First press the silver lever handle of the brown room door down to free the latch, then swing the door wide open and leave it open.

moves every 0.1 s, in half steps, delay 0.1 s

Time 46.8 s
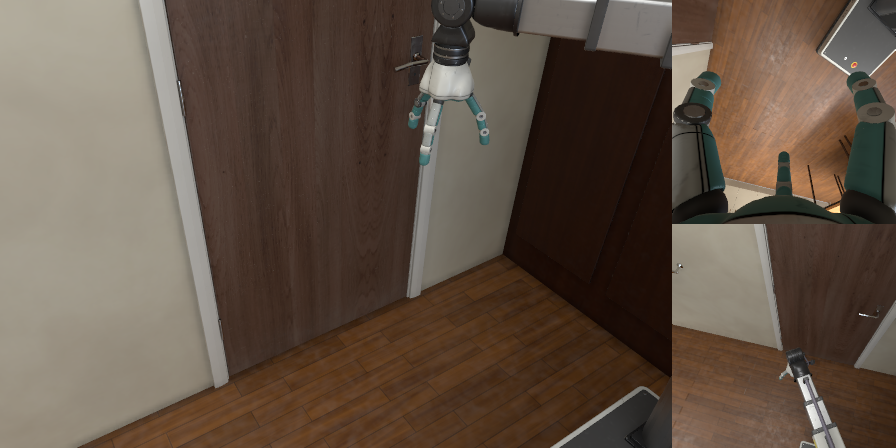C536 R548620488500600500553500415142t500418647i571541647m429541647e571559477

hold
R500502500
R500508500e500508500
R500518500e500518500
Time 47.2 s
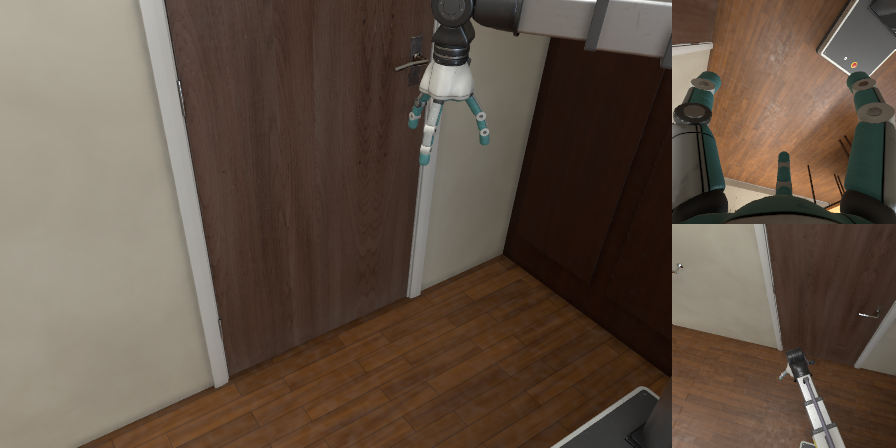C536 R548621488500600500553500415142t500418647i571541647m429541647e571559477

R500526500e500526500
R500534500e500534500
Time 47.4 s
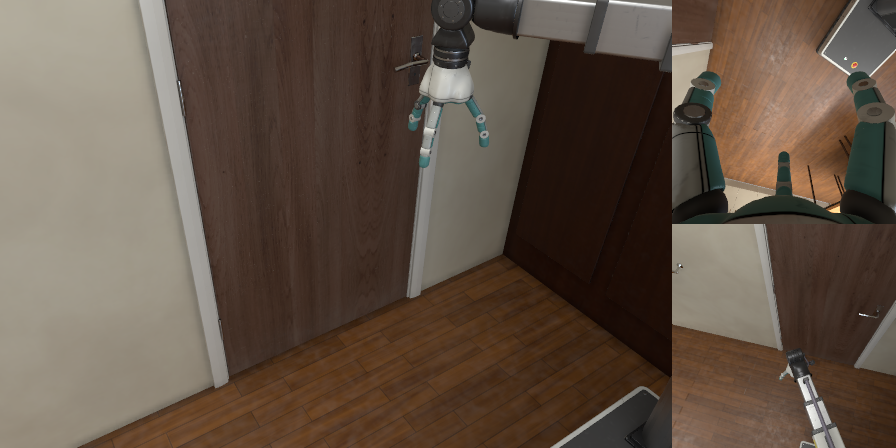C536 R548622488500600500553500415142t500418647i571541647m429541647e571561477

R500542500e500540500
R500550500e500544500
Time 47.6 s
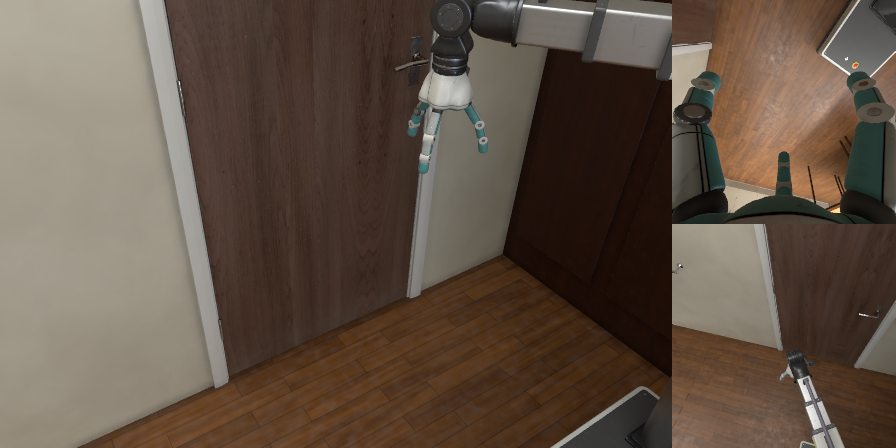C536 R548626488500600500553500415142t500418647i571541647m429541647e571564477

R500556500e500544500
R500558500e500544500
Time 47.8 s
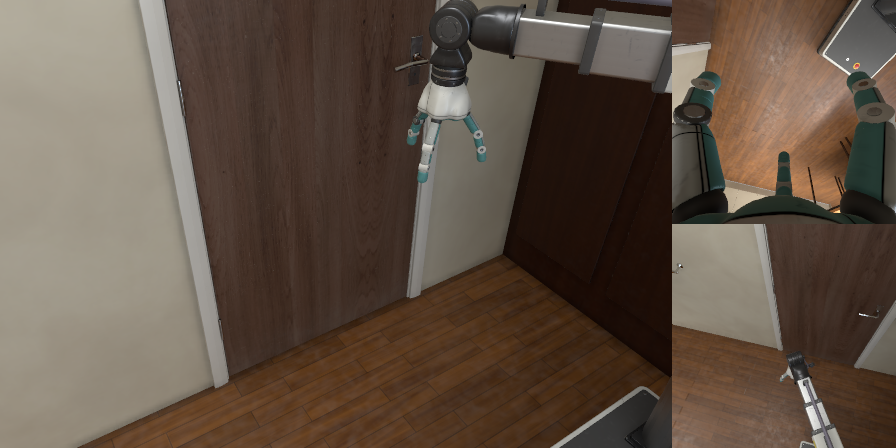C536 R548631488500600500553500415142t500418647i571541647m429541647e571569477

R500558500e500544500
R499556498e500544500
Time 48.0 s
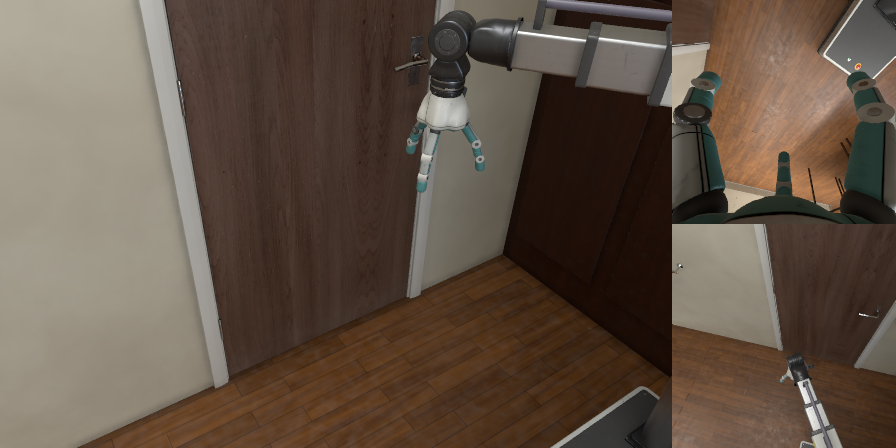C536 R548636488500600500553500415142t500418647i571541647m429541647e571574477

R499558498e500544500
R500558500e500544500
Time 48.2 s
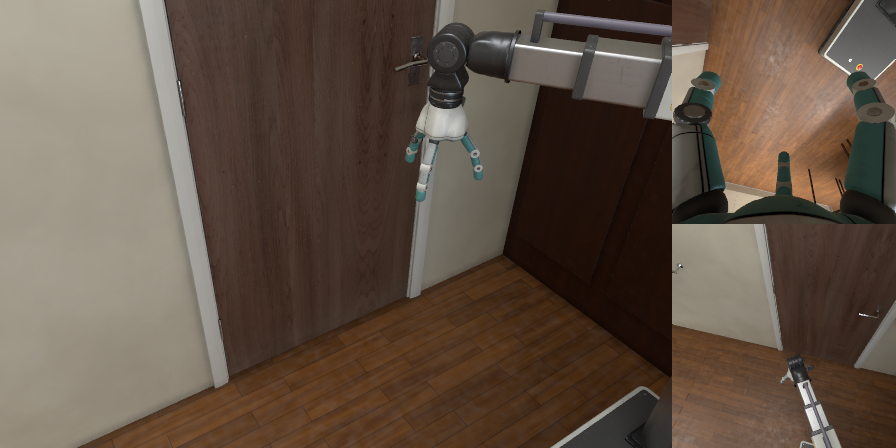C536 R548641488500600500553500415142t500418647i571541647m429541647e571579477

R500558500e500544500
R500558500e500544500
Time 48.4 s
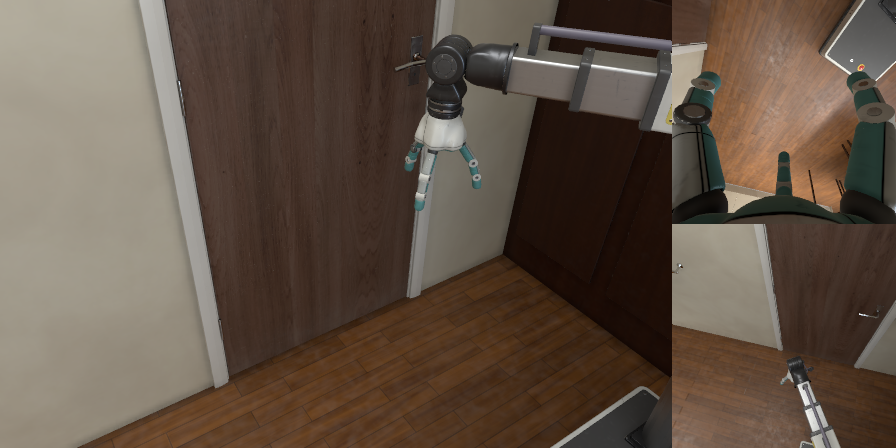C536 R548646488500600500553500415142t500418647i571541647m429541647e571584477

R500558500e500544500
R500558500e500544500
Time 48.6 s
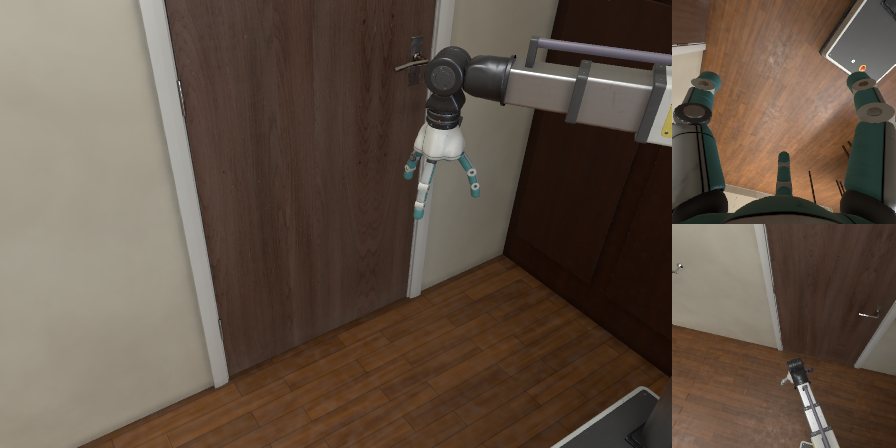C536 R548651488500600500553500415142t500418647i571541647m429541647e571589477

R500558500e500544500
R500558500e500544500
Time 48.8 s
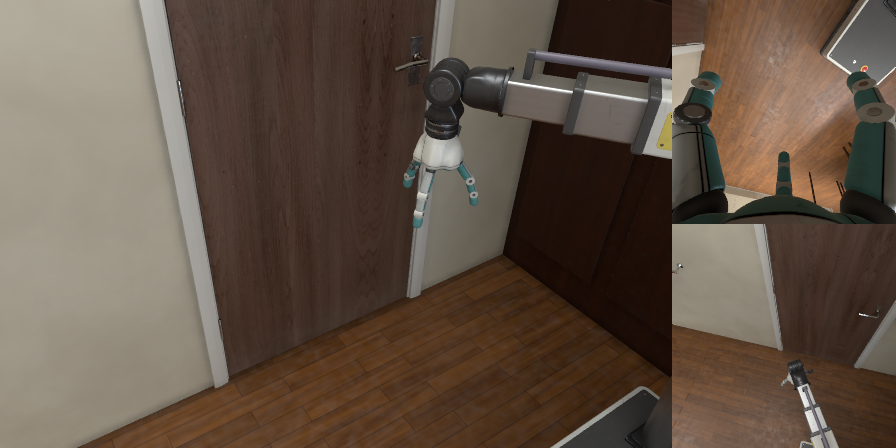C536 R548656488500600500553500415142t500418647i571541647m429541647e571594477

R500558500e500544500
R500556500e500544500
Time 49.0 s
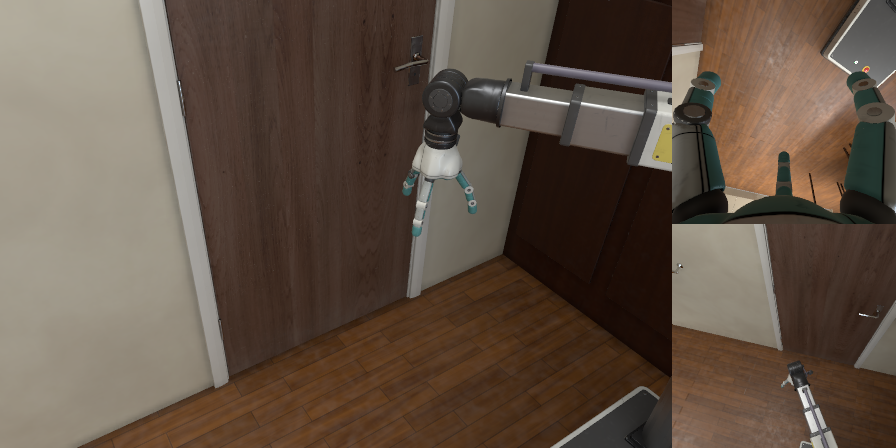C536 R548661488500600500553500415142t500418647i571541647m429541647e571599477

R500558500e500544500
R500556500e500544500
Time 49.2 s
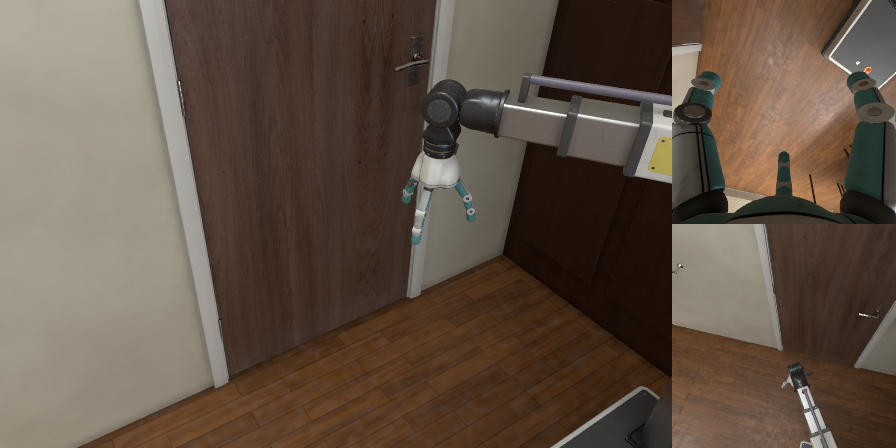C536 R548666488500600500553500415142t500418647i571541647m429541647e571604477

R500558500e500544500
R500556500e500544500
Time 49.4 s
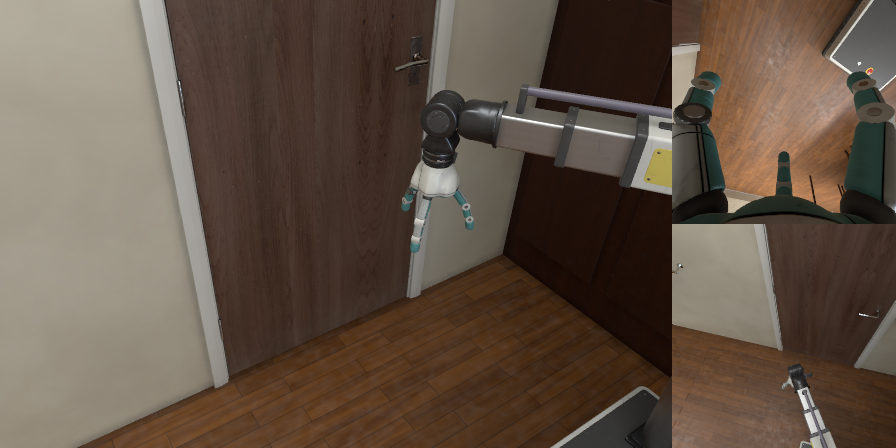C536 R548671488500600500553500415142t500418647i571541647m429541647e571609477

R500558500e500544500
R500556500e500544500
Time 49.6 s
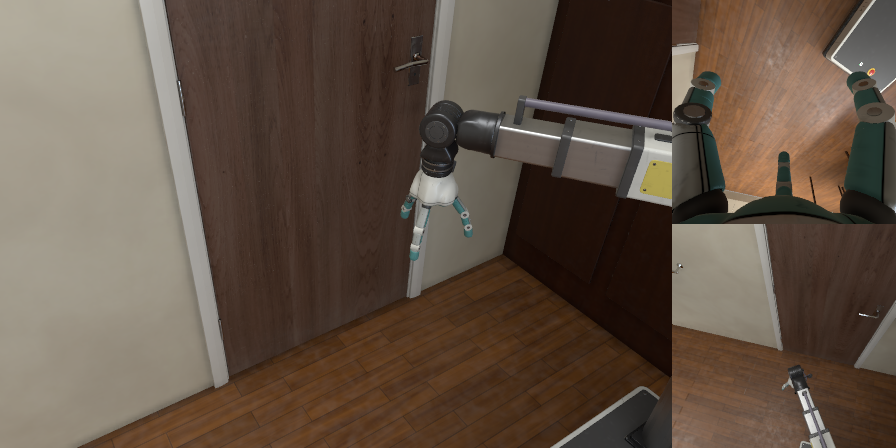C536 R548676488500600500553500415142t500418647i571541647m429541647e571614477

R500556500e500544500
R500554500e500544500
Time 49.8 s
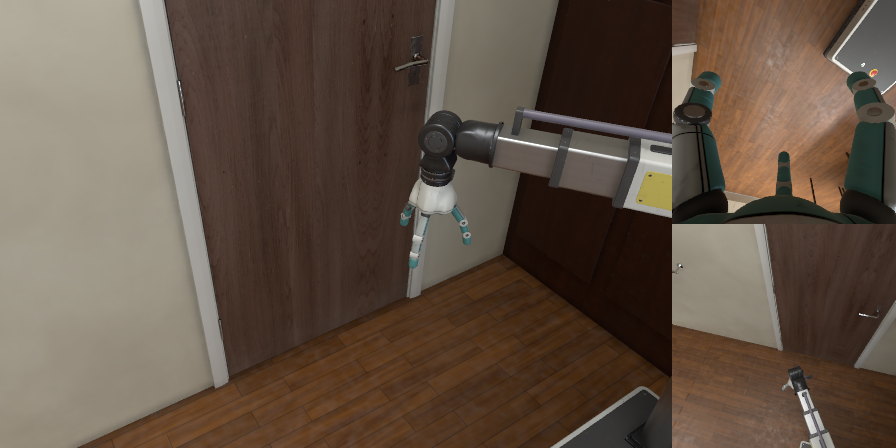C536 R548681488500600500553500415142t500418647i571541647m429541647e571619477

R500550500e500544500
R500542500e500542500
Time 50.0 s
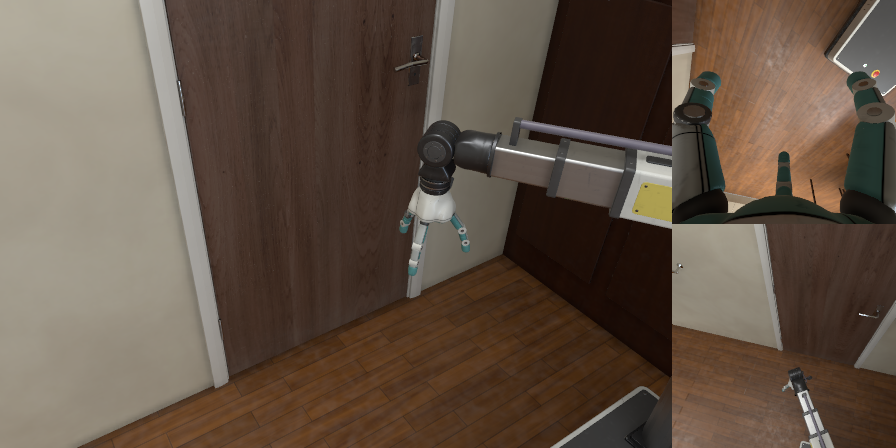C536 R548686488500600500553500415142t500418647i571541647m429541647e571624477

R500530500e500530500
R500516500e500516500
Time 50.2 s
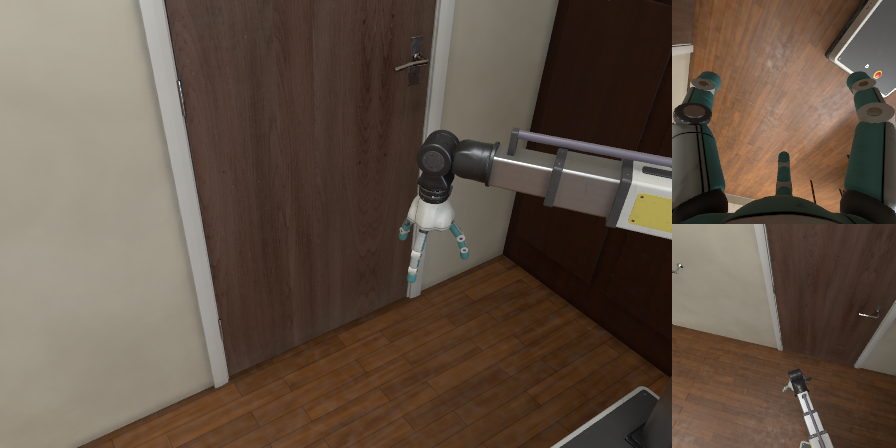C536 R548691488500600500553500415142t500418647i571541647m429541647e571629477

hold
hold
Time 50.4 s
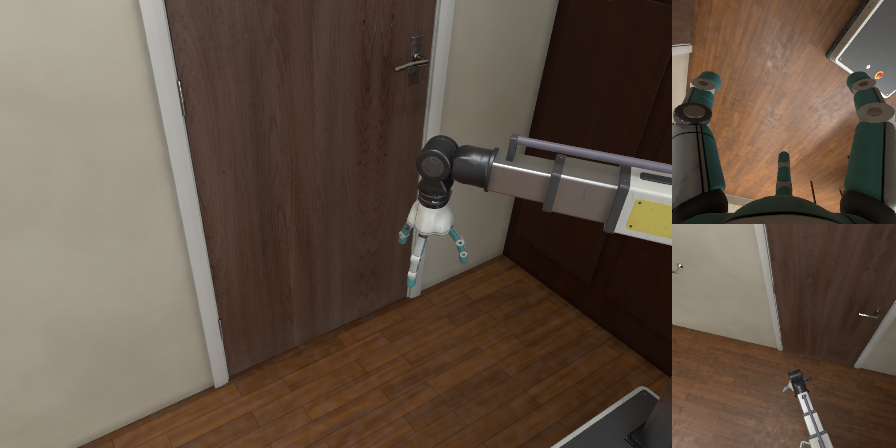C536 R548693488500600500553500415142t500418647i571541647m429541647e571631477

R500500500
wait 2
R497500507501504502500t500501500i499499500m501499500
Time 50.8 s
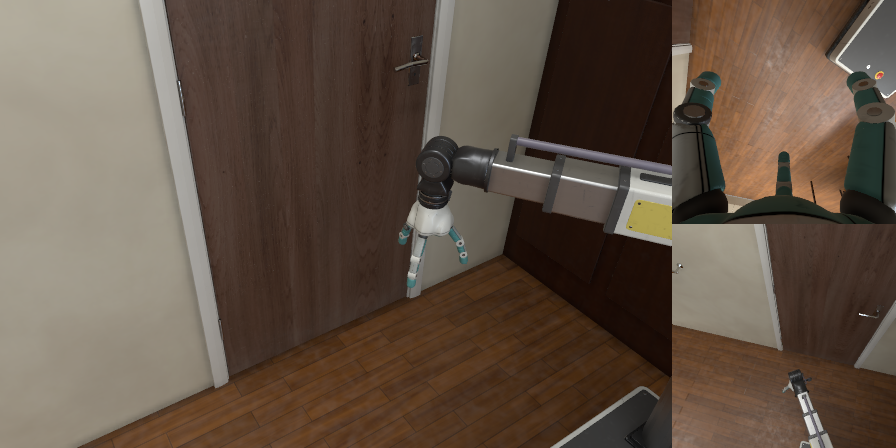C536 R548693488500600500553500415142t500418647i571541647m429541647e571631477

R493500516502512503500t500505500i496498500m504498500
R485500530503522510500t500508500i493496500m507496500
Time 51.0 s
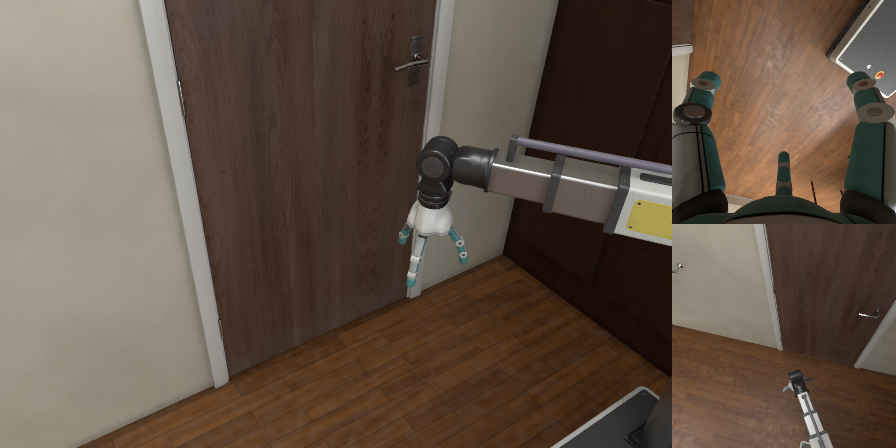C536 R548693489499600500552501414142t500418647i570541647m430541647e571631477

R478498546504530514500t500510500i492495500m508495500
R472496566507542519500t500510500i491495500m509495500
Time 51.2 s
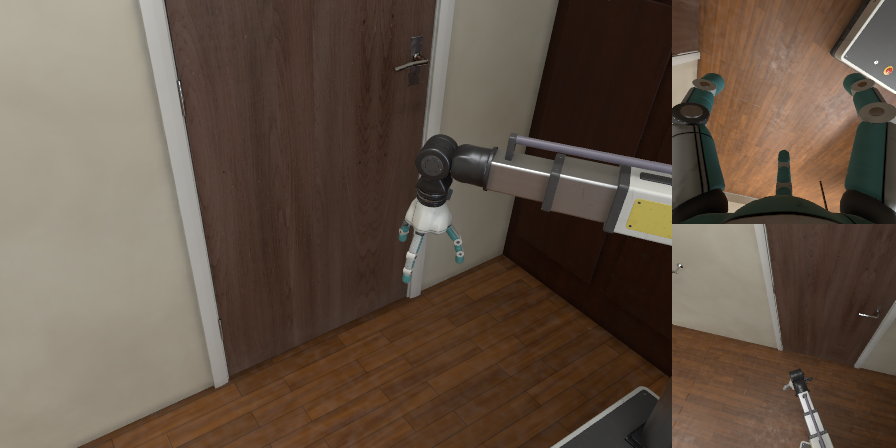C536 R546693492496600502545503411137t500423647i566538647m434538647e571631479

R465494582507552524500t500508500i491495500m509495500
R463490599506564529500t500506500i491495500m509495500
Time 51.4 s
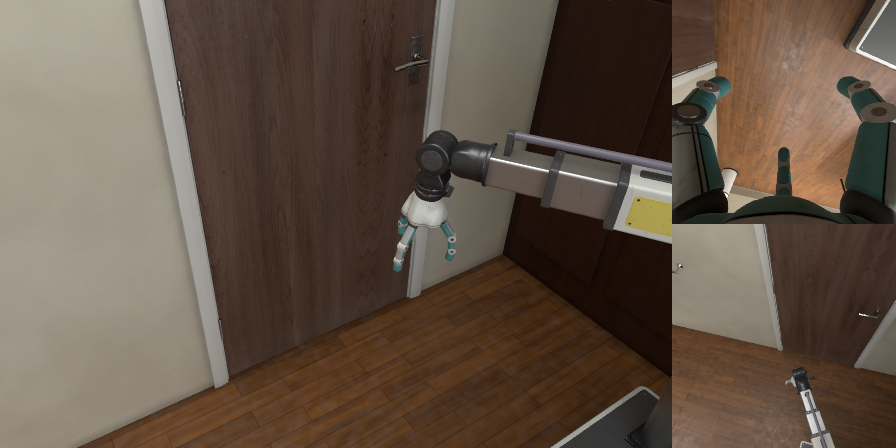C536 R543692499490599505531507405124t500430647i561535647m439535647e572631483

R463484613504572535500t500505500i491495500m509495500
R465478625503574540500t500506500i491495500m509495500
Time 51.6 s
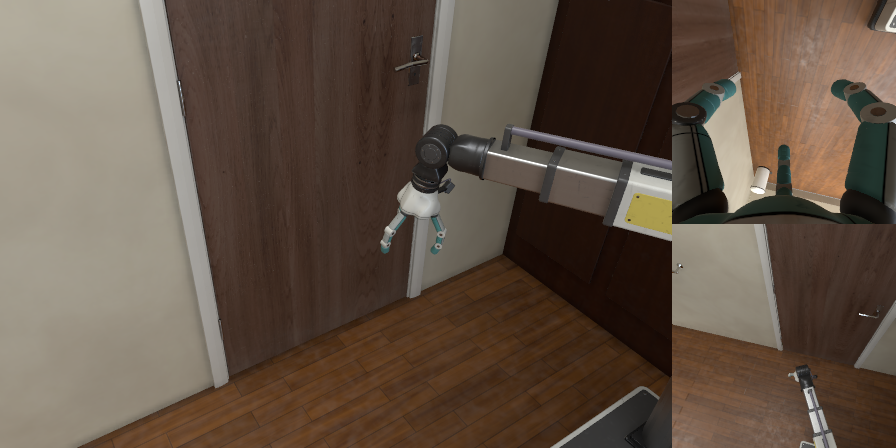C536 R539691509481598510507511401113t500435647i555532647m445532647e572631490

R470474630501574541500t500507500i491495500m509495500
R478470632499574545500t500508500i491494500m509494500
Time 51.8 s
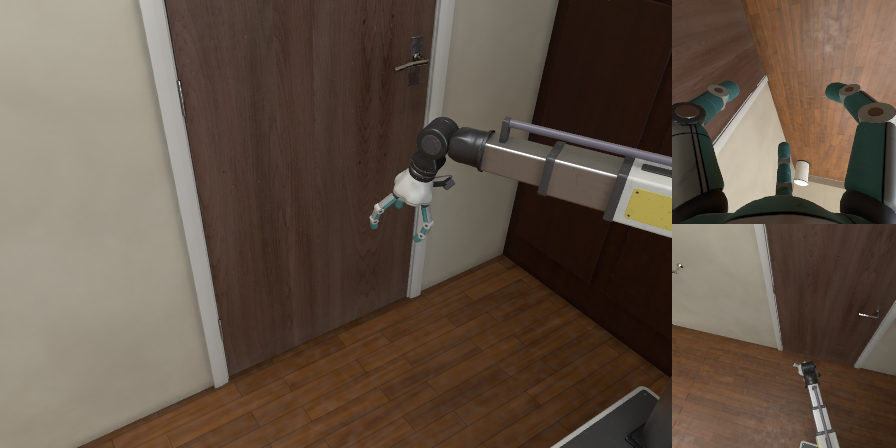C536 R535689523471594517478511403102t500438647i550529647m450529647e573631498

R484464633497572546500t500508500i490494500m510494500
R491460633496570549500t500508500i492495500m508495500
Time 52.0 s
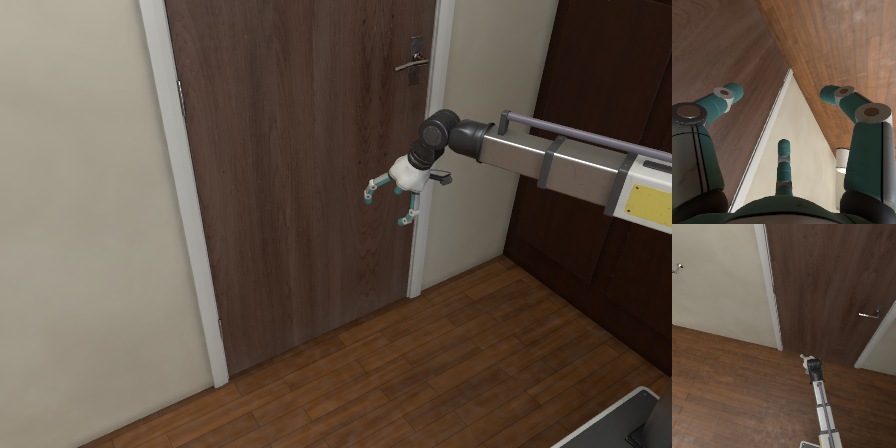C536 R532686538462589526451504413091t500443647i545526647m455526647e575631506

R498456634496568551500t500508500i496498500m504498500
R507452633493564555500t500508500i497499500m503499500
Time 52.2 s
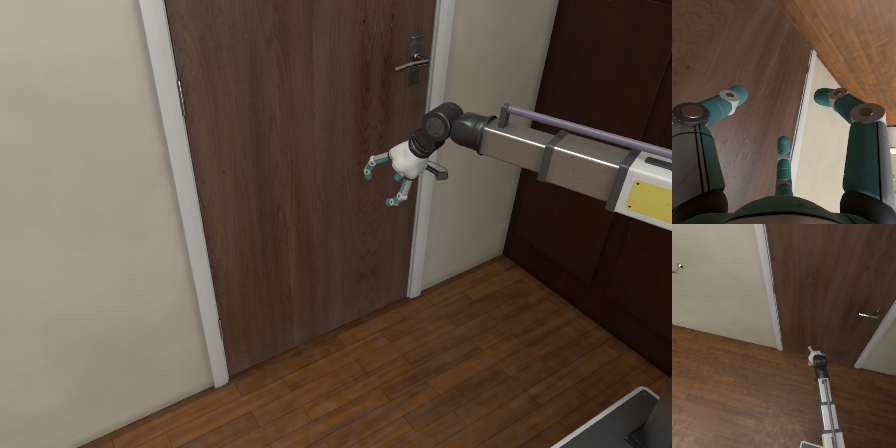C536 R530682553455582535430492429079t500448647i539522647m461522647e577631514

R515448633492562556500t500504500
R522446631491560559500t500505500
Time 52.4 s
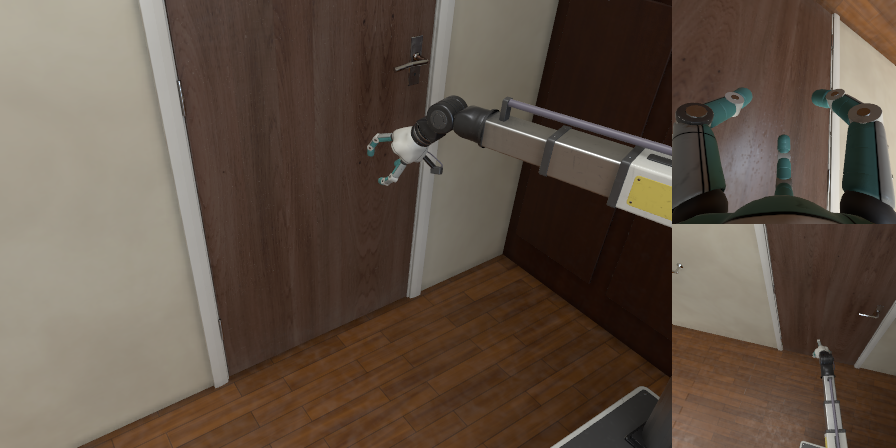C536 R531676567449573545418475448074t500453647i538522647m462522647e580631522

R529442630492556561500t500503499i495497499m505497499
R539438628491552563500t500509498i488493497m512493497
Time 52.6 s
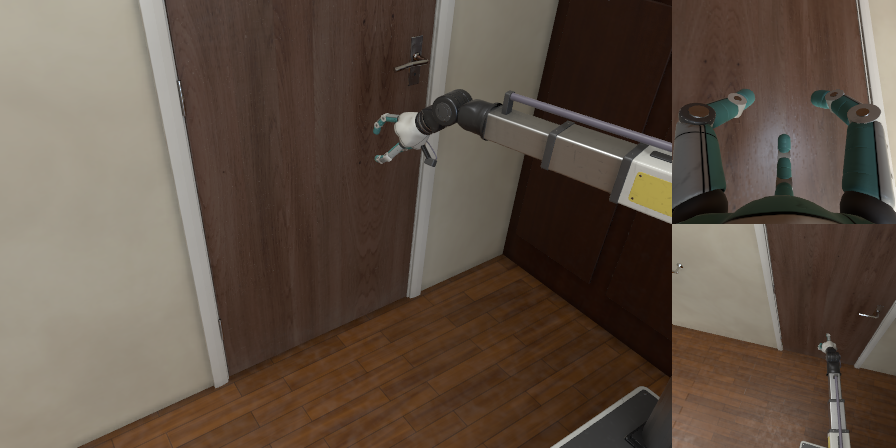C536 R533670582445564554416455469071t500455647i537522647m463522647e584631530

R544436625492548565500t500501500i501500500m499500500
R553434620492544565500
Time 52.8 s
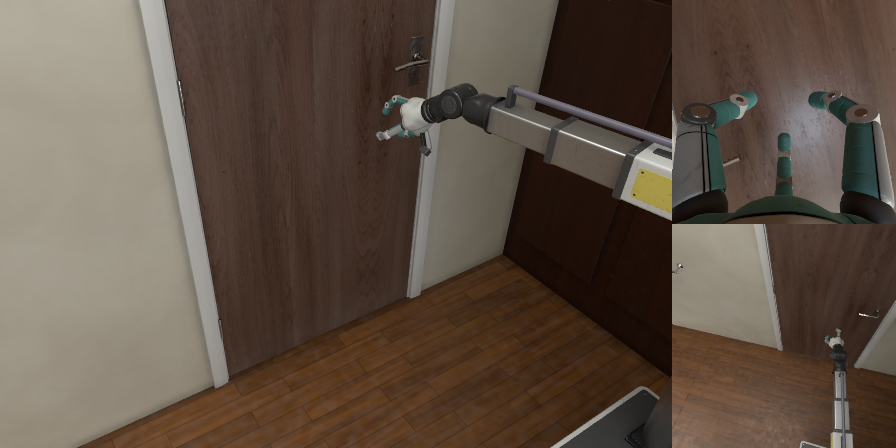C536 R537664597443553563425436486061t500459646i532519646m468519646e588631538

R556434613492540565500
R557440599495534561500t500499500
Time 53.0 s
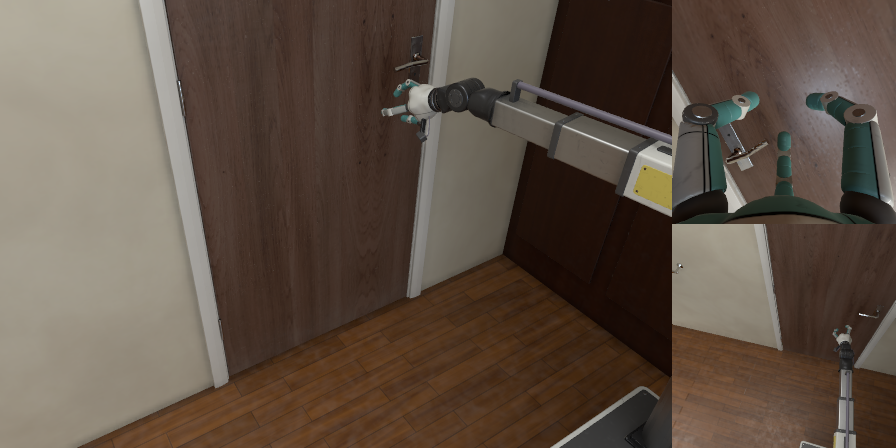C536 R542656610443541571441419500063t500459647i534519646m466519646e592631546

R553446580495526554500
R545456564498520543500
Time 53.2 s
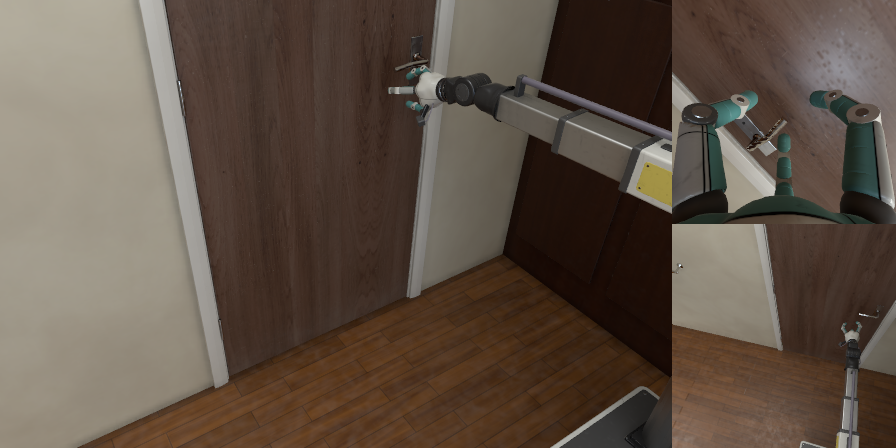C536 R547651619444533576457410507067t500458647i536521647m464521647e597631552

R539466549499514533500
R526476531500510523500
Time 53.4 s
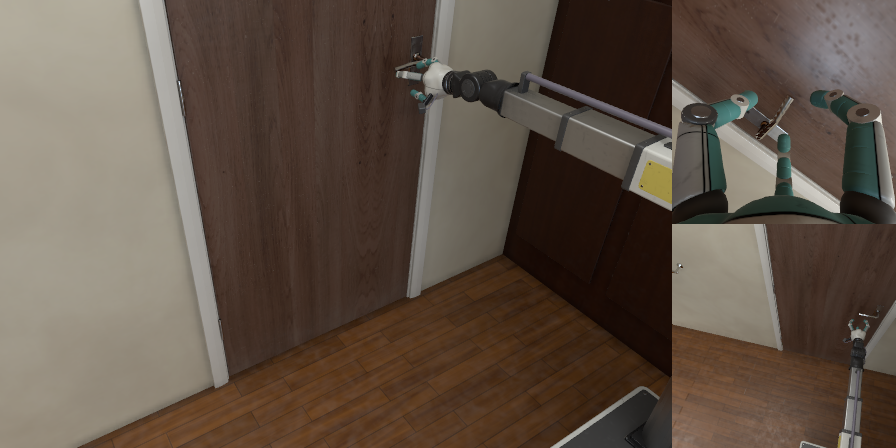C536 R554645629446522581479403512068t500458647i536521647m464521647e600631557

R516484519499506514500
R507492508
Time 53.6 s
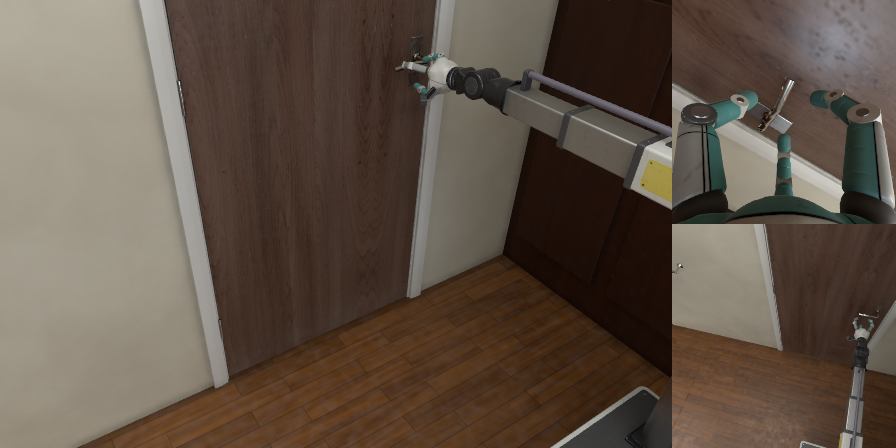C536 R557642633447517583489402513068t500458647i536521647m464521647e602631559

hold
hold
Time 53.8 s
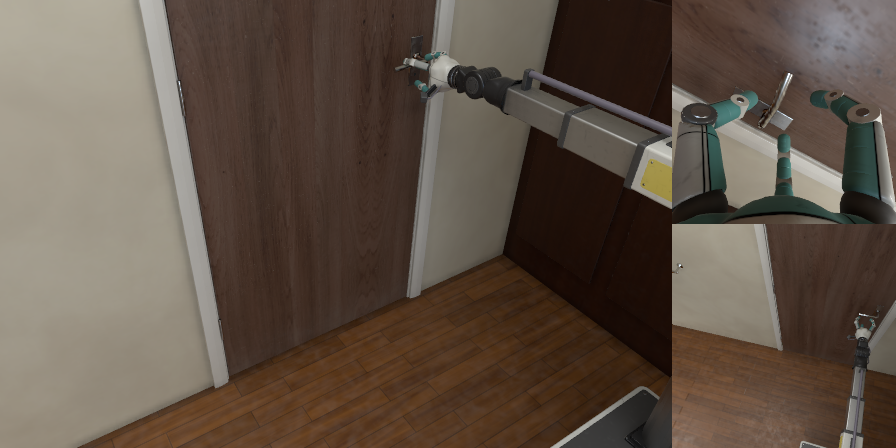C536 R558641634448516584492401514068t500458647i536521647m464521647e603631560

R500500500500500500500
hold
R499500503t500502500i498499500m502499500
R497500514t500505500i495497500m505497500
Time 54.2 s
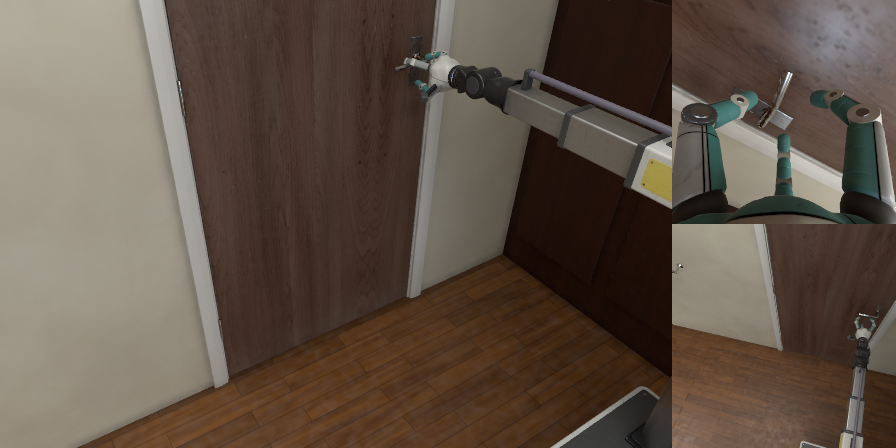C536 R558641634448516584492401514068t500458647i536521647m464521647e603631560

R495500526
R489502539t500505500i495497500m505497500
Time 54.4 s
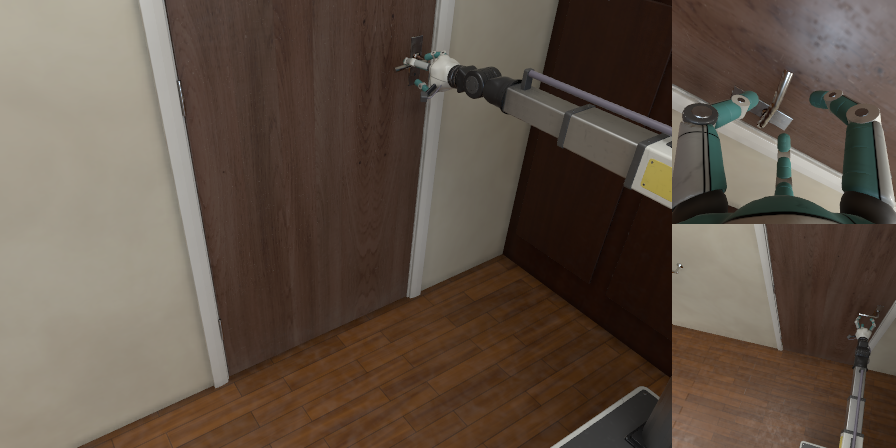C536 R558641635448516584492401514064t500460647i535520647m465520647e602631561

R480504549499500498500t500505500i495497500m505497500
R473506553496500498500t500505500i495497500m505497500
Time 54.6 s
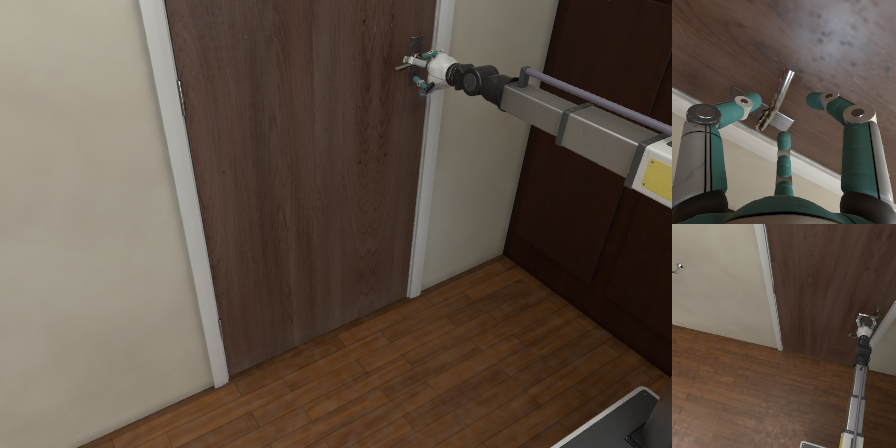C536 R557641639448516584492401514057t500463647i532518647m468518647e601631565

R471510552496500498500t500505500i495497500m505497500
R475512543495500496500t500505500i495497500m505497500
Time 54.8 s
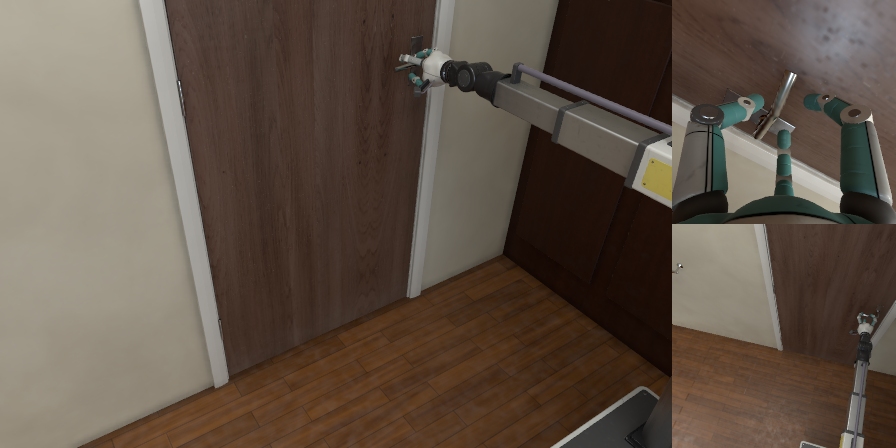C536 R554642645448517584491401515051t500466647i529516647m471516647e598631571

R480514533493500497500t500505500i495497500m505497500
R487512522493500497500t500505500i495497500m505497500
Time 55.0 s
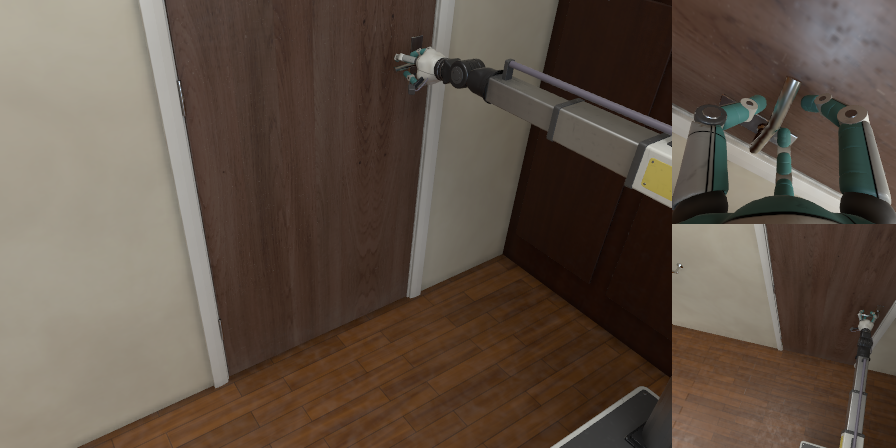C536 R551643650448519583489402516044t500469647i526515647m474515647e595631576

R492510514t500505500i495497500m505497500
R495506508t500505500i495497500m505497500
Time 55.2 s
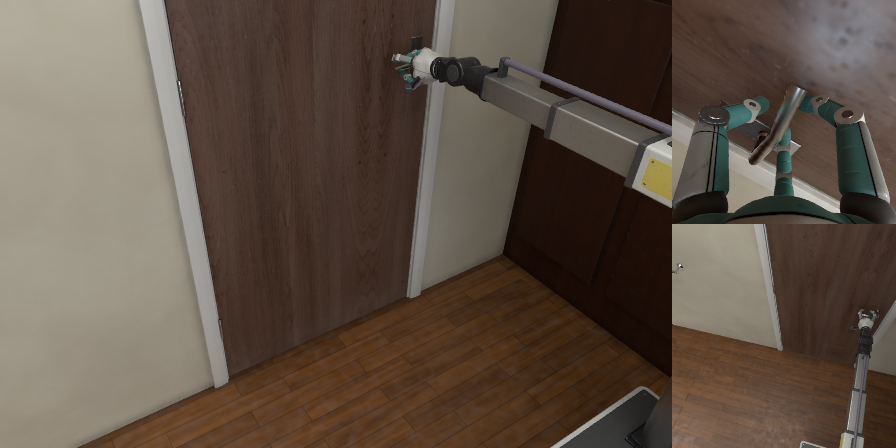C536 R549645653448522583489402519038t500473647i523513647m477513647e593631579

R498504504499500498500t500505500i495497500m505497500
R497502502t500505500i495497500m505497500
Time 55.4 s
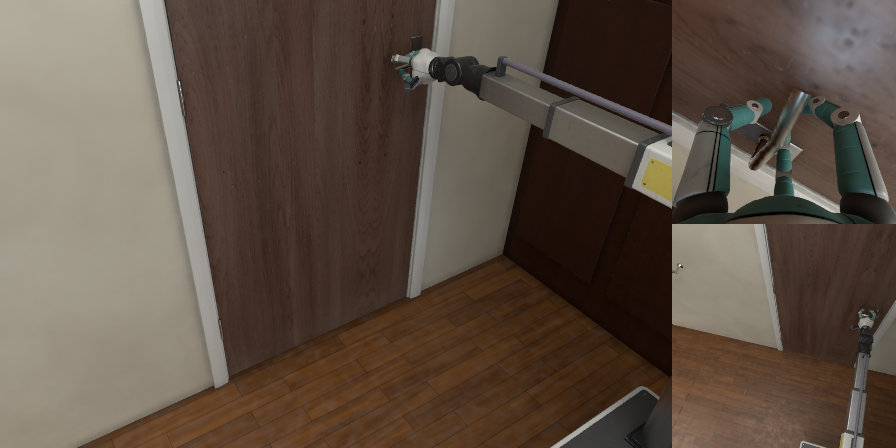C536 R549645654449523583488403519031t500476647i520511647m480511647e593631580

Rt500505500i495497500m505497500
Rt500505500i495497500m505497500
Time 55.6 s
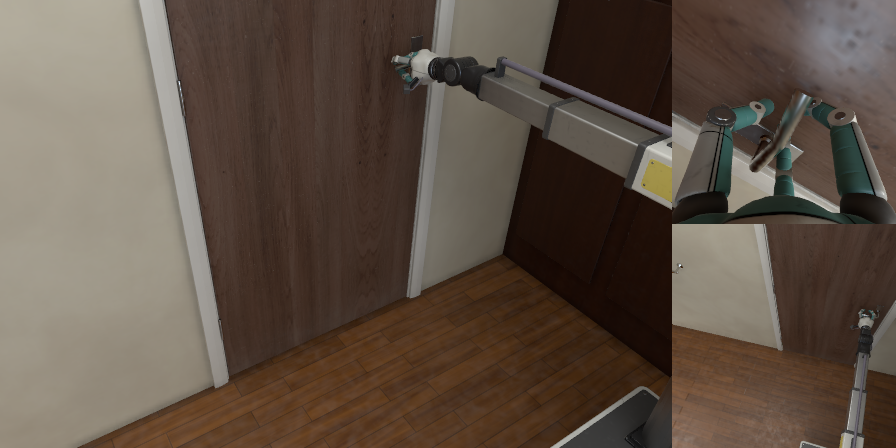C536 R548646654449523583488403519025t500479647i517510647m483510647e592632581

Rt500505500i495497500m505497500
Rt500505500i495497499m505497499
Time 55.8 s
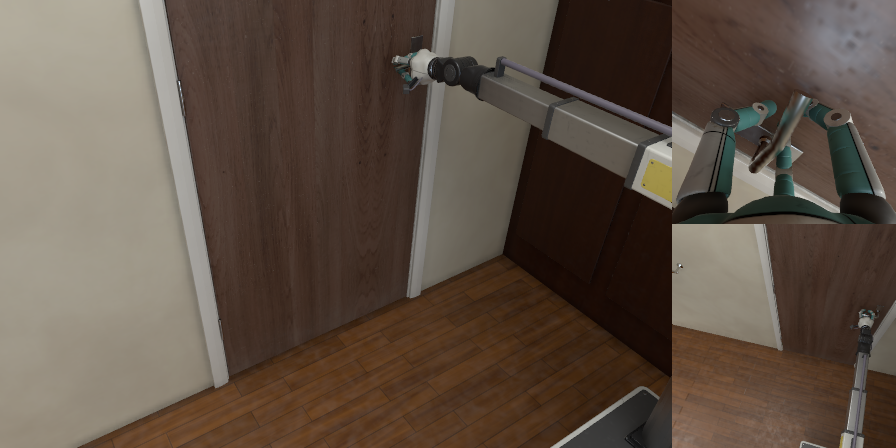C536 R548646654449523583488403519018t500482647i514508647m486508647e592632581

Rt500505500i494497499m506497499
Rt500505500i495497500m505497500
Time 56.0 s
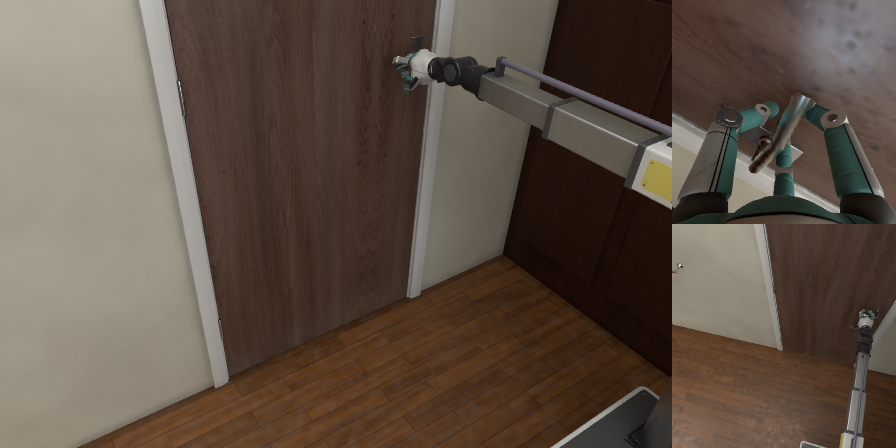C536 R548646654449523583488403519012t500485647i511507647m488507647e592632581

Rt500505500i496498500m504498500
Rt500505500i496497500m504497500
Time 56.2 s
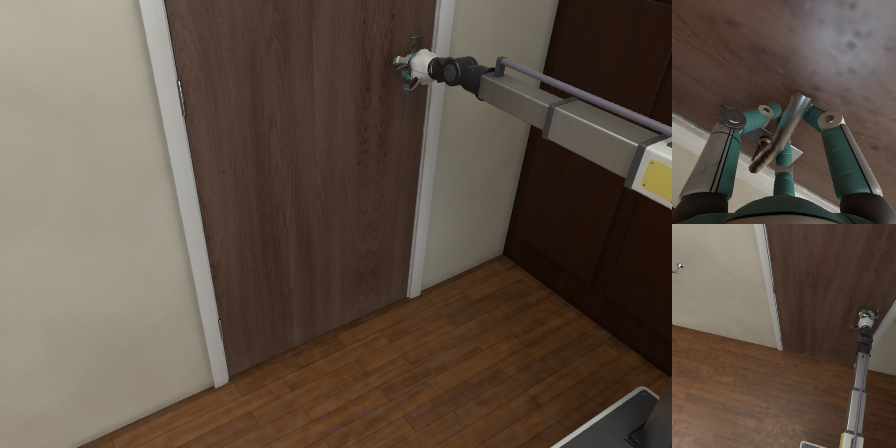C536 R548646654449523583488403519005t500488647i508505647m492505647e592632581

Rt500505500i496498500m504498500
Rt500502499i498499499m502499499
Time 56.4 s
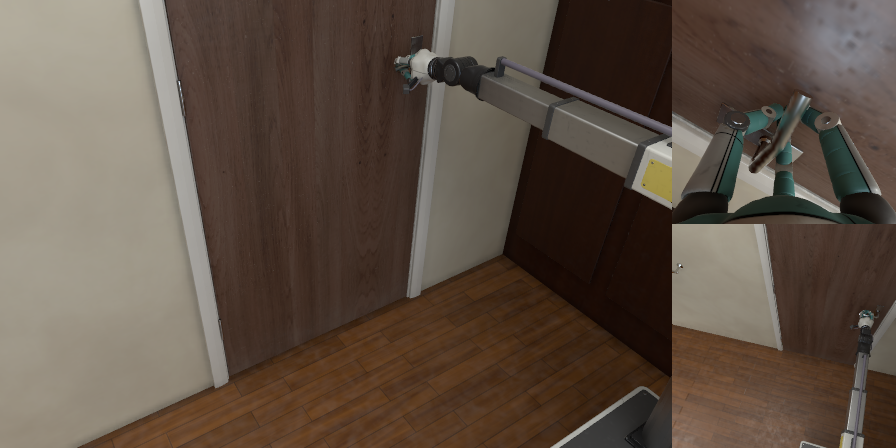C536 R548646654449523583488403519001t500491647i507504647m493504647e592632581

Rt500505497i493496496m507496496
Rt500505497
Rt500505498
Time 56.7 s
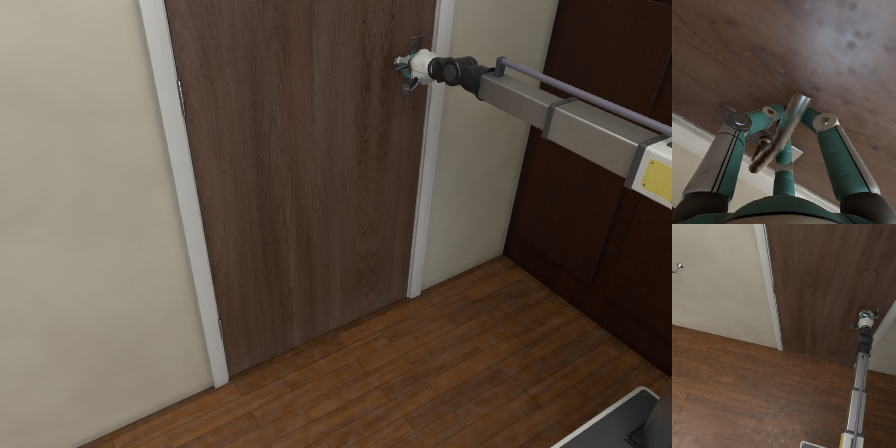C536 R548646654449523583488403519000t500492647i506503647m494503647e592632581

hold
R502504496498500497500
R506510494498498489500
R506516494503494477500
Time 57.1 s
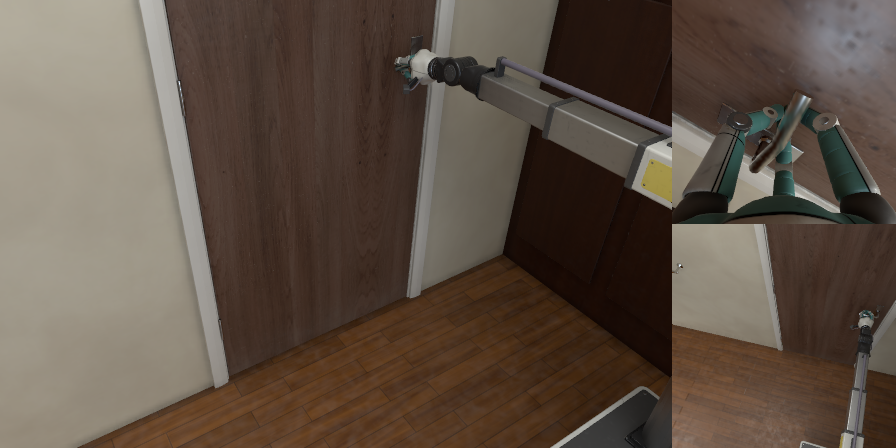C536 R548646654449524583487403520000t500492647i506503647m494504647e592632580

R504524500506490466500
R507534503508486455500
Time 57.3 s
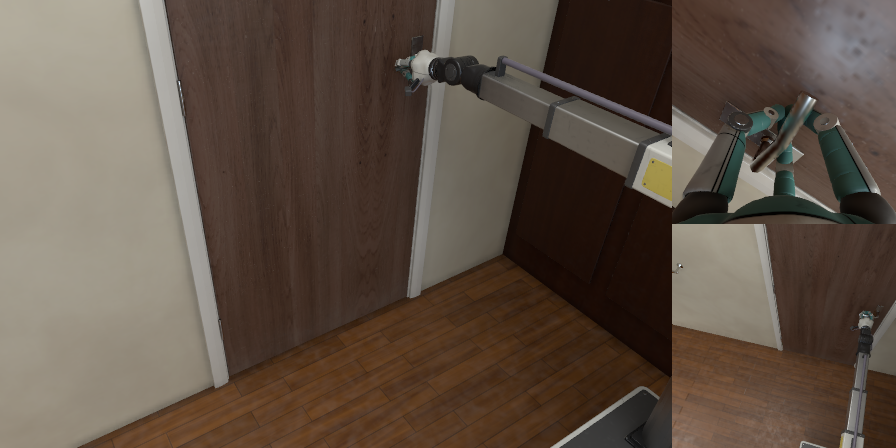C536 R549648653449527582479404519000t500493647i506506648m494505647e592631580

R509536504510484447500
R513536506512480446500
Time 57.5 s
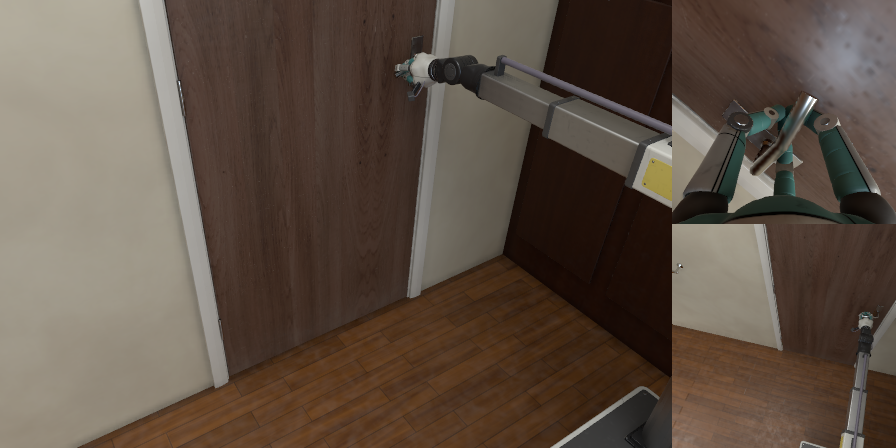C536 R549651653450532580464408515000t500493647i506506648m494505648e592631582

R517534509512478446500i495492496
R520530507512478451500m506496496
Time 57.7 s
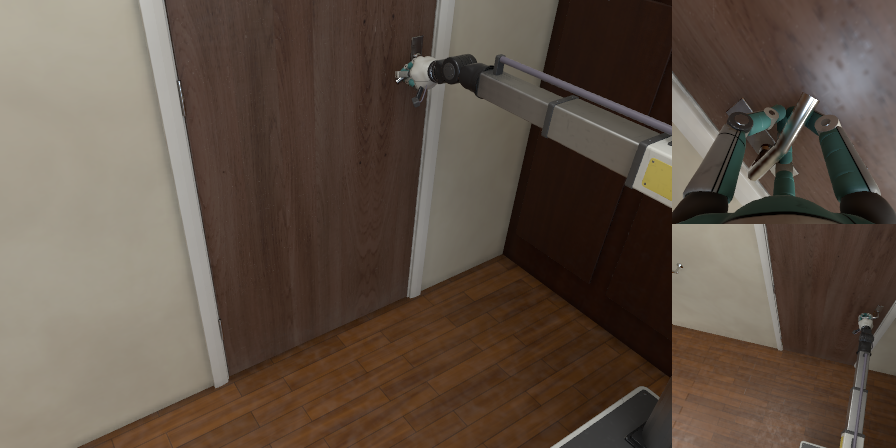C536 R550655654451539578446416508000t500493647i505509648m493504648e592631583

R521524504510480459500
R521516499508486470500m506496497
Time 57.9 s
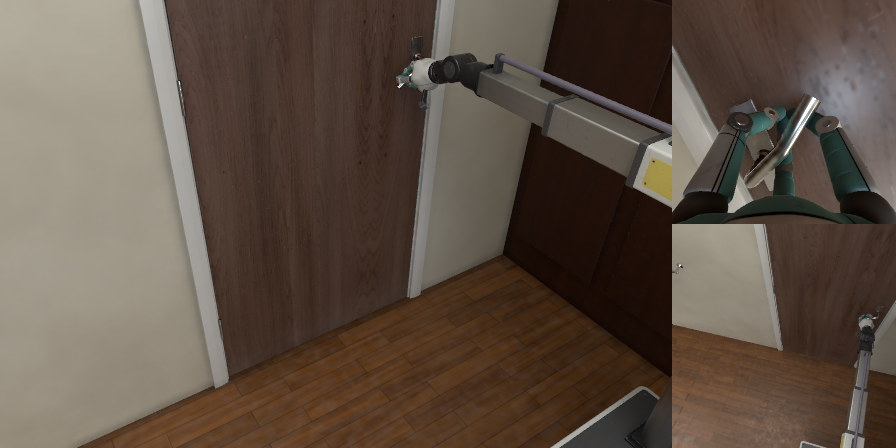C536 R551658655453544576431427499001t500493647i504510647m493504647e592631585

R519510496505492481500
R516506492503498489500
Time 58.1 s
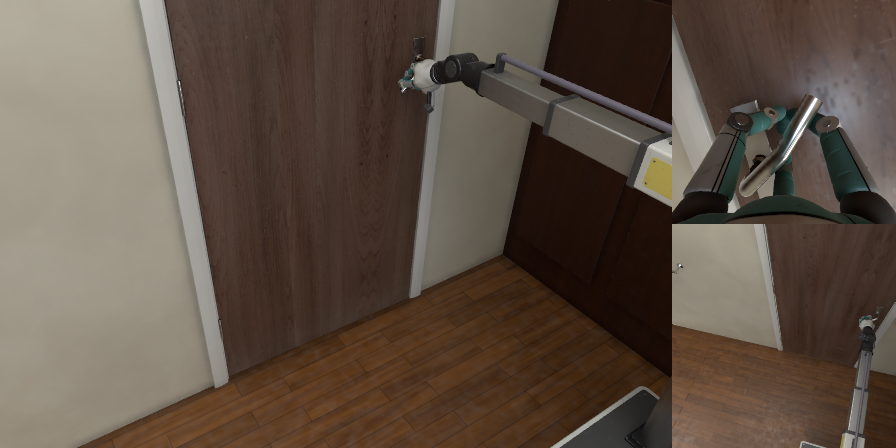C536 R553660654454547575424435494001t500493647i504510647m493504647e593631585

R514502492
R512500497i497490497
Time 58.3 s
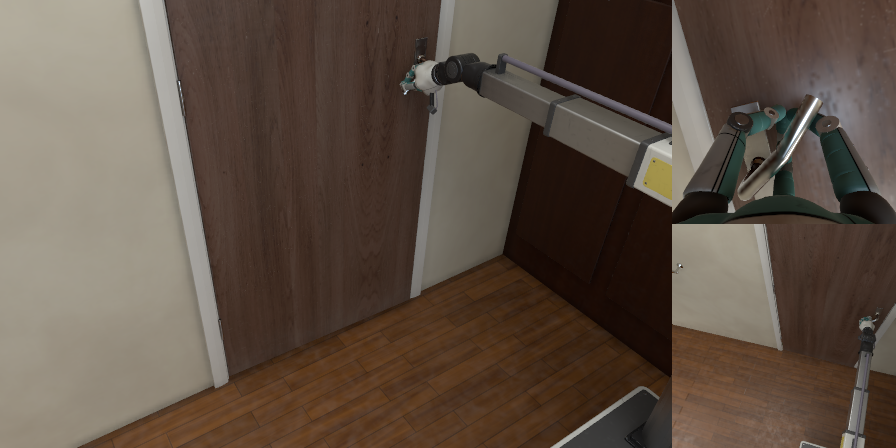C536 R554661653455548575422438492001t500493647i504510647m493504648e594631584

Rm506497497
R505500504t500503498
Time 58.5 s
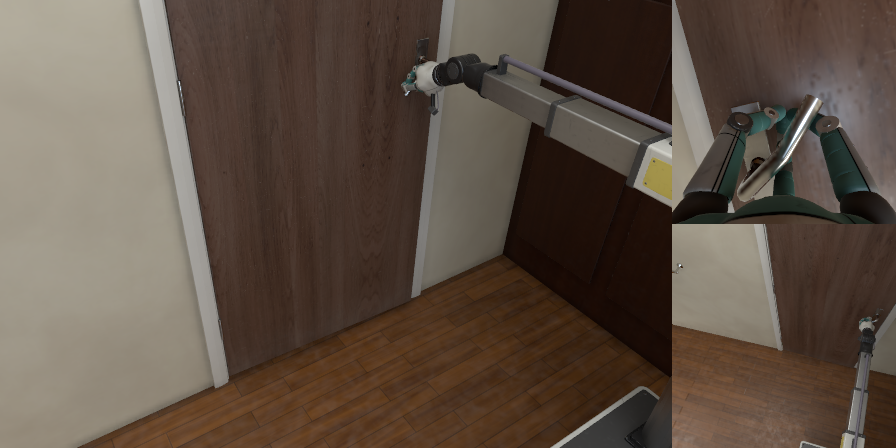C536 R555661652455548575421439493001t500493647i504510647m493504648e594631583

hold
R505500504502500499500
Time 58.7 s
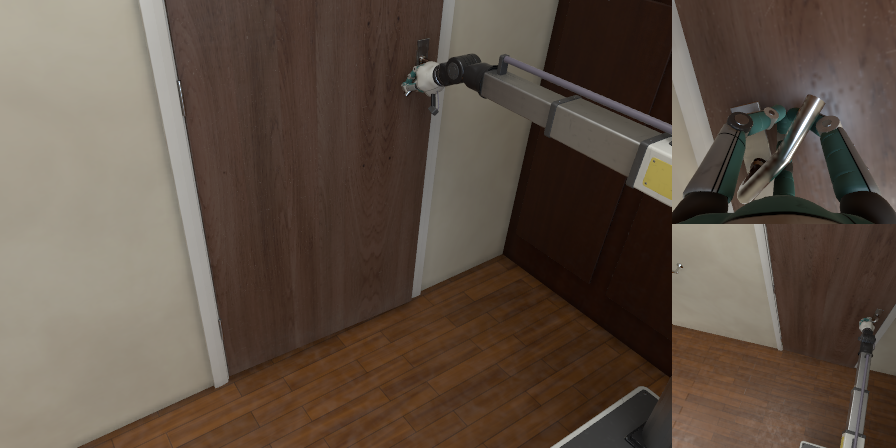C536 R555661652455548575421439493001t500493646i504511647m493504648e594631583

R509500499m505497497
R512500493502502499500t500503499
R518500480502504499500i497489497
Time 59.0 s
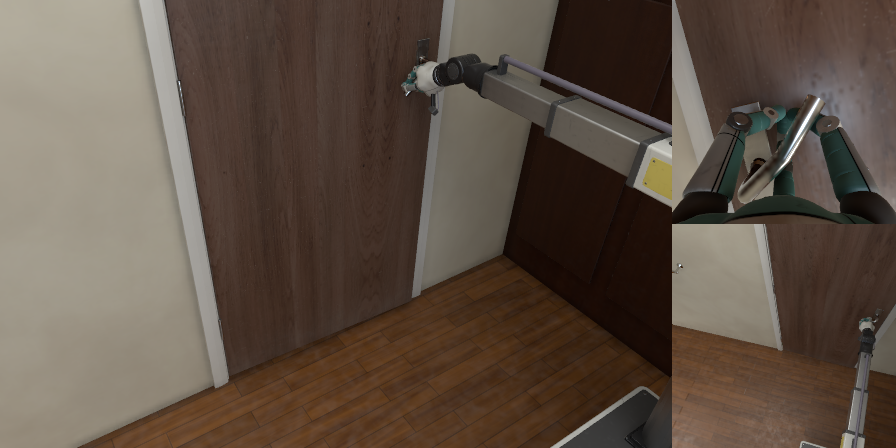C536 R555661652456548576421439493001t500493646i504511647m493504648e594631583

R523498465502506499500
R530498449502508499500t500502498
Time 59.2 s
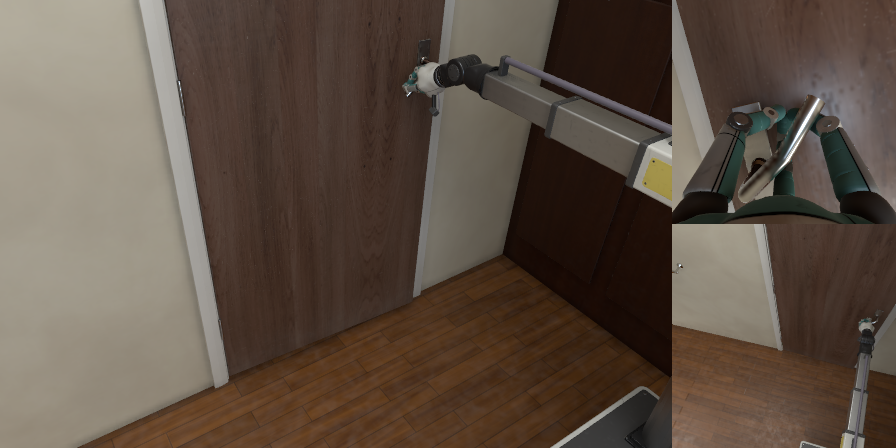C536 R556661650457548576421439495002t500493647i504511647m493504647e595631580

R534496433501512502500
R533492415498518513500
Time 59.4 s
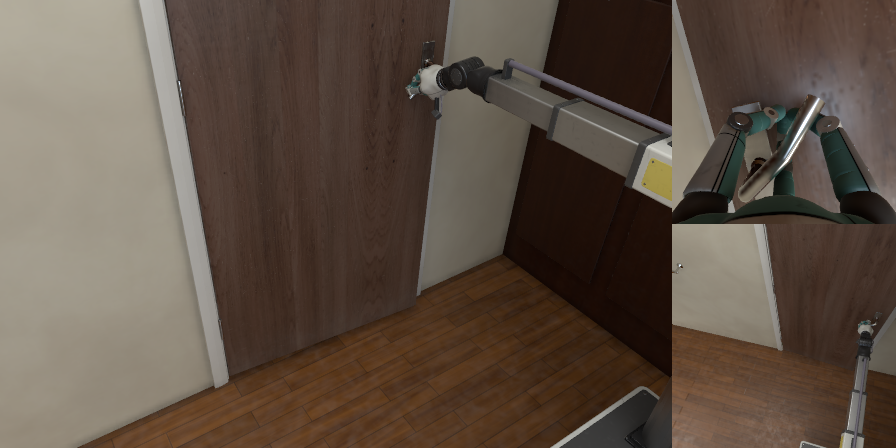C536 R559661645460548578421439497002t500493647i504511647m493504647e596631575

R528484402498524524500m505498497
R522476401498528536500
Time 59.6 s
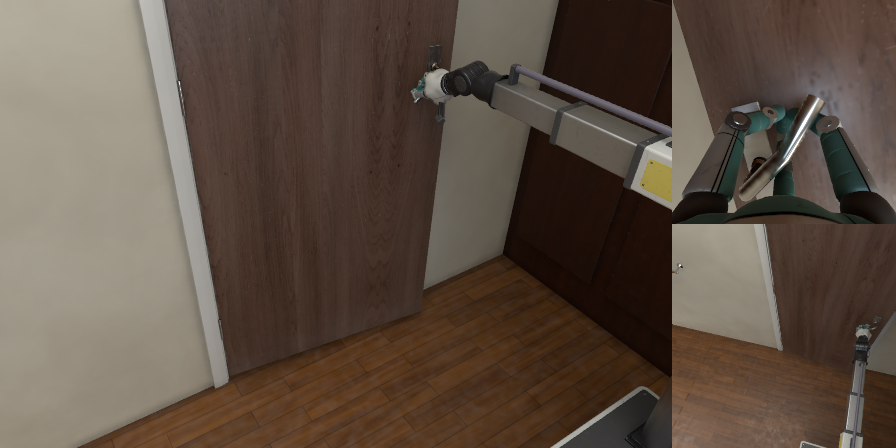C536 R562660636463547580424435503002t500493646i504511647m494503647e597631565

R516470402499530545500
R513466404500530551500
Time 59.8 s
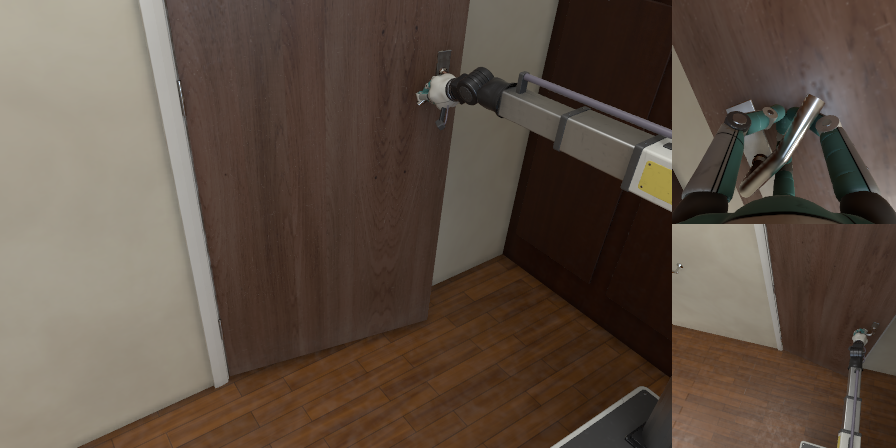C536 R564658625466543583434426511001t500492646i505509648m494503647e599631553

R511462405501530553500
R511460405504528554500
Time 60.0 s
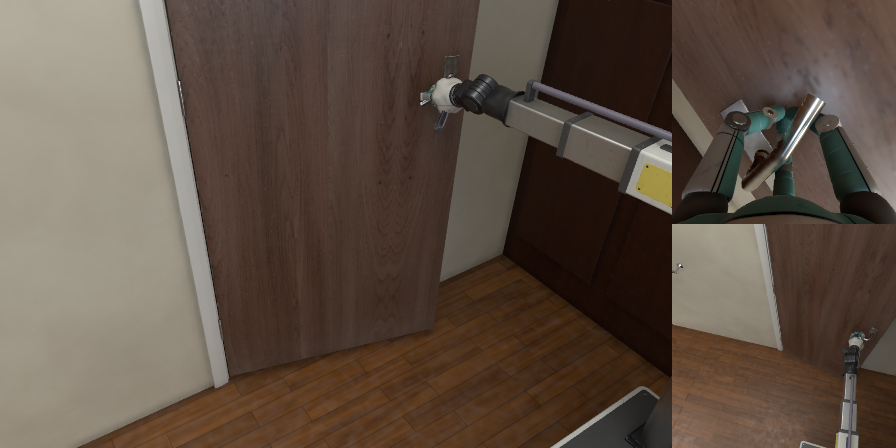C536 R565654615468537587450415518000t500492646i505509648m494503647e599631541

R511462398505524551500
R512466391505522544500
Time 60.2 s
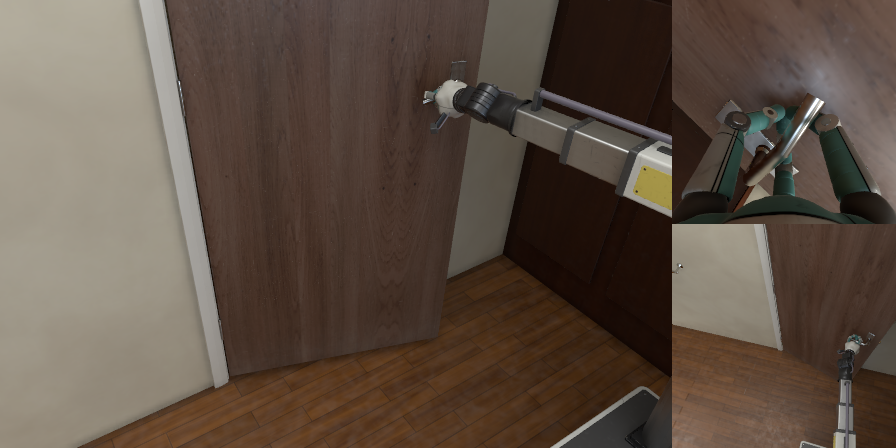C536 R566650605471531591470407522000t500492646i506507648m494503647e600631530

R510476384504518530500
R506486382504512514500i496495497m504499498
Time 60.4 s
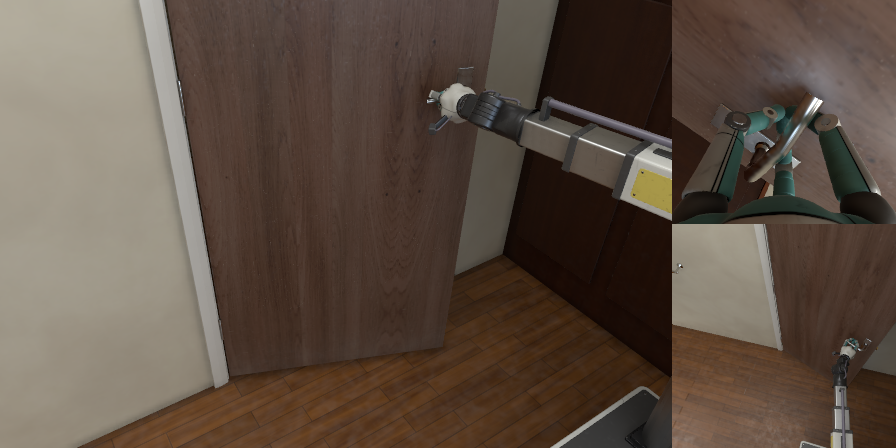C536 R567647594474525593487403523000t500492646i506506647m494503647e600631518

R501494385502508503500
R496498388501508502500
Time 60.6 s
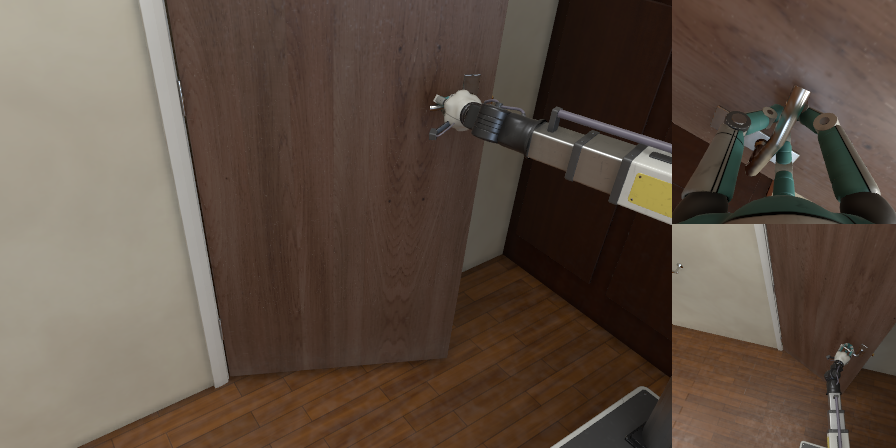C536 R568645581477523595494403522000t500492646i506504647m493503647e600631505

R492498389500508500500t500508496i489492493m511494493
R487498384500508500500t500519488i476484479m525486480
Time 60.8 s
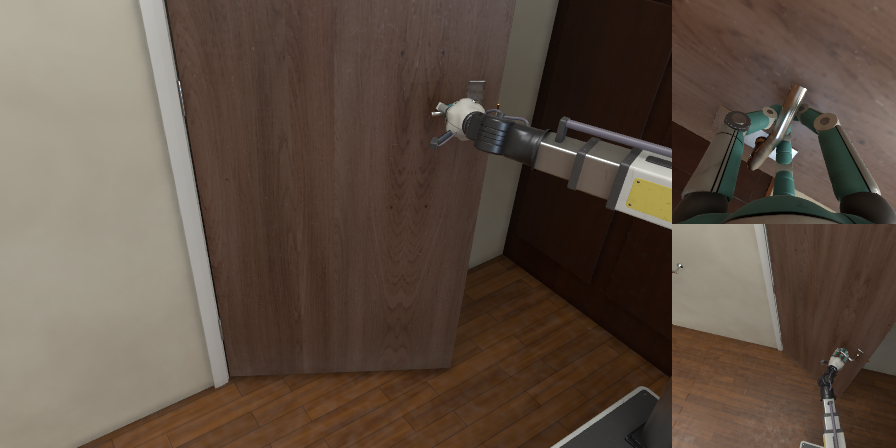C536 R568645569480522595495403522000t500492646i506505647m493504647e600631494

R482500385500508500500t500529479i465478464m535480465
R480500388500506500500t500530478i465478463m536481464
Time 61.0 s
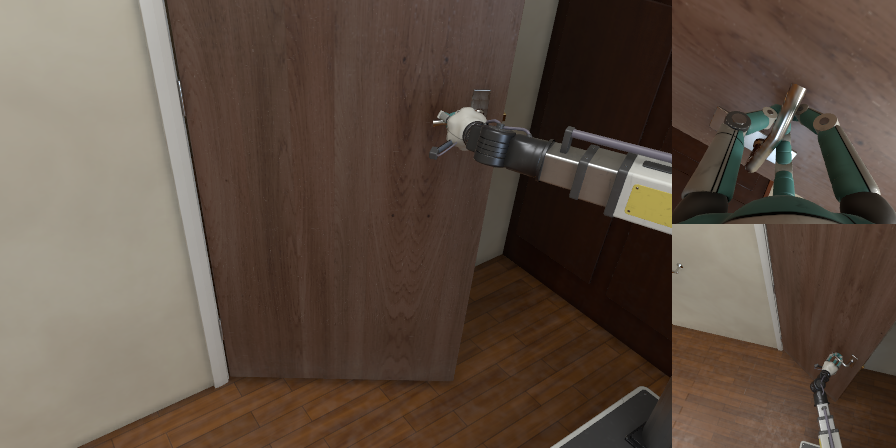C536 R567645557483522596496402522000t500492646i505504647m494502646e598631483

R477500391500506500500t500529479i466479465m535481465
R473500393500506500500
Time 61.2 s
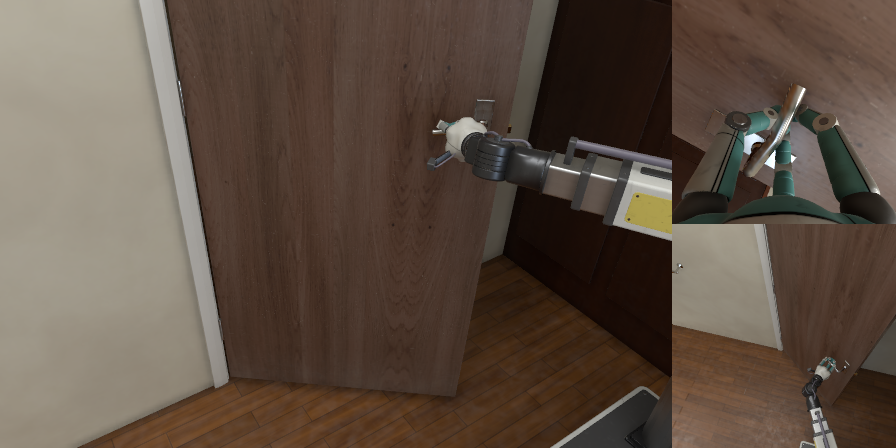C536 R565645545485522596497402522000t500493645i504503646m494502646e596631473

R469500393500506500500t500525484i470482473m531484473
R464500393500506500500t500520489i476485481m526487481
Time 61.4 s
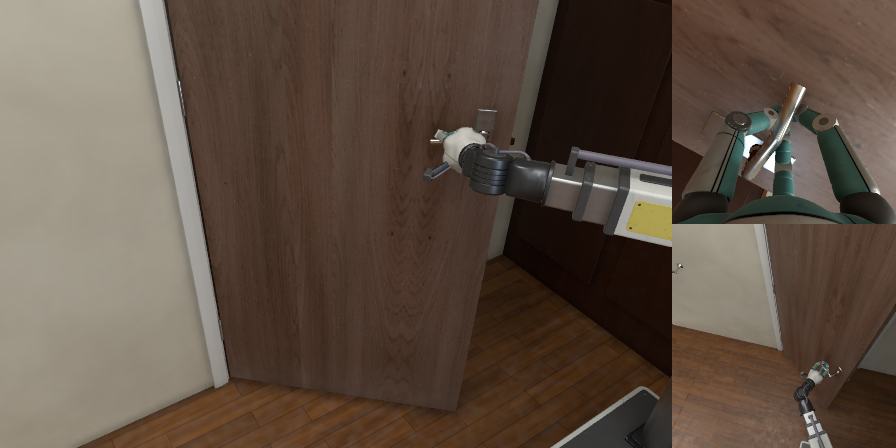C536 R563645536487522597497402522000t500494645i504503646m494502646e593631463

R460500394500506500500t500515492i482489487m520490487
R458500395500506500500t500515492m520490487
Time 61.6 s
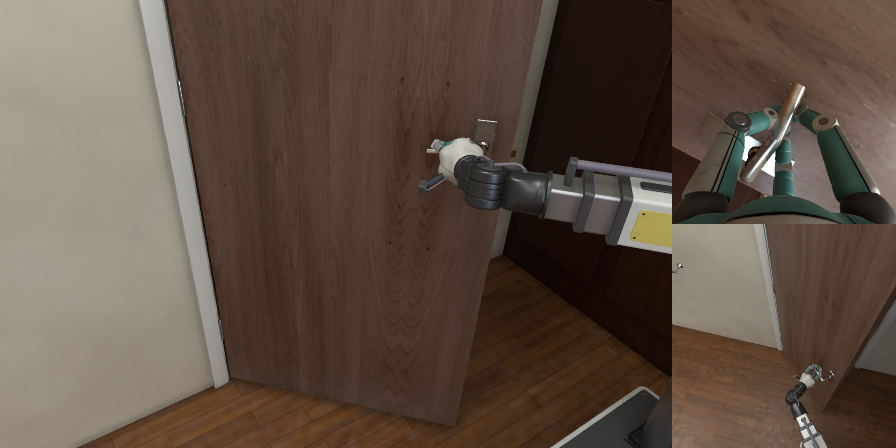C536 R558645521490522597498402522000t500493646i504503646m494502646e589631454

R456500398500506500500
R451500399500506500500i481488486
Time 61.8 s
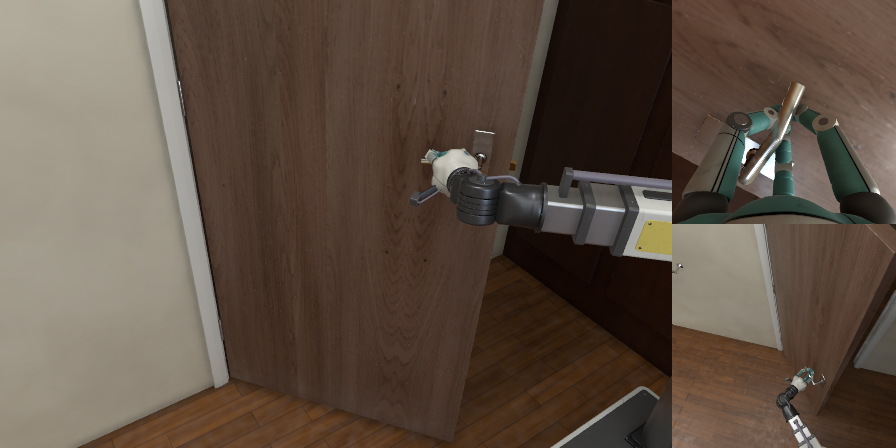C536 R554645510492522597499402522000t500493646i505504647m494502647e584631444

R448500401500506500500
R446500402499506498500
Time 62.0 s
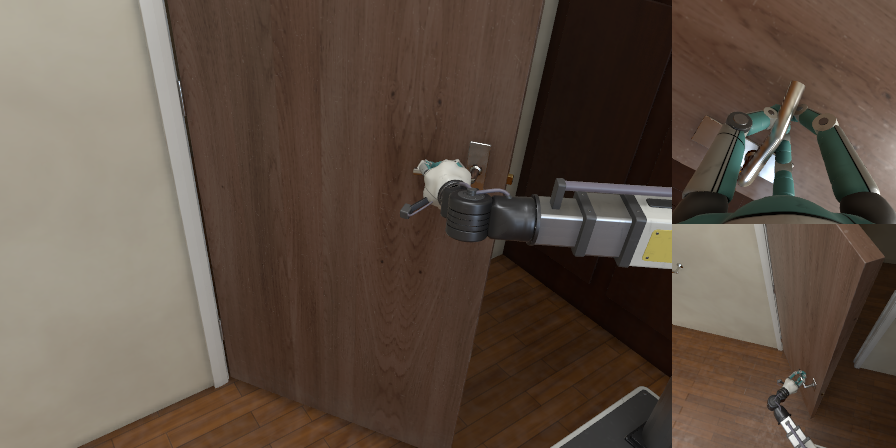C536 R548645499494522597499402522000t500493646i505503647m494502647e577631436

R443502404500506500500
R437502407498506501500t500517490i479487484m522489484
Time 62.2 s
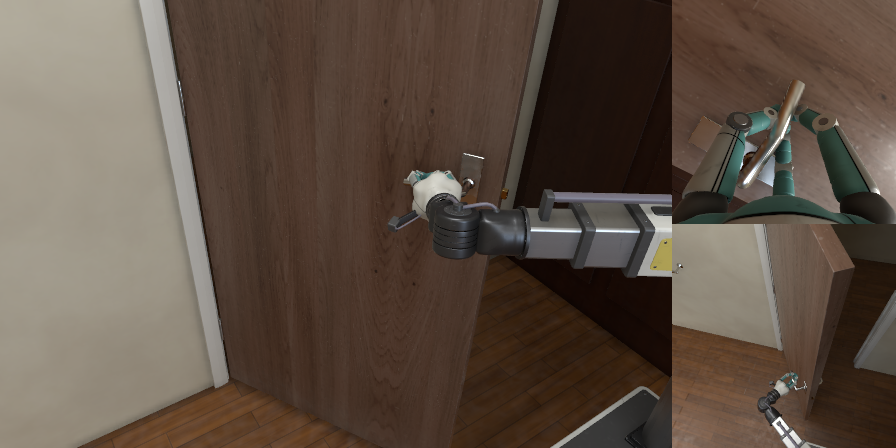C536 R543644488497522598499402522000t500493646i505504647m494502647e570631427

R433500407500506500500t500515491i481488486m520490486
R430500409500506500500
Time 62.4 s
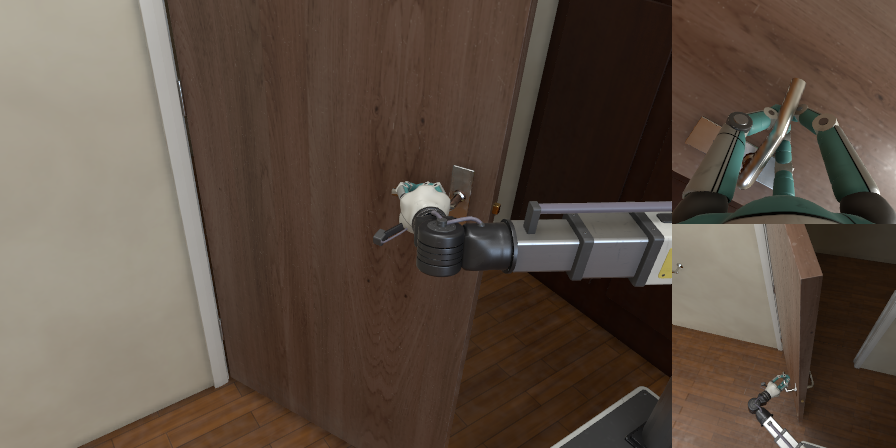C536 R536645478499522598500402522000t500493646i505504647m494502647e562631419

R427500413500504500500
R425500417499504498500
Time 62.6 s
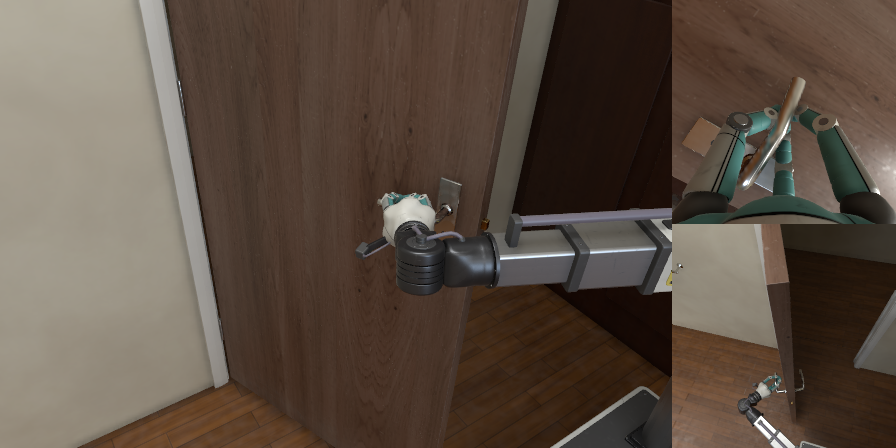C536 R528644468501522598501402522000t500493646i505504647m494502647e553631410

R426500423499506498500t500515492
R426502430500506500500
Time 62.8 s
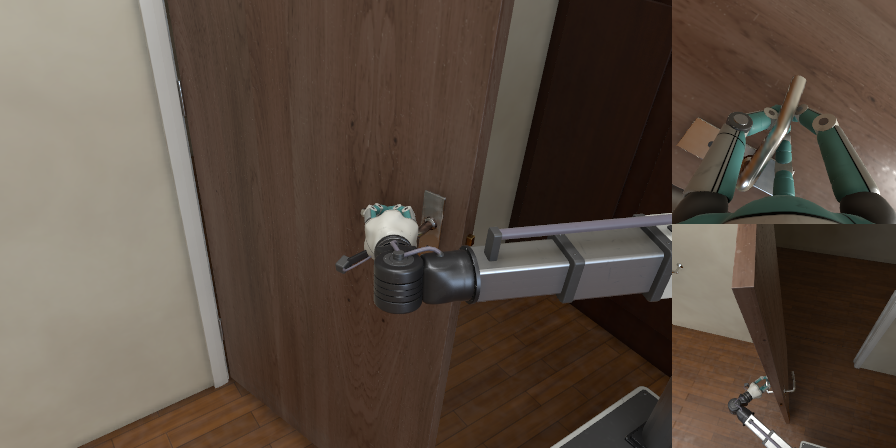C536 R521644459503521598500402521000t500493646i505504647m494502647e544631402

R428500438
R432500445500504500500t500518489i477486482m524487482
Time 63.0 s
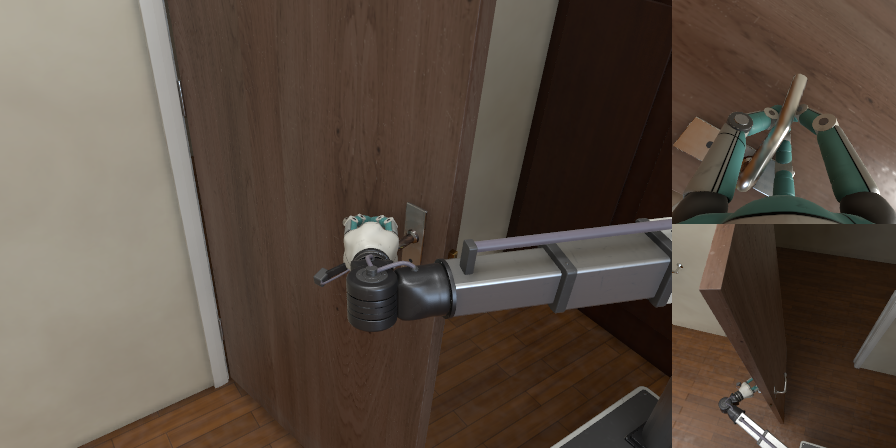C536 R513644451505522598501402522000t500494646i505504647m494503647e535631395

R437500449500504500500t500521486i474484478m527485478
R438500455500504500500t500523484i471482474m530483474
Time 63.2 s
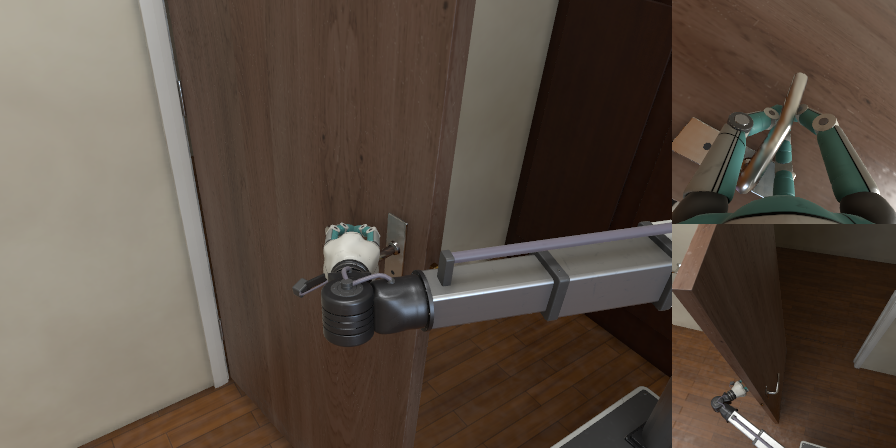C536 R505644445506522597501402522000t500494646i505504647m494503647e526631390

R445500463t500526482i468480470m533482470
R450500467500502500500t500528480i466479466m536480466
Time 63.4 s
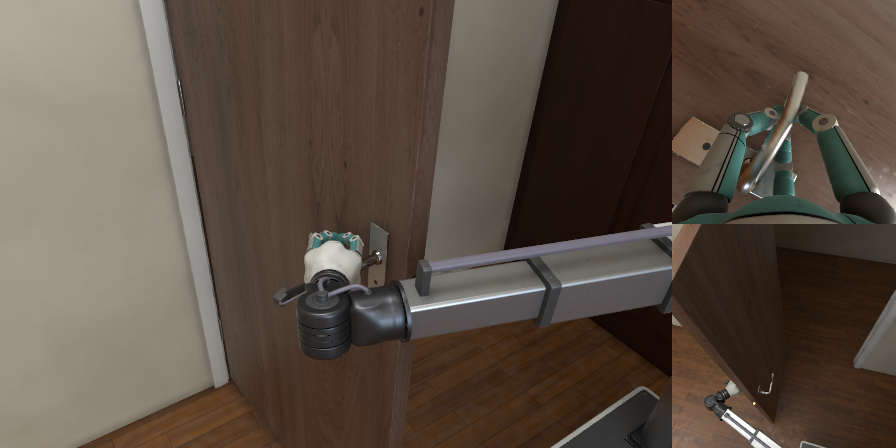C536 R498644440508522597502402522000t500494646i504504647m494502647e519631385

R455498471500502500500t500526480i467479467m534481467
R457500475500502500500t500521486i474483476m528485476
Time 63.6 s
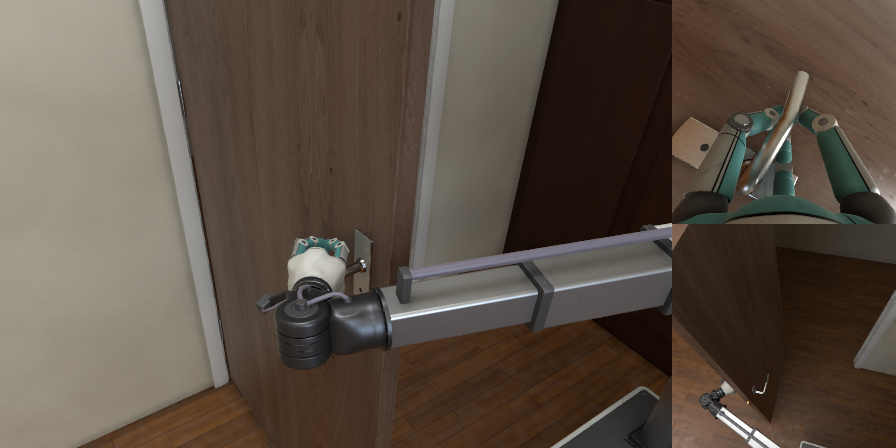C536 R493645436509522597502402522000t500494646i504504647m494502647e513631382

R464500479500502500500t500514490i481487484m522489484
R469498483500502500500t500508495i489491491m514494491
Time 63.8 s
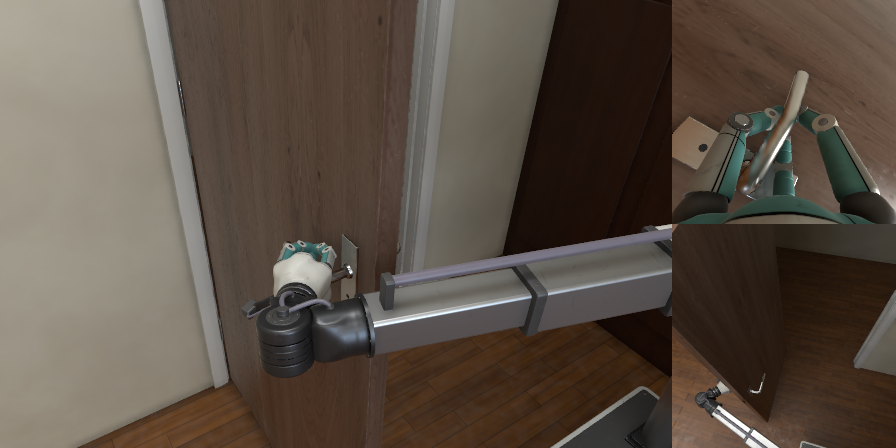C536 R488645433509522597502402521000t500494646i504504647m494502647e507631379

R476498487t500501498i497496497m505499497
R480500491t500501499i498497498m504500498
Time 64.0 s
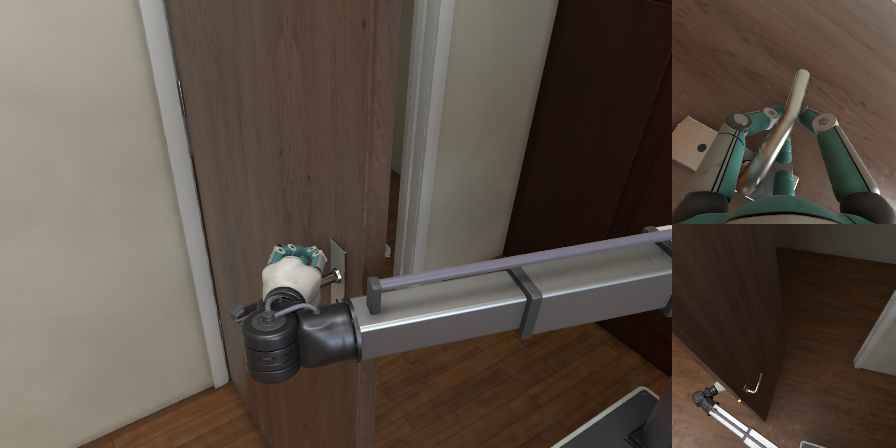C536 R485644431510521597502402521000t500493646i505503647m494502647e504631377

R487500494
R493500497i497496497
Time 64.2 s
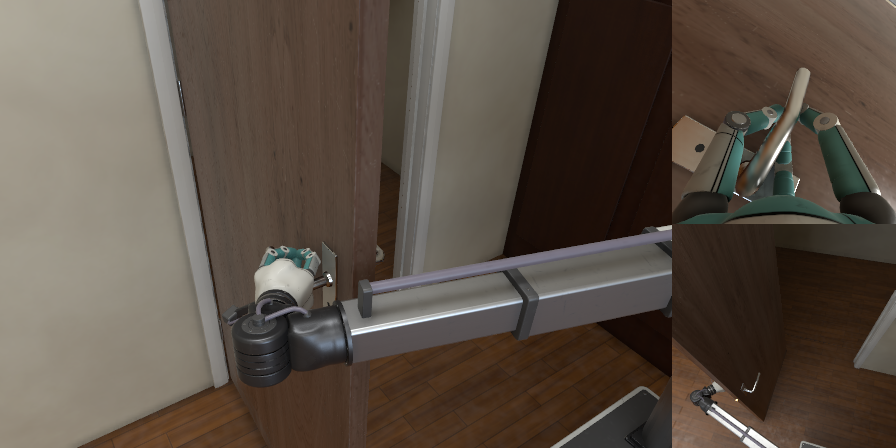C536 R483644430510521597502402521000t500492646i506504647m493503647e501631376

hold
R500500500
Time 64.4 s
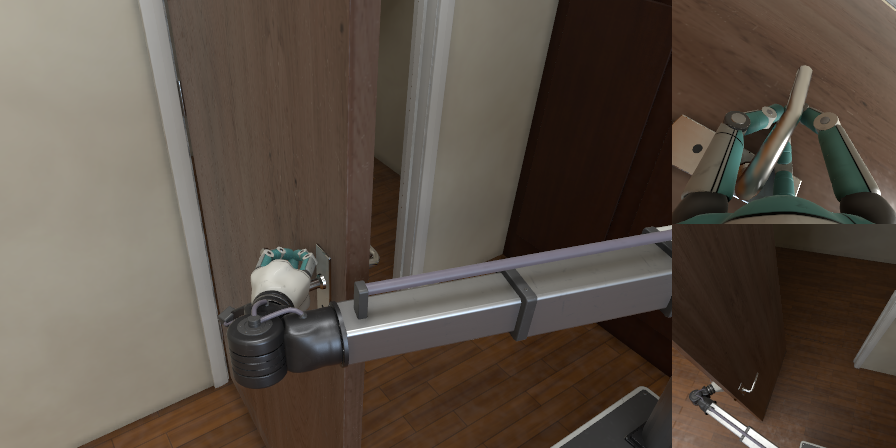C536 R482644430510522597502402521000t500491646i506503647m494503647e500631375

R500498500500502500500
hold
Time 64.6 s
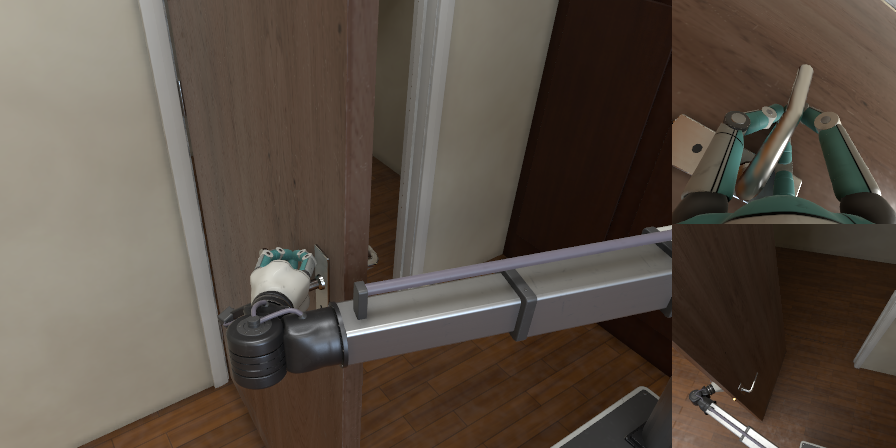C536 R482644430510522597502402521000t500491646i507503646m494503647e500631375

R500500500
R500500500i497497498m504499498
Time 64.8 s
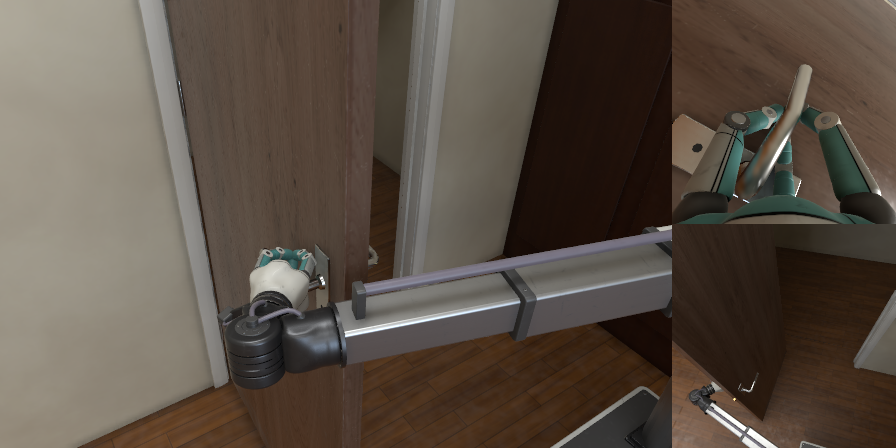C536 R482644430511521597502402521000t500491646i507503646m494503647e500631375

R490498492500498500500t500493500i505502500m495504500
R480494482503494501500t500477501i521511501m480513501
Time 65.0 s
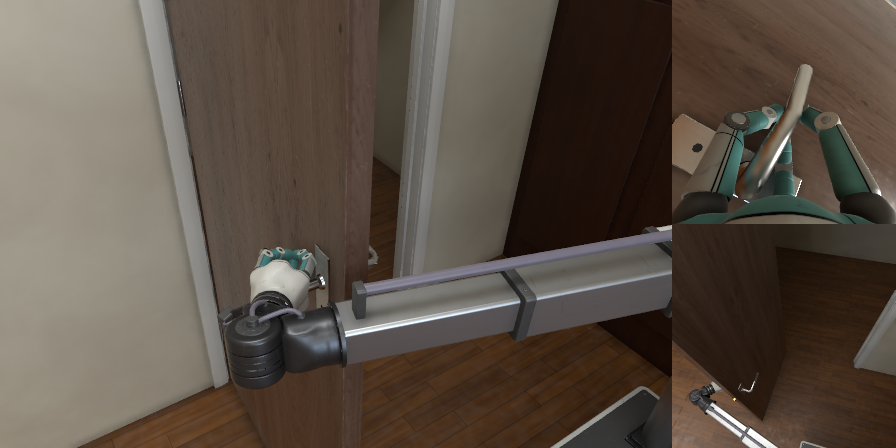C536 R482644430511521597502402521000t500491646i507503646m494503647e500631375

R477492474504490500500t500473501i530517501m471519501
R480492470504488500500t500474500i526515500m474515500
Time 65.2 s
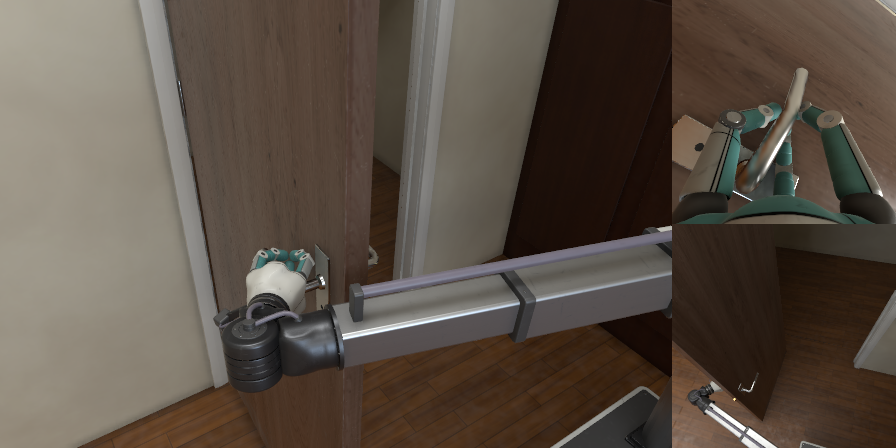C536 R480644428509521597502402520013t500483646i512506646m489507647e499631374

R481494460503482501500
R480496451502478499500i506504499m494503499
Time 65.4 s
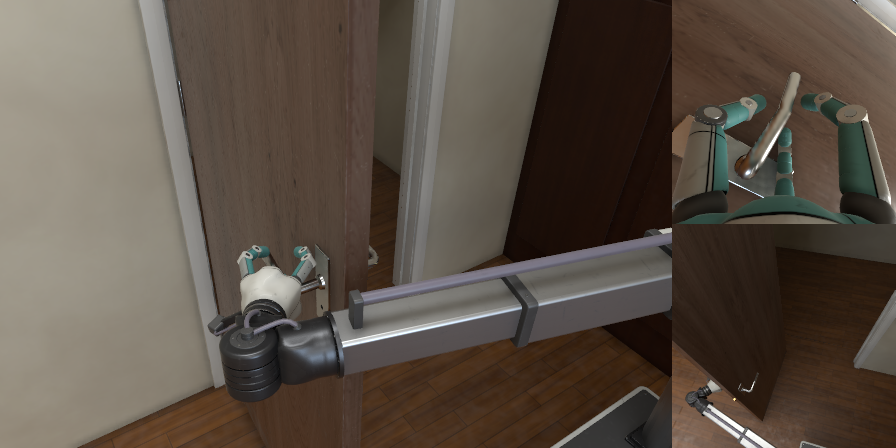C536 R477643425505519598501402519055t500465647i532517647m470519648e499631370

R478498441502474499500t500498500
R476500433500470500500i500501500
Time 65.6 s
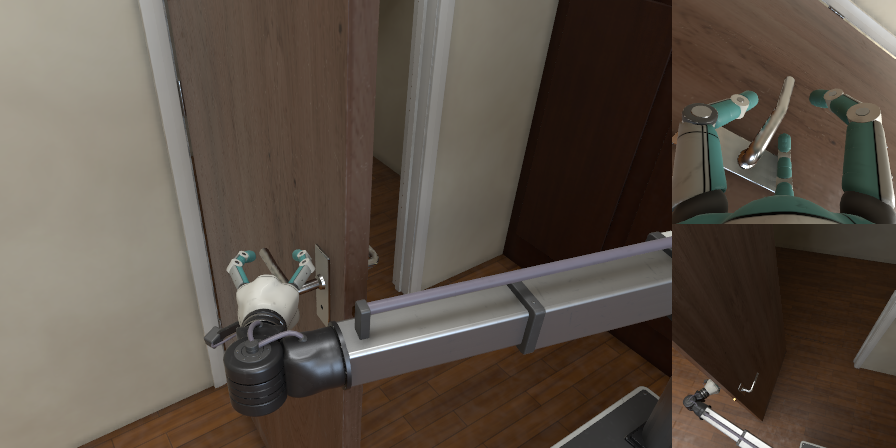C536 R475642420497518598499402518068t500458647i537520647m464522647e501631366

R478500425500468500500t500501500i499500500m500499500
R481500421500466500500
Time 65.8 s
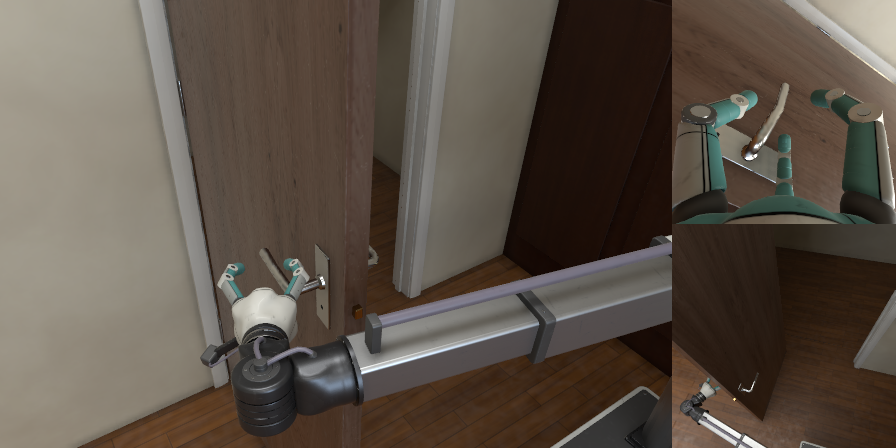C536 R472643412486518597497402518069t500458647i537521647m464522647e505631360

R483500417500464500500
R487500417500464500500t500501500i499500500m501499500
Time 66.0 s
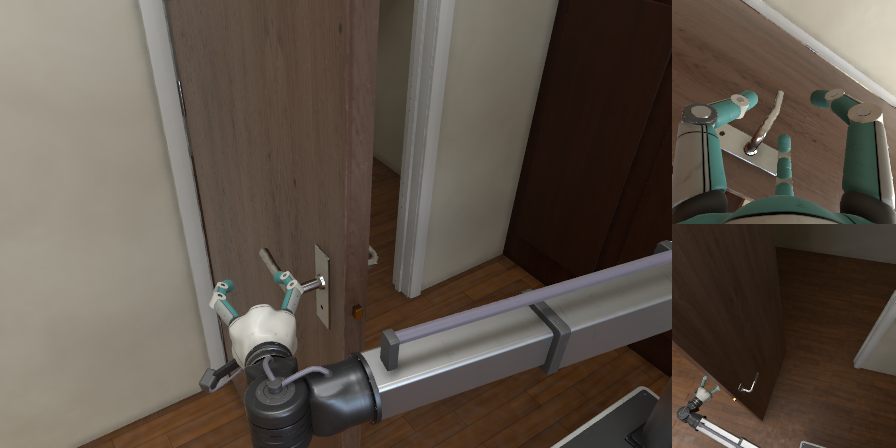C536 R469642403474518595495402518068t500458647i537521647m463521647e509631353

R490500420500468500500
R492500428500470500500i499500500
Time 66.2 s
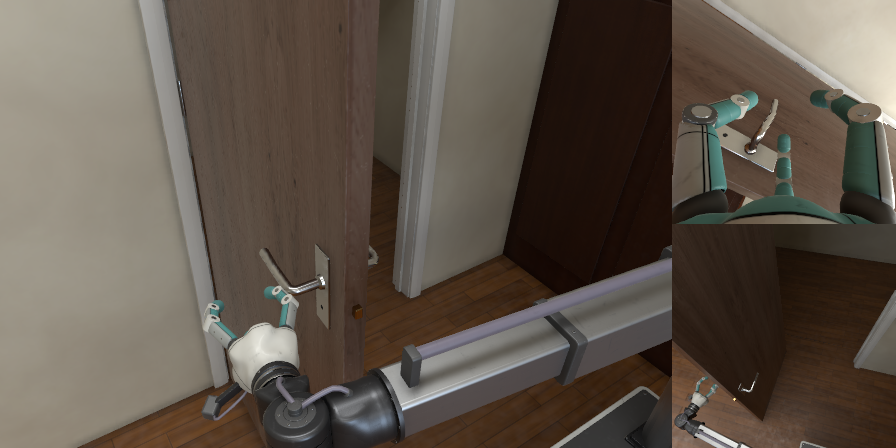C536 R467642394462518591493402517068t500458647i537520647m464521647e515631348

R495500440500476500500
R499500452500480500500
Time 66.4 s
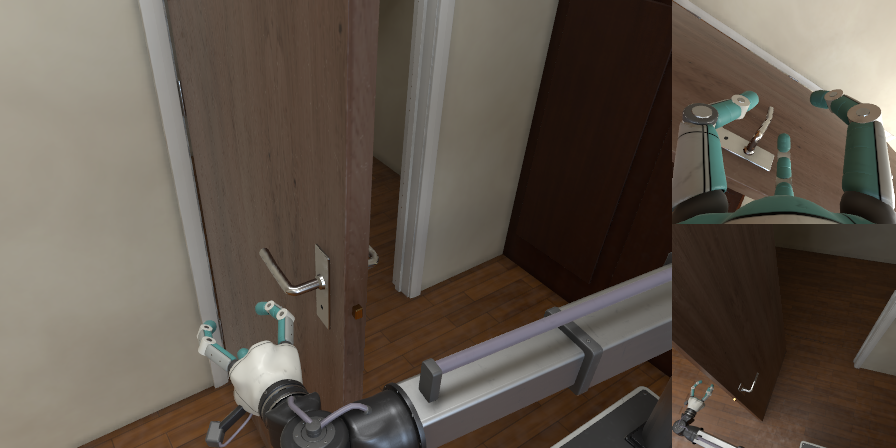C536 R466642386452518586491402516067t500459647i536521647m464520647e519631343

R499500463500484500500
R502500473500488500500
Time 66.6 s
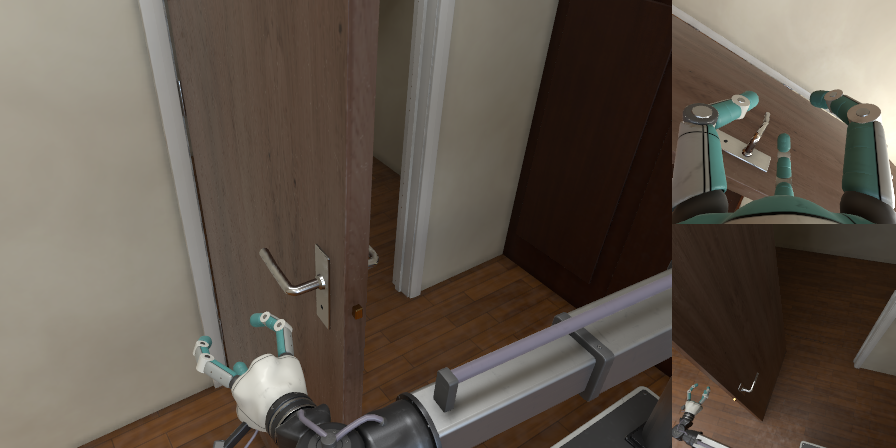C536 R466642380446518582490402515066t500459647i536521647m464520647e522631340

R501500486
hold
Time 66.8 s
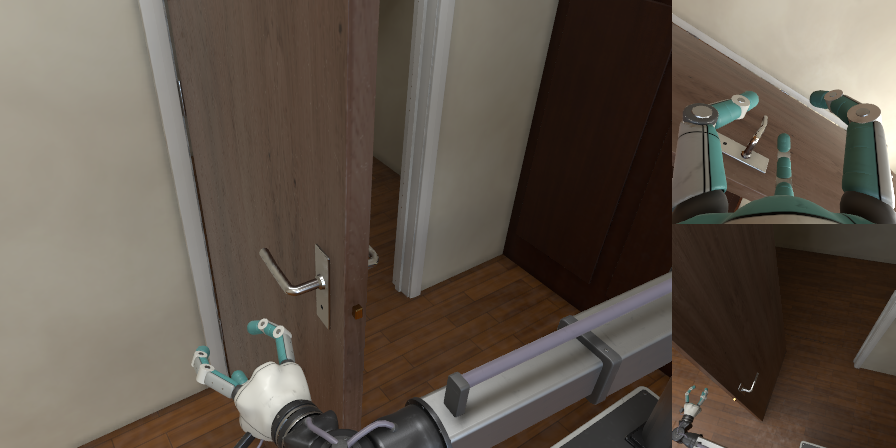C536 R466642377442518579489402515066t500459647i536521647m464520647e525631339

hold
hold
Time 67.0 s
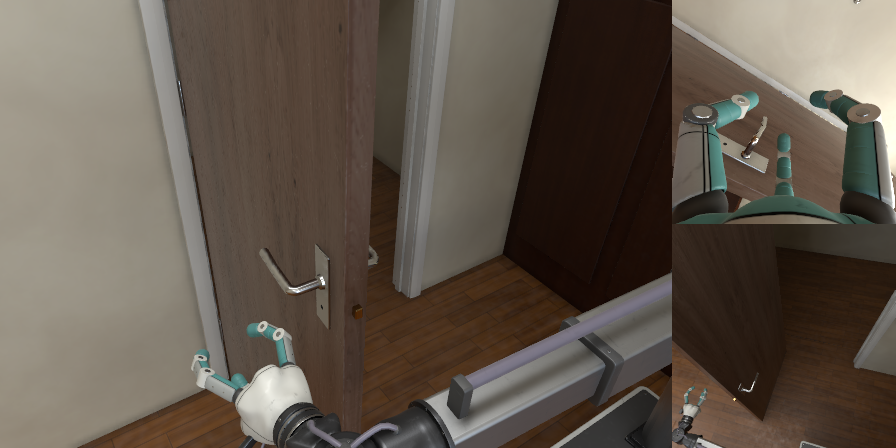C536 R466642376441518579489402514066t500459647i536521647m464520647e525631339

hold
hold
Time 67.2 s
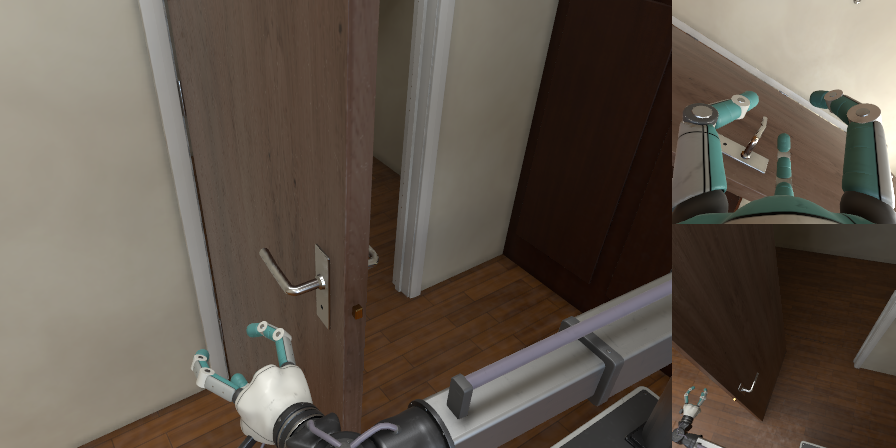C536 R466642376441518579489402514066t500459647i536521647m464520647e525631339

hold
hold
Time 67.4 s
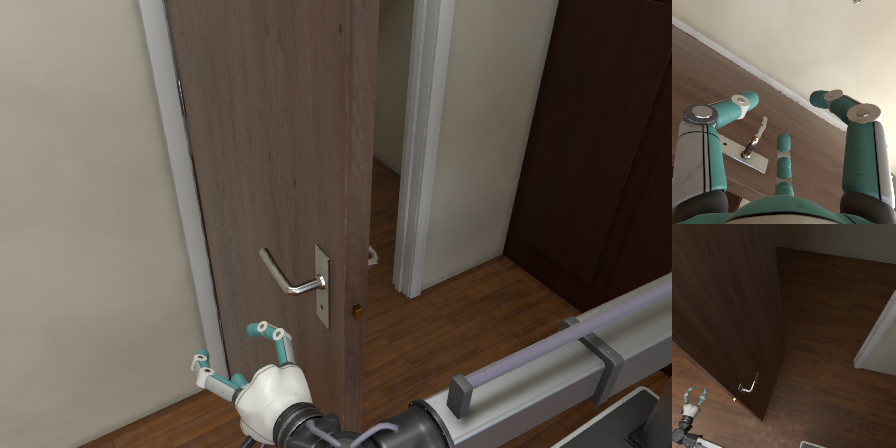C536 R466642376441518579489402514066t500459647i536521647m464520647e525631339

hold
hold
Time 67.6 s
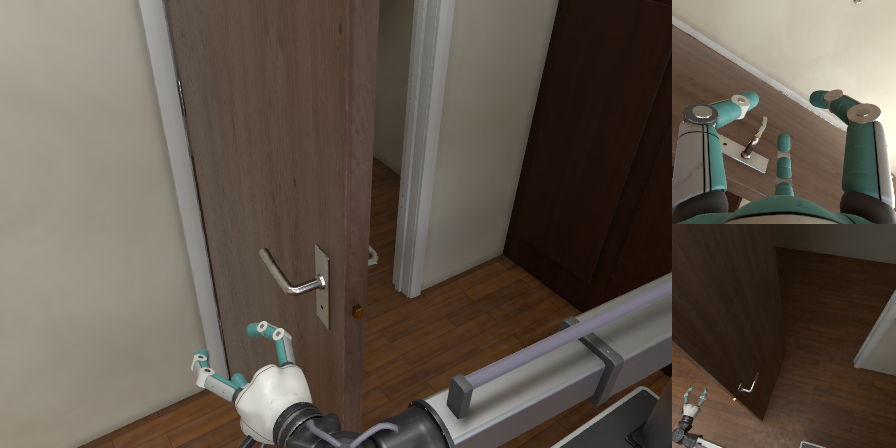C536 R466642376441518579489402514066t500459647i536521647m464520647e525631339

done
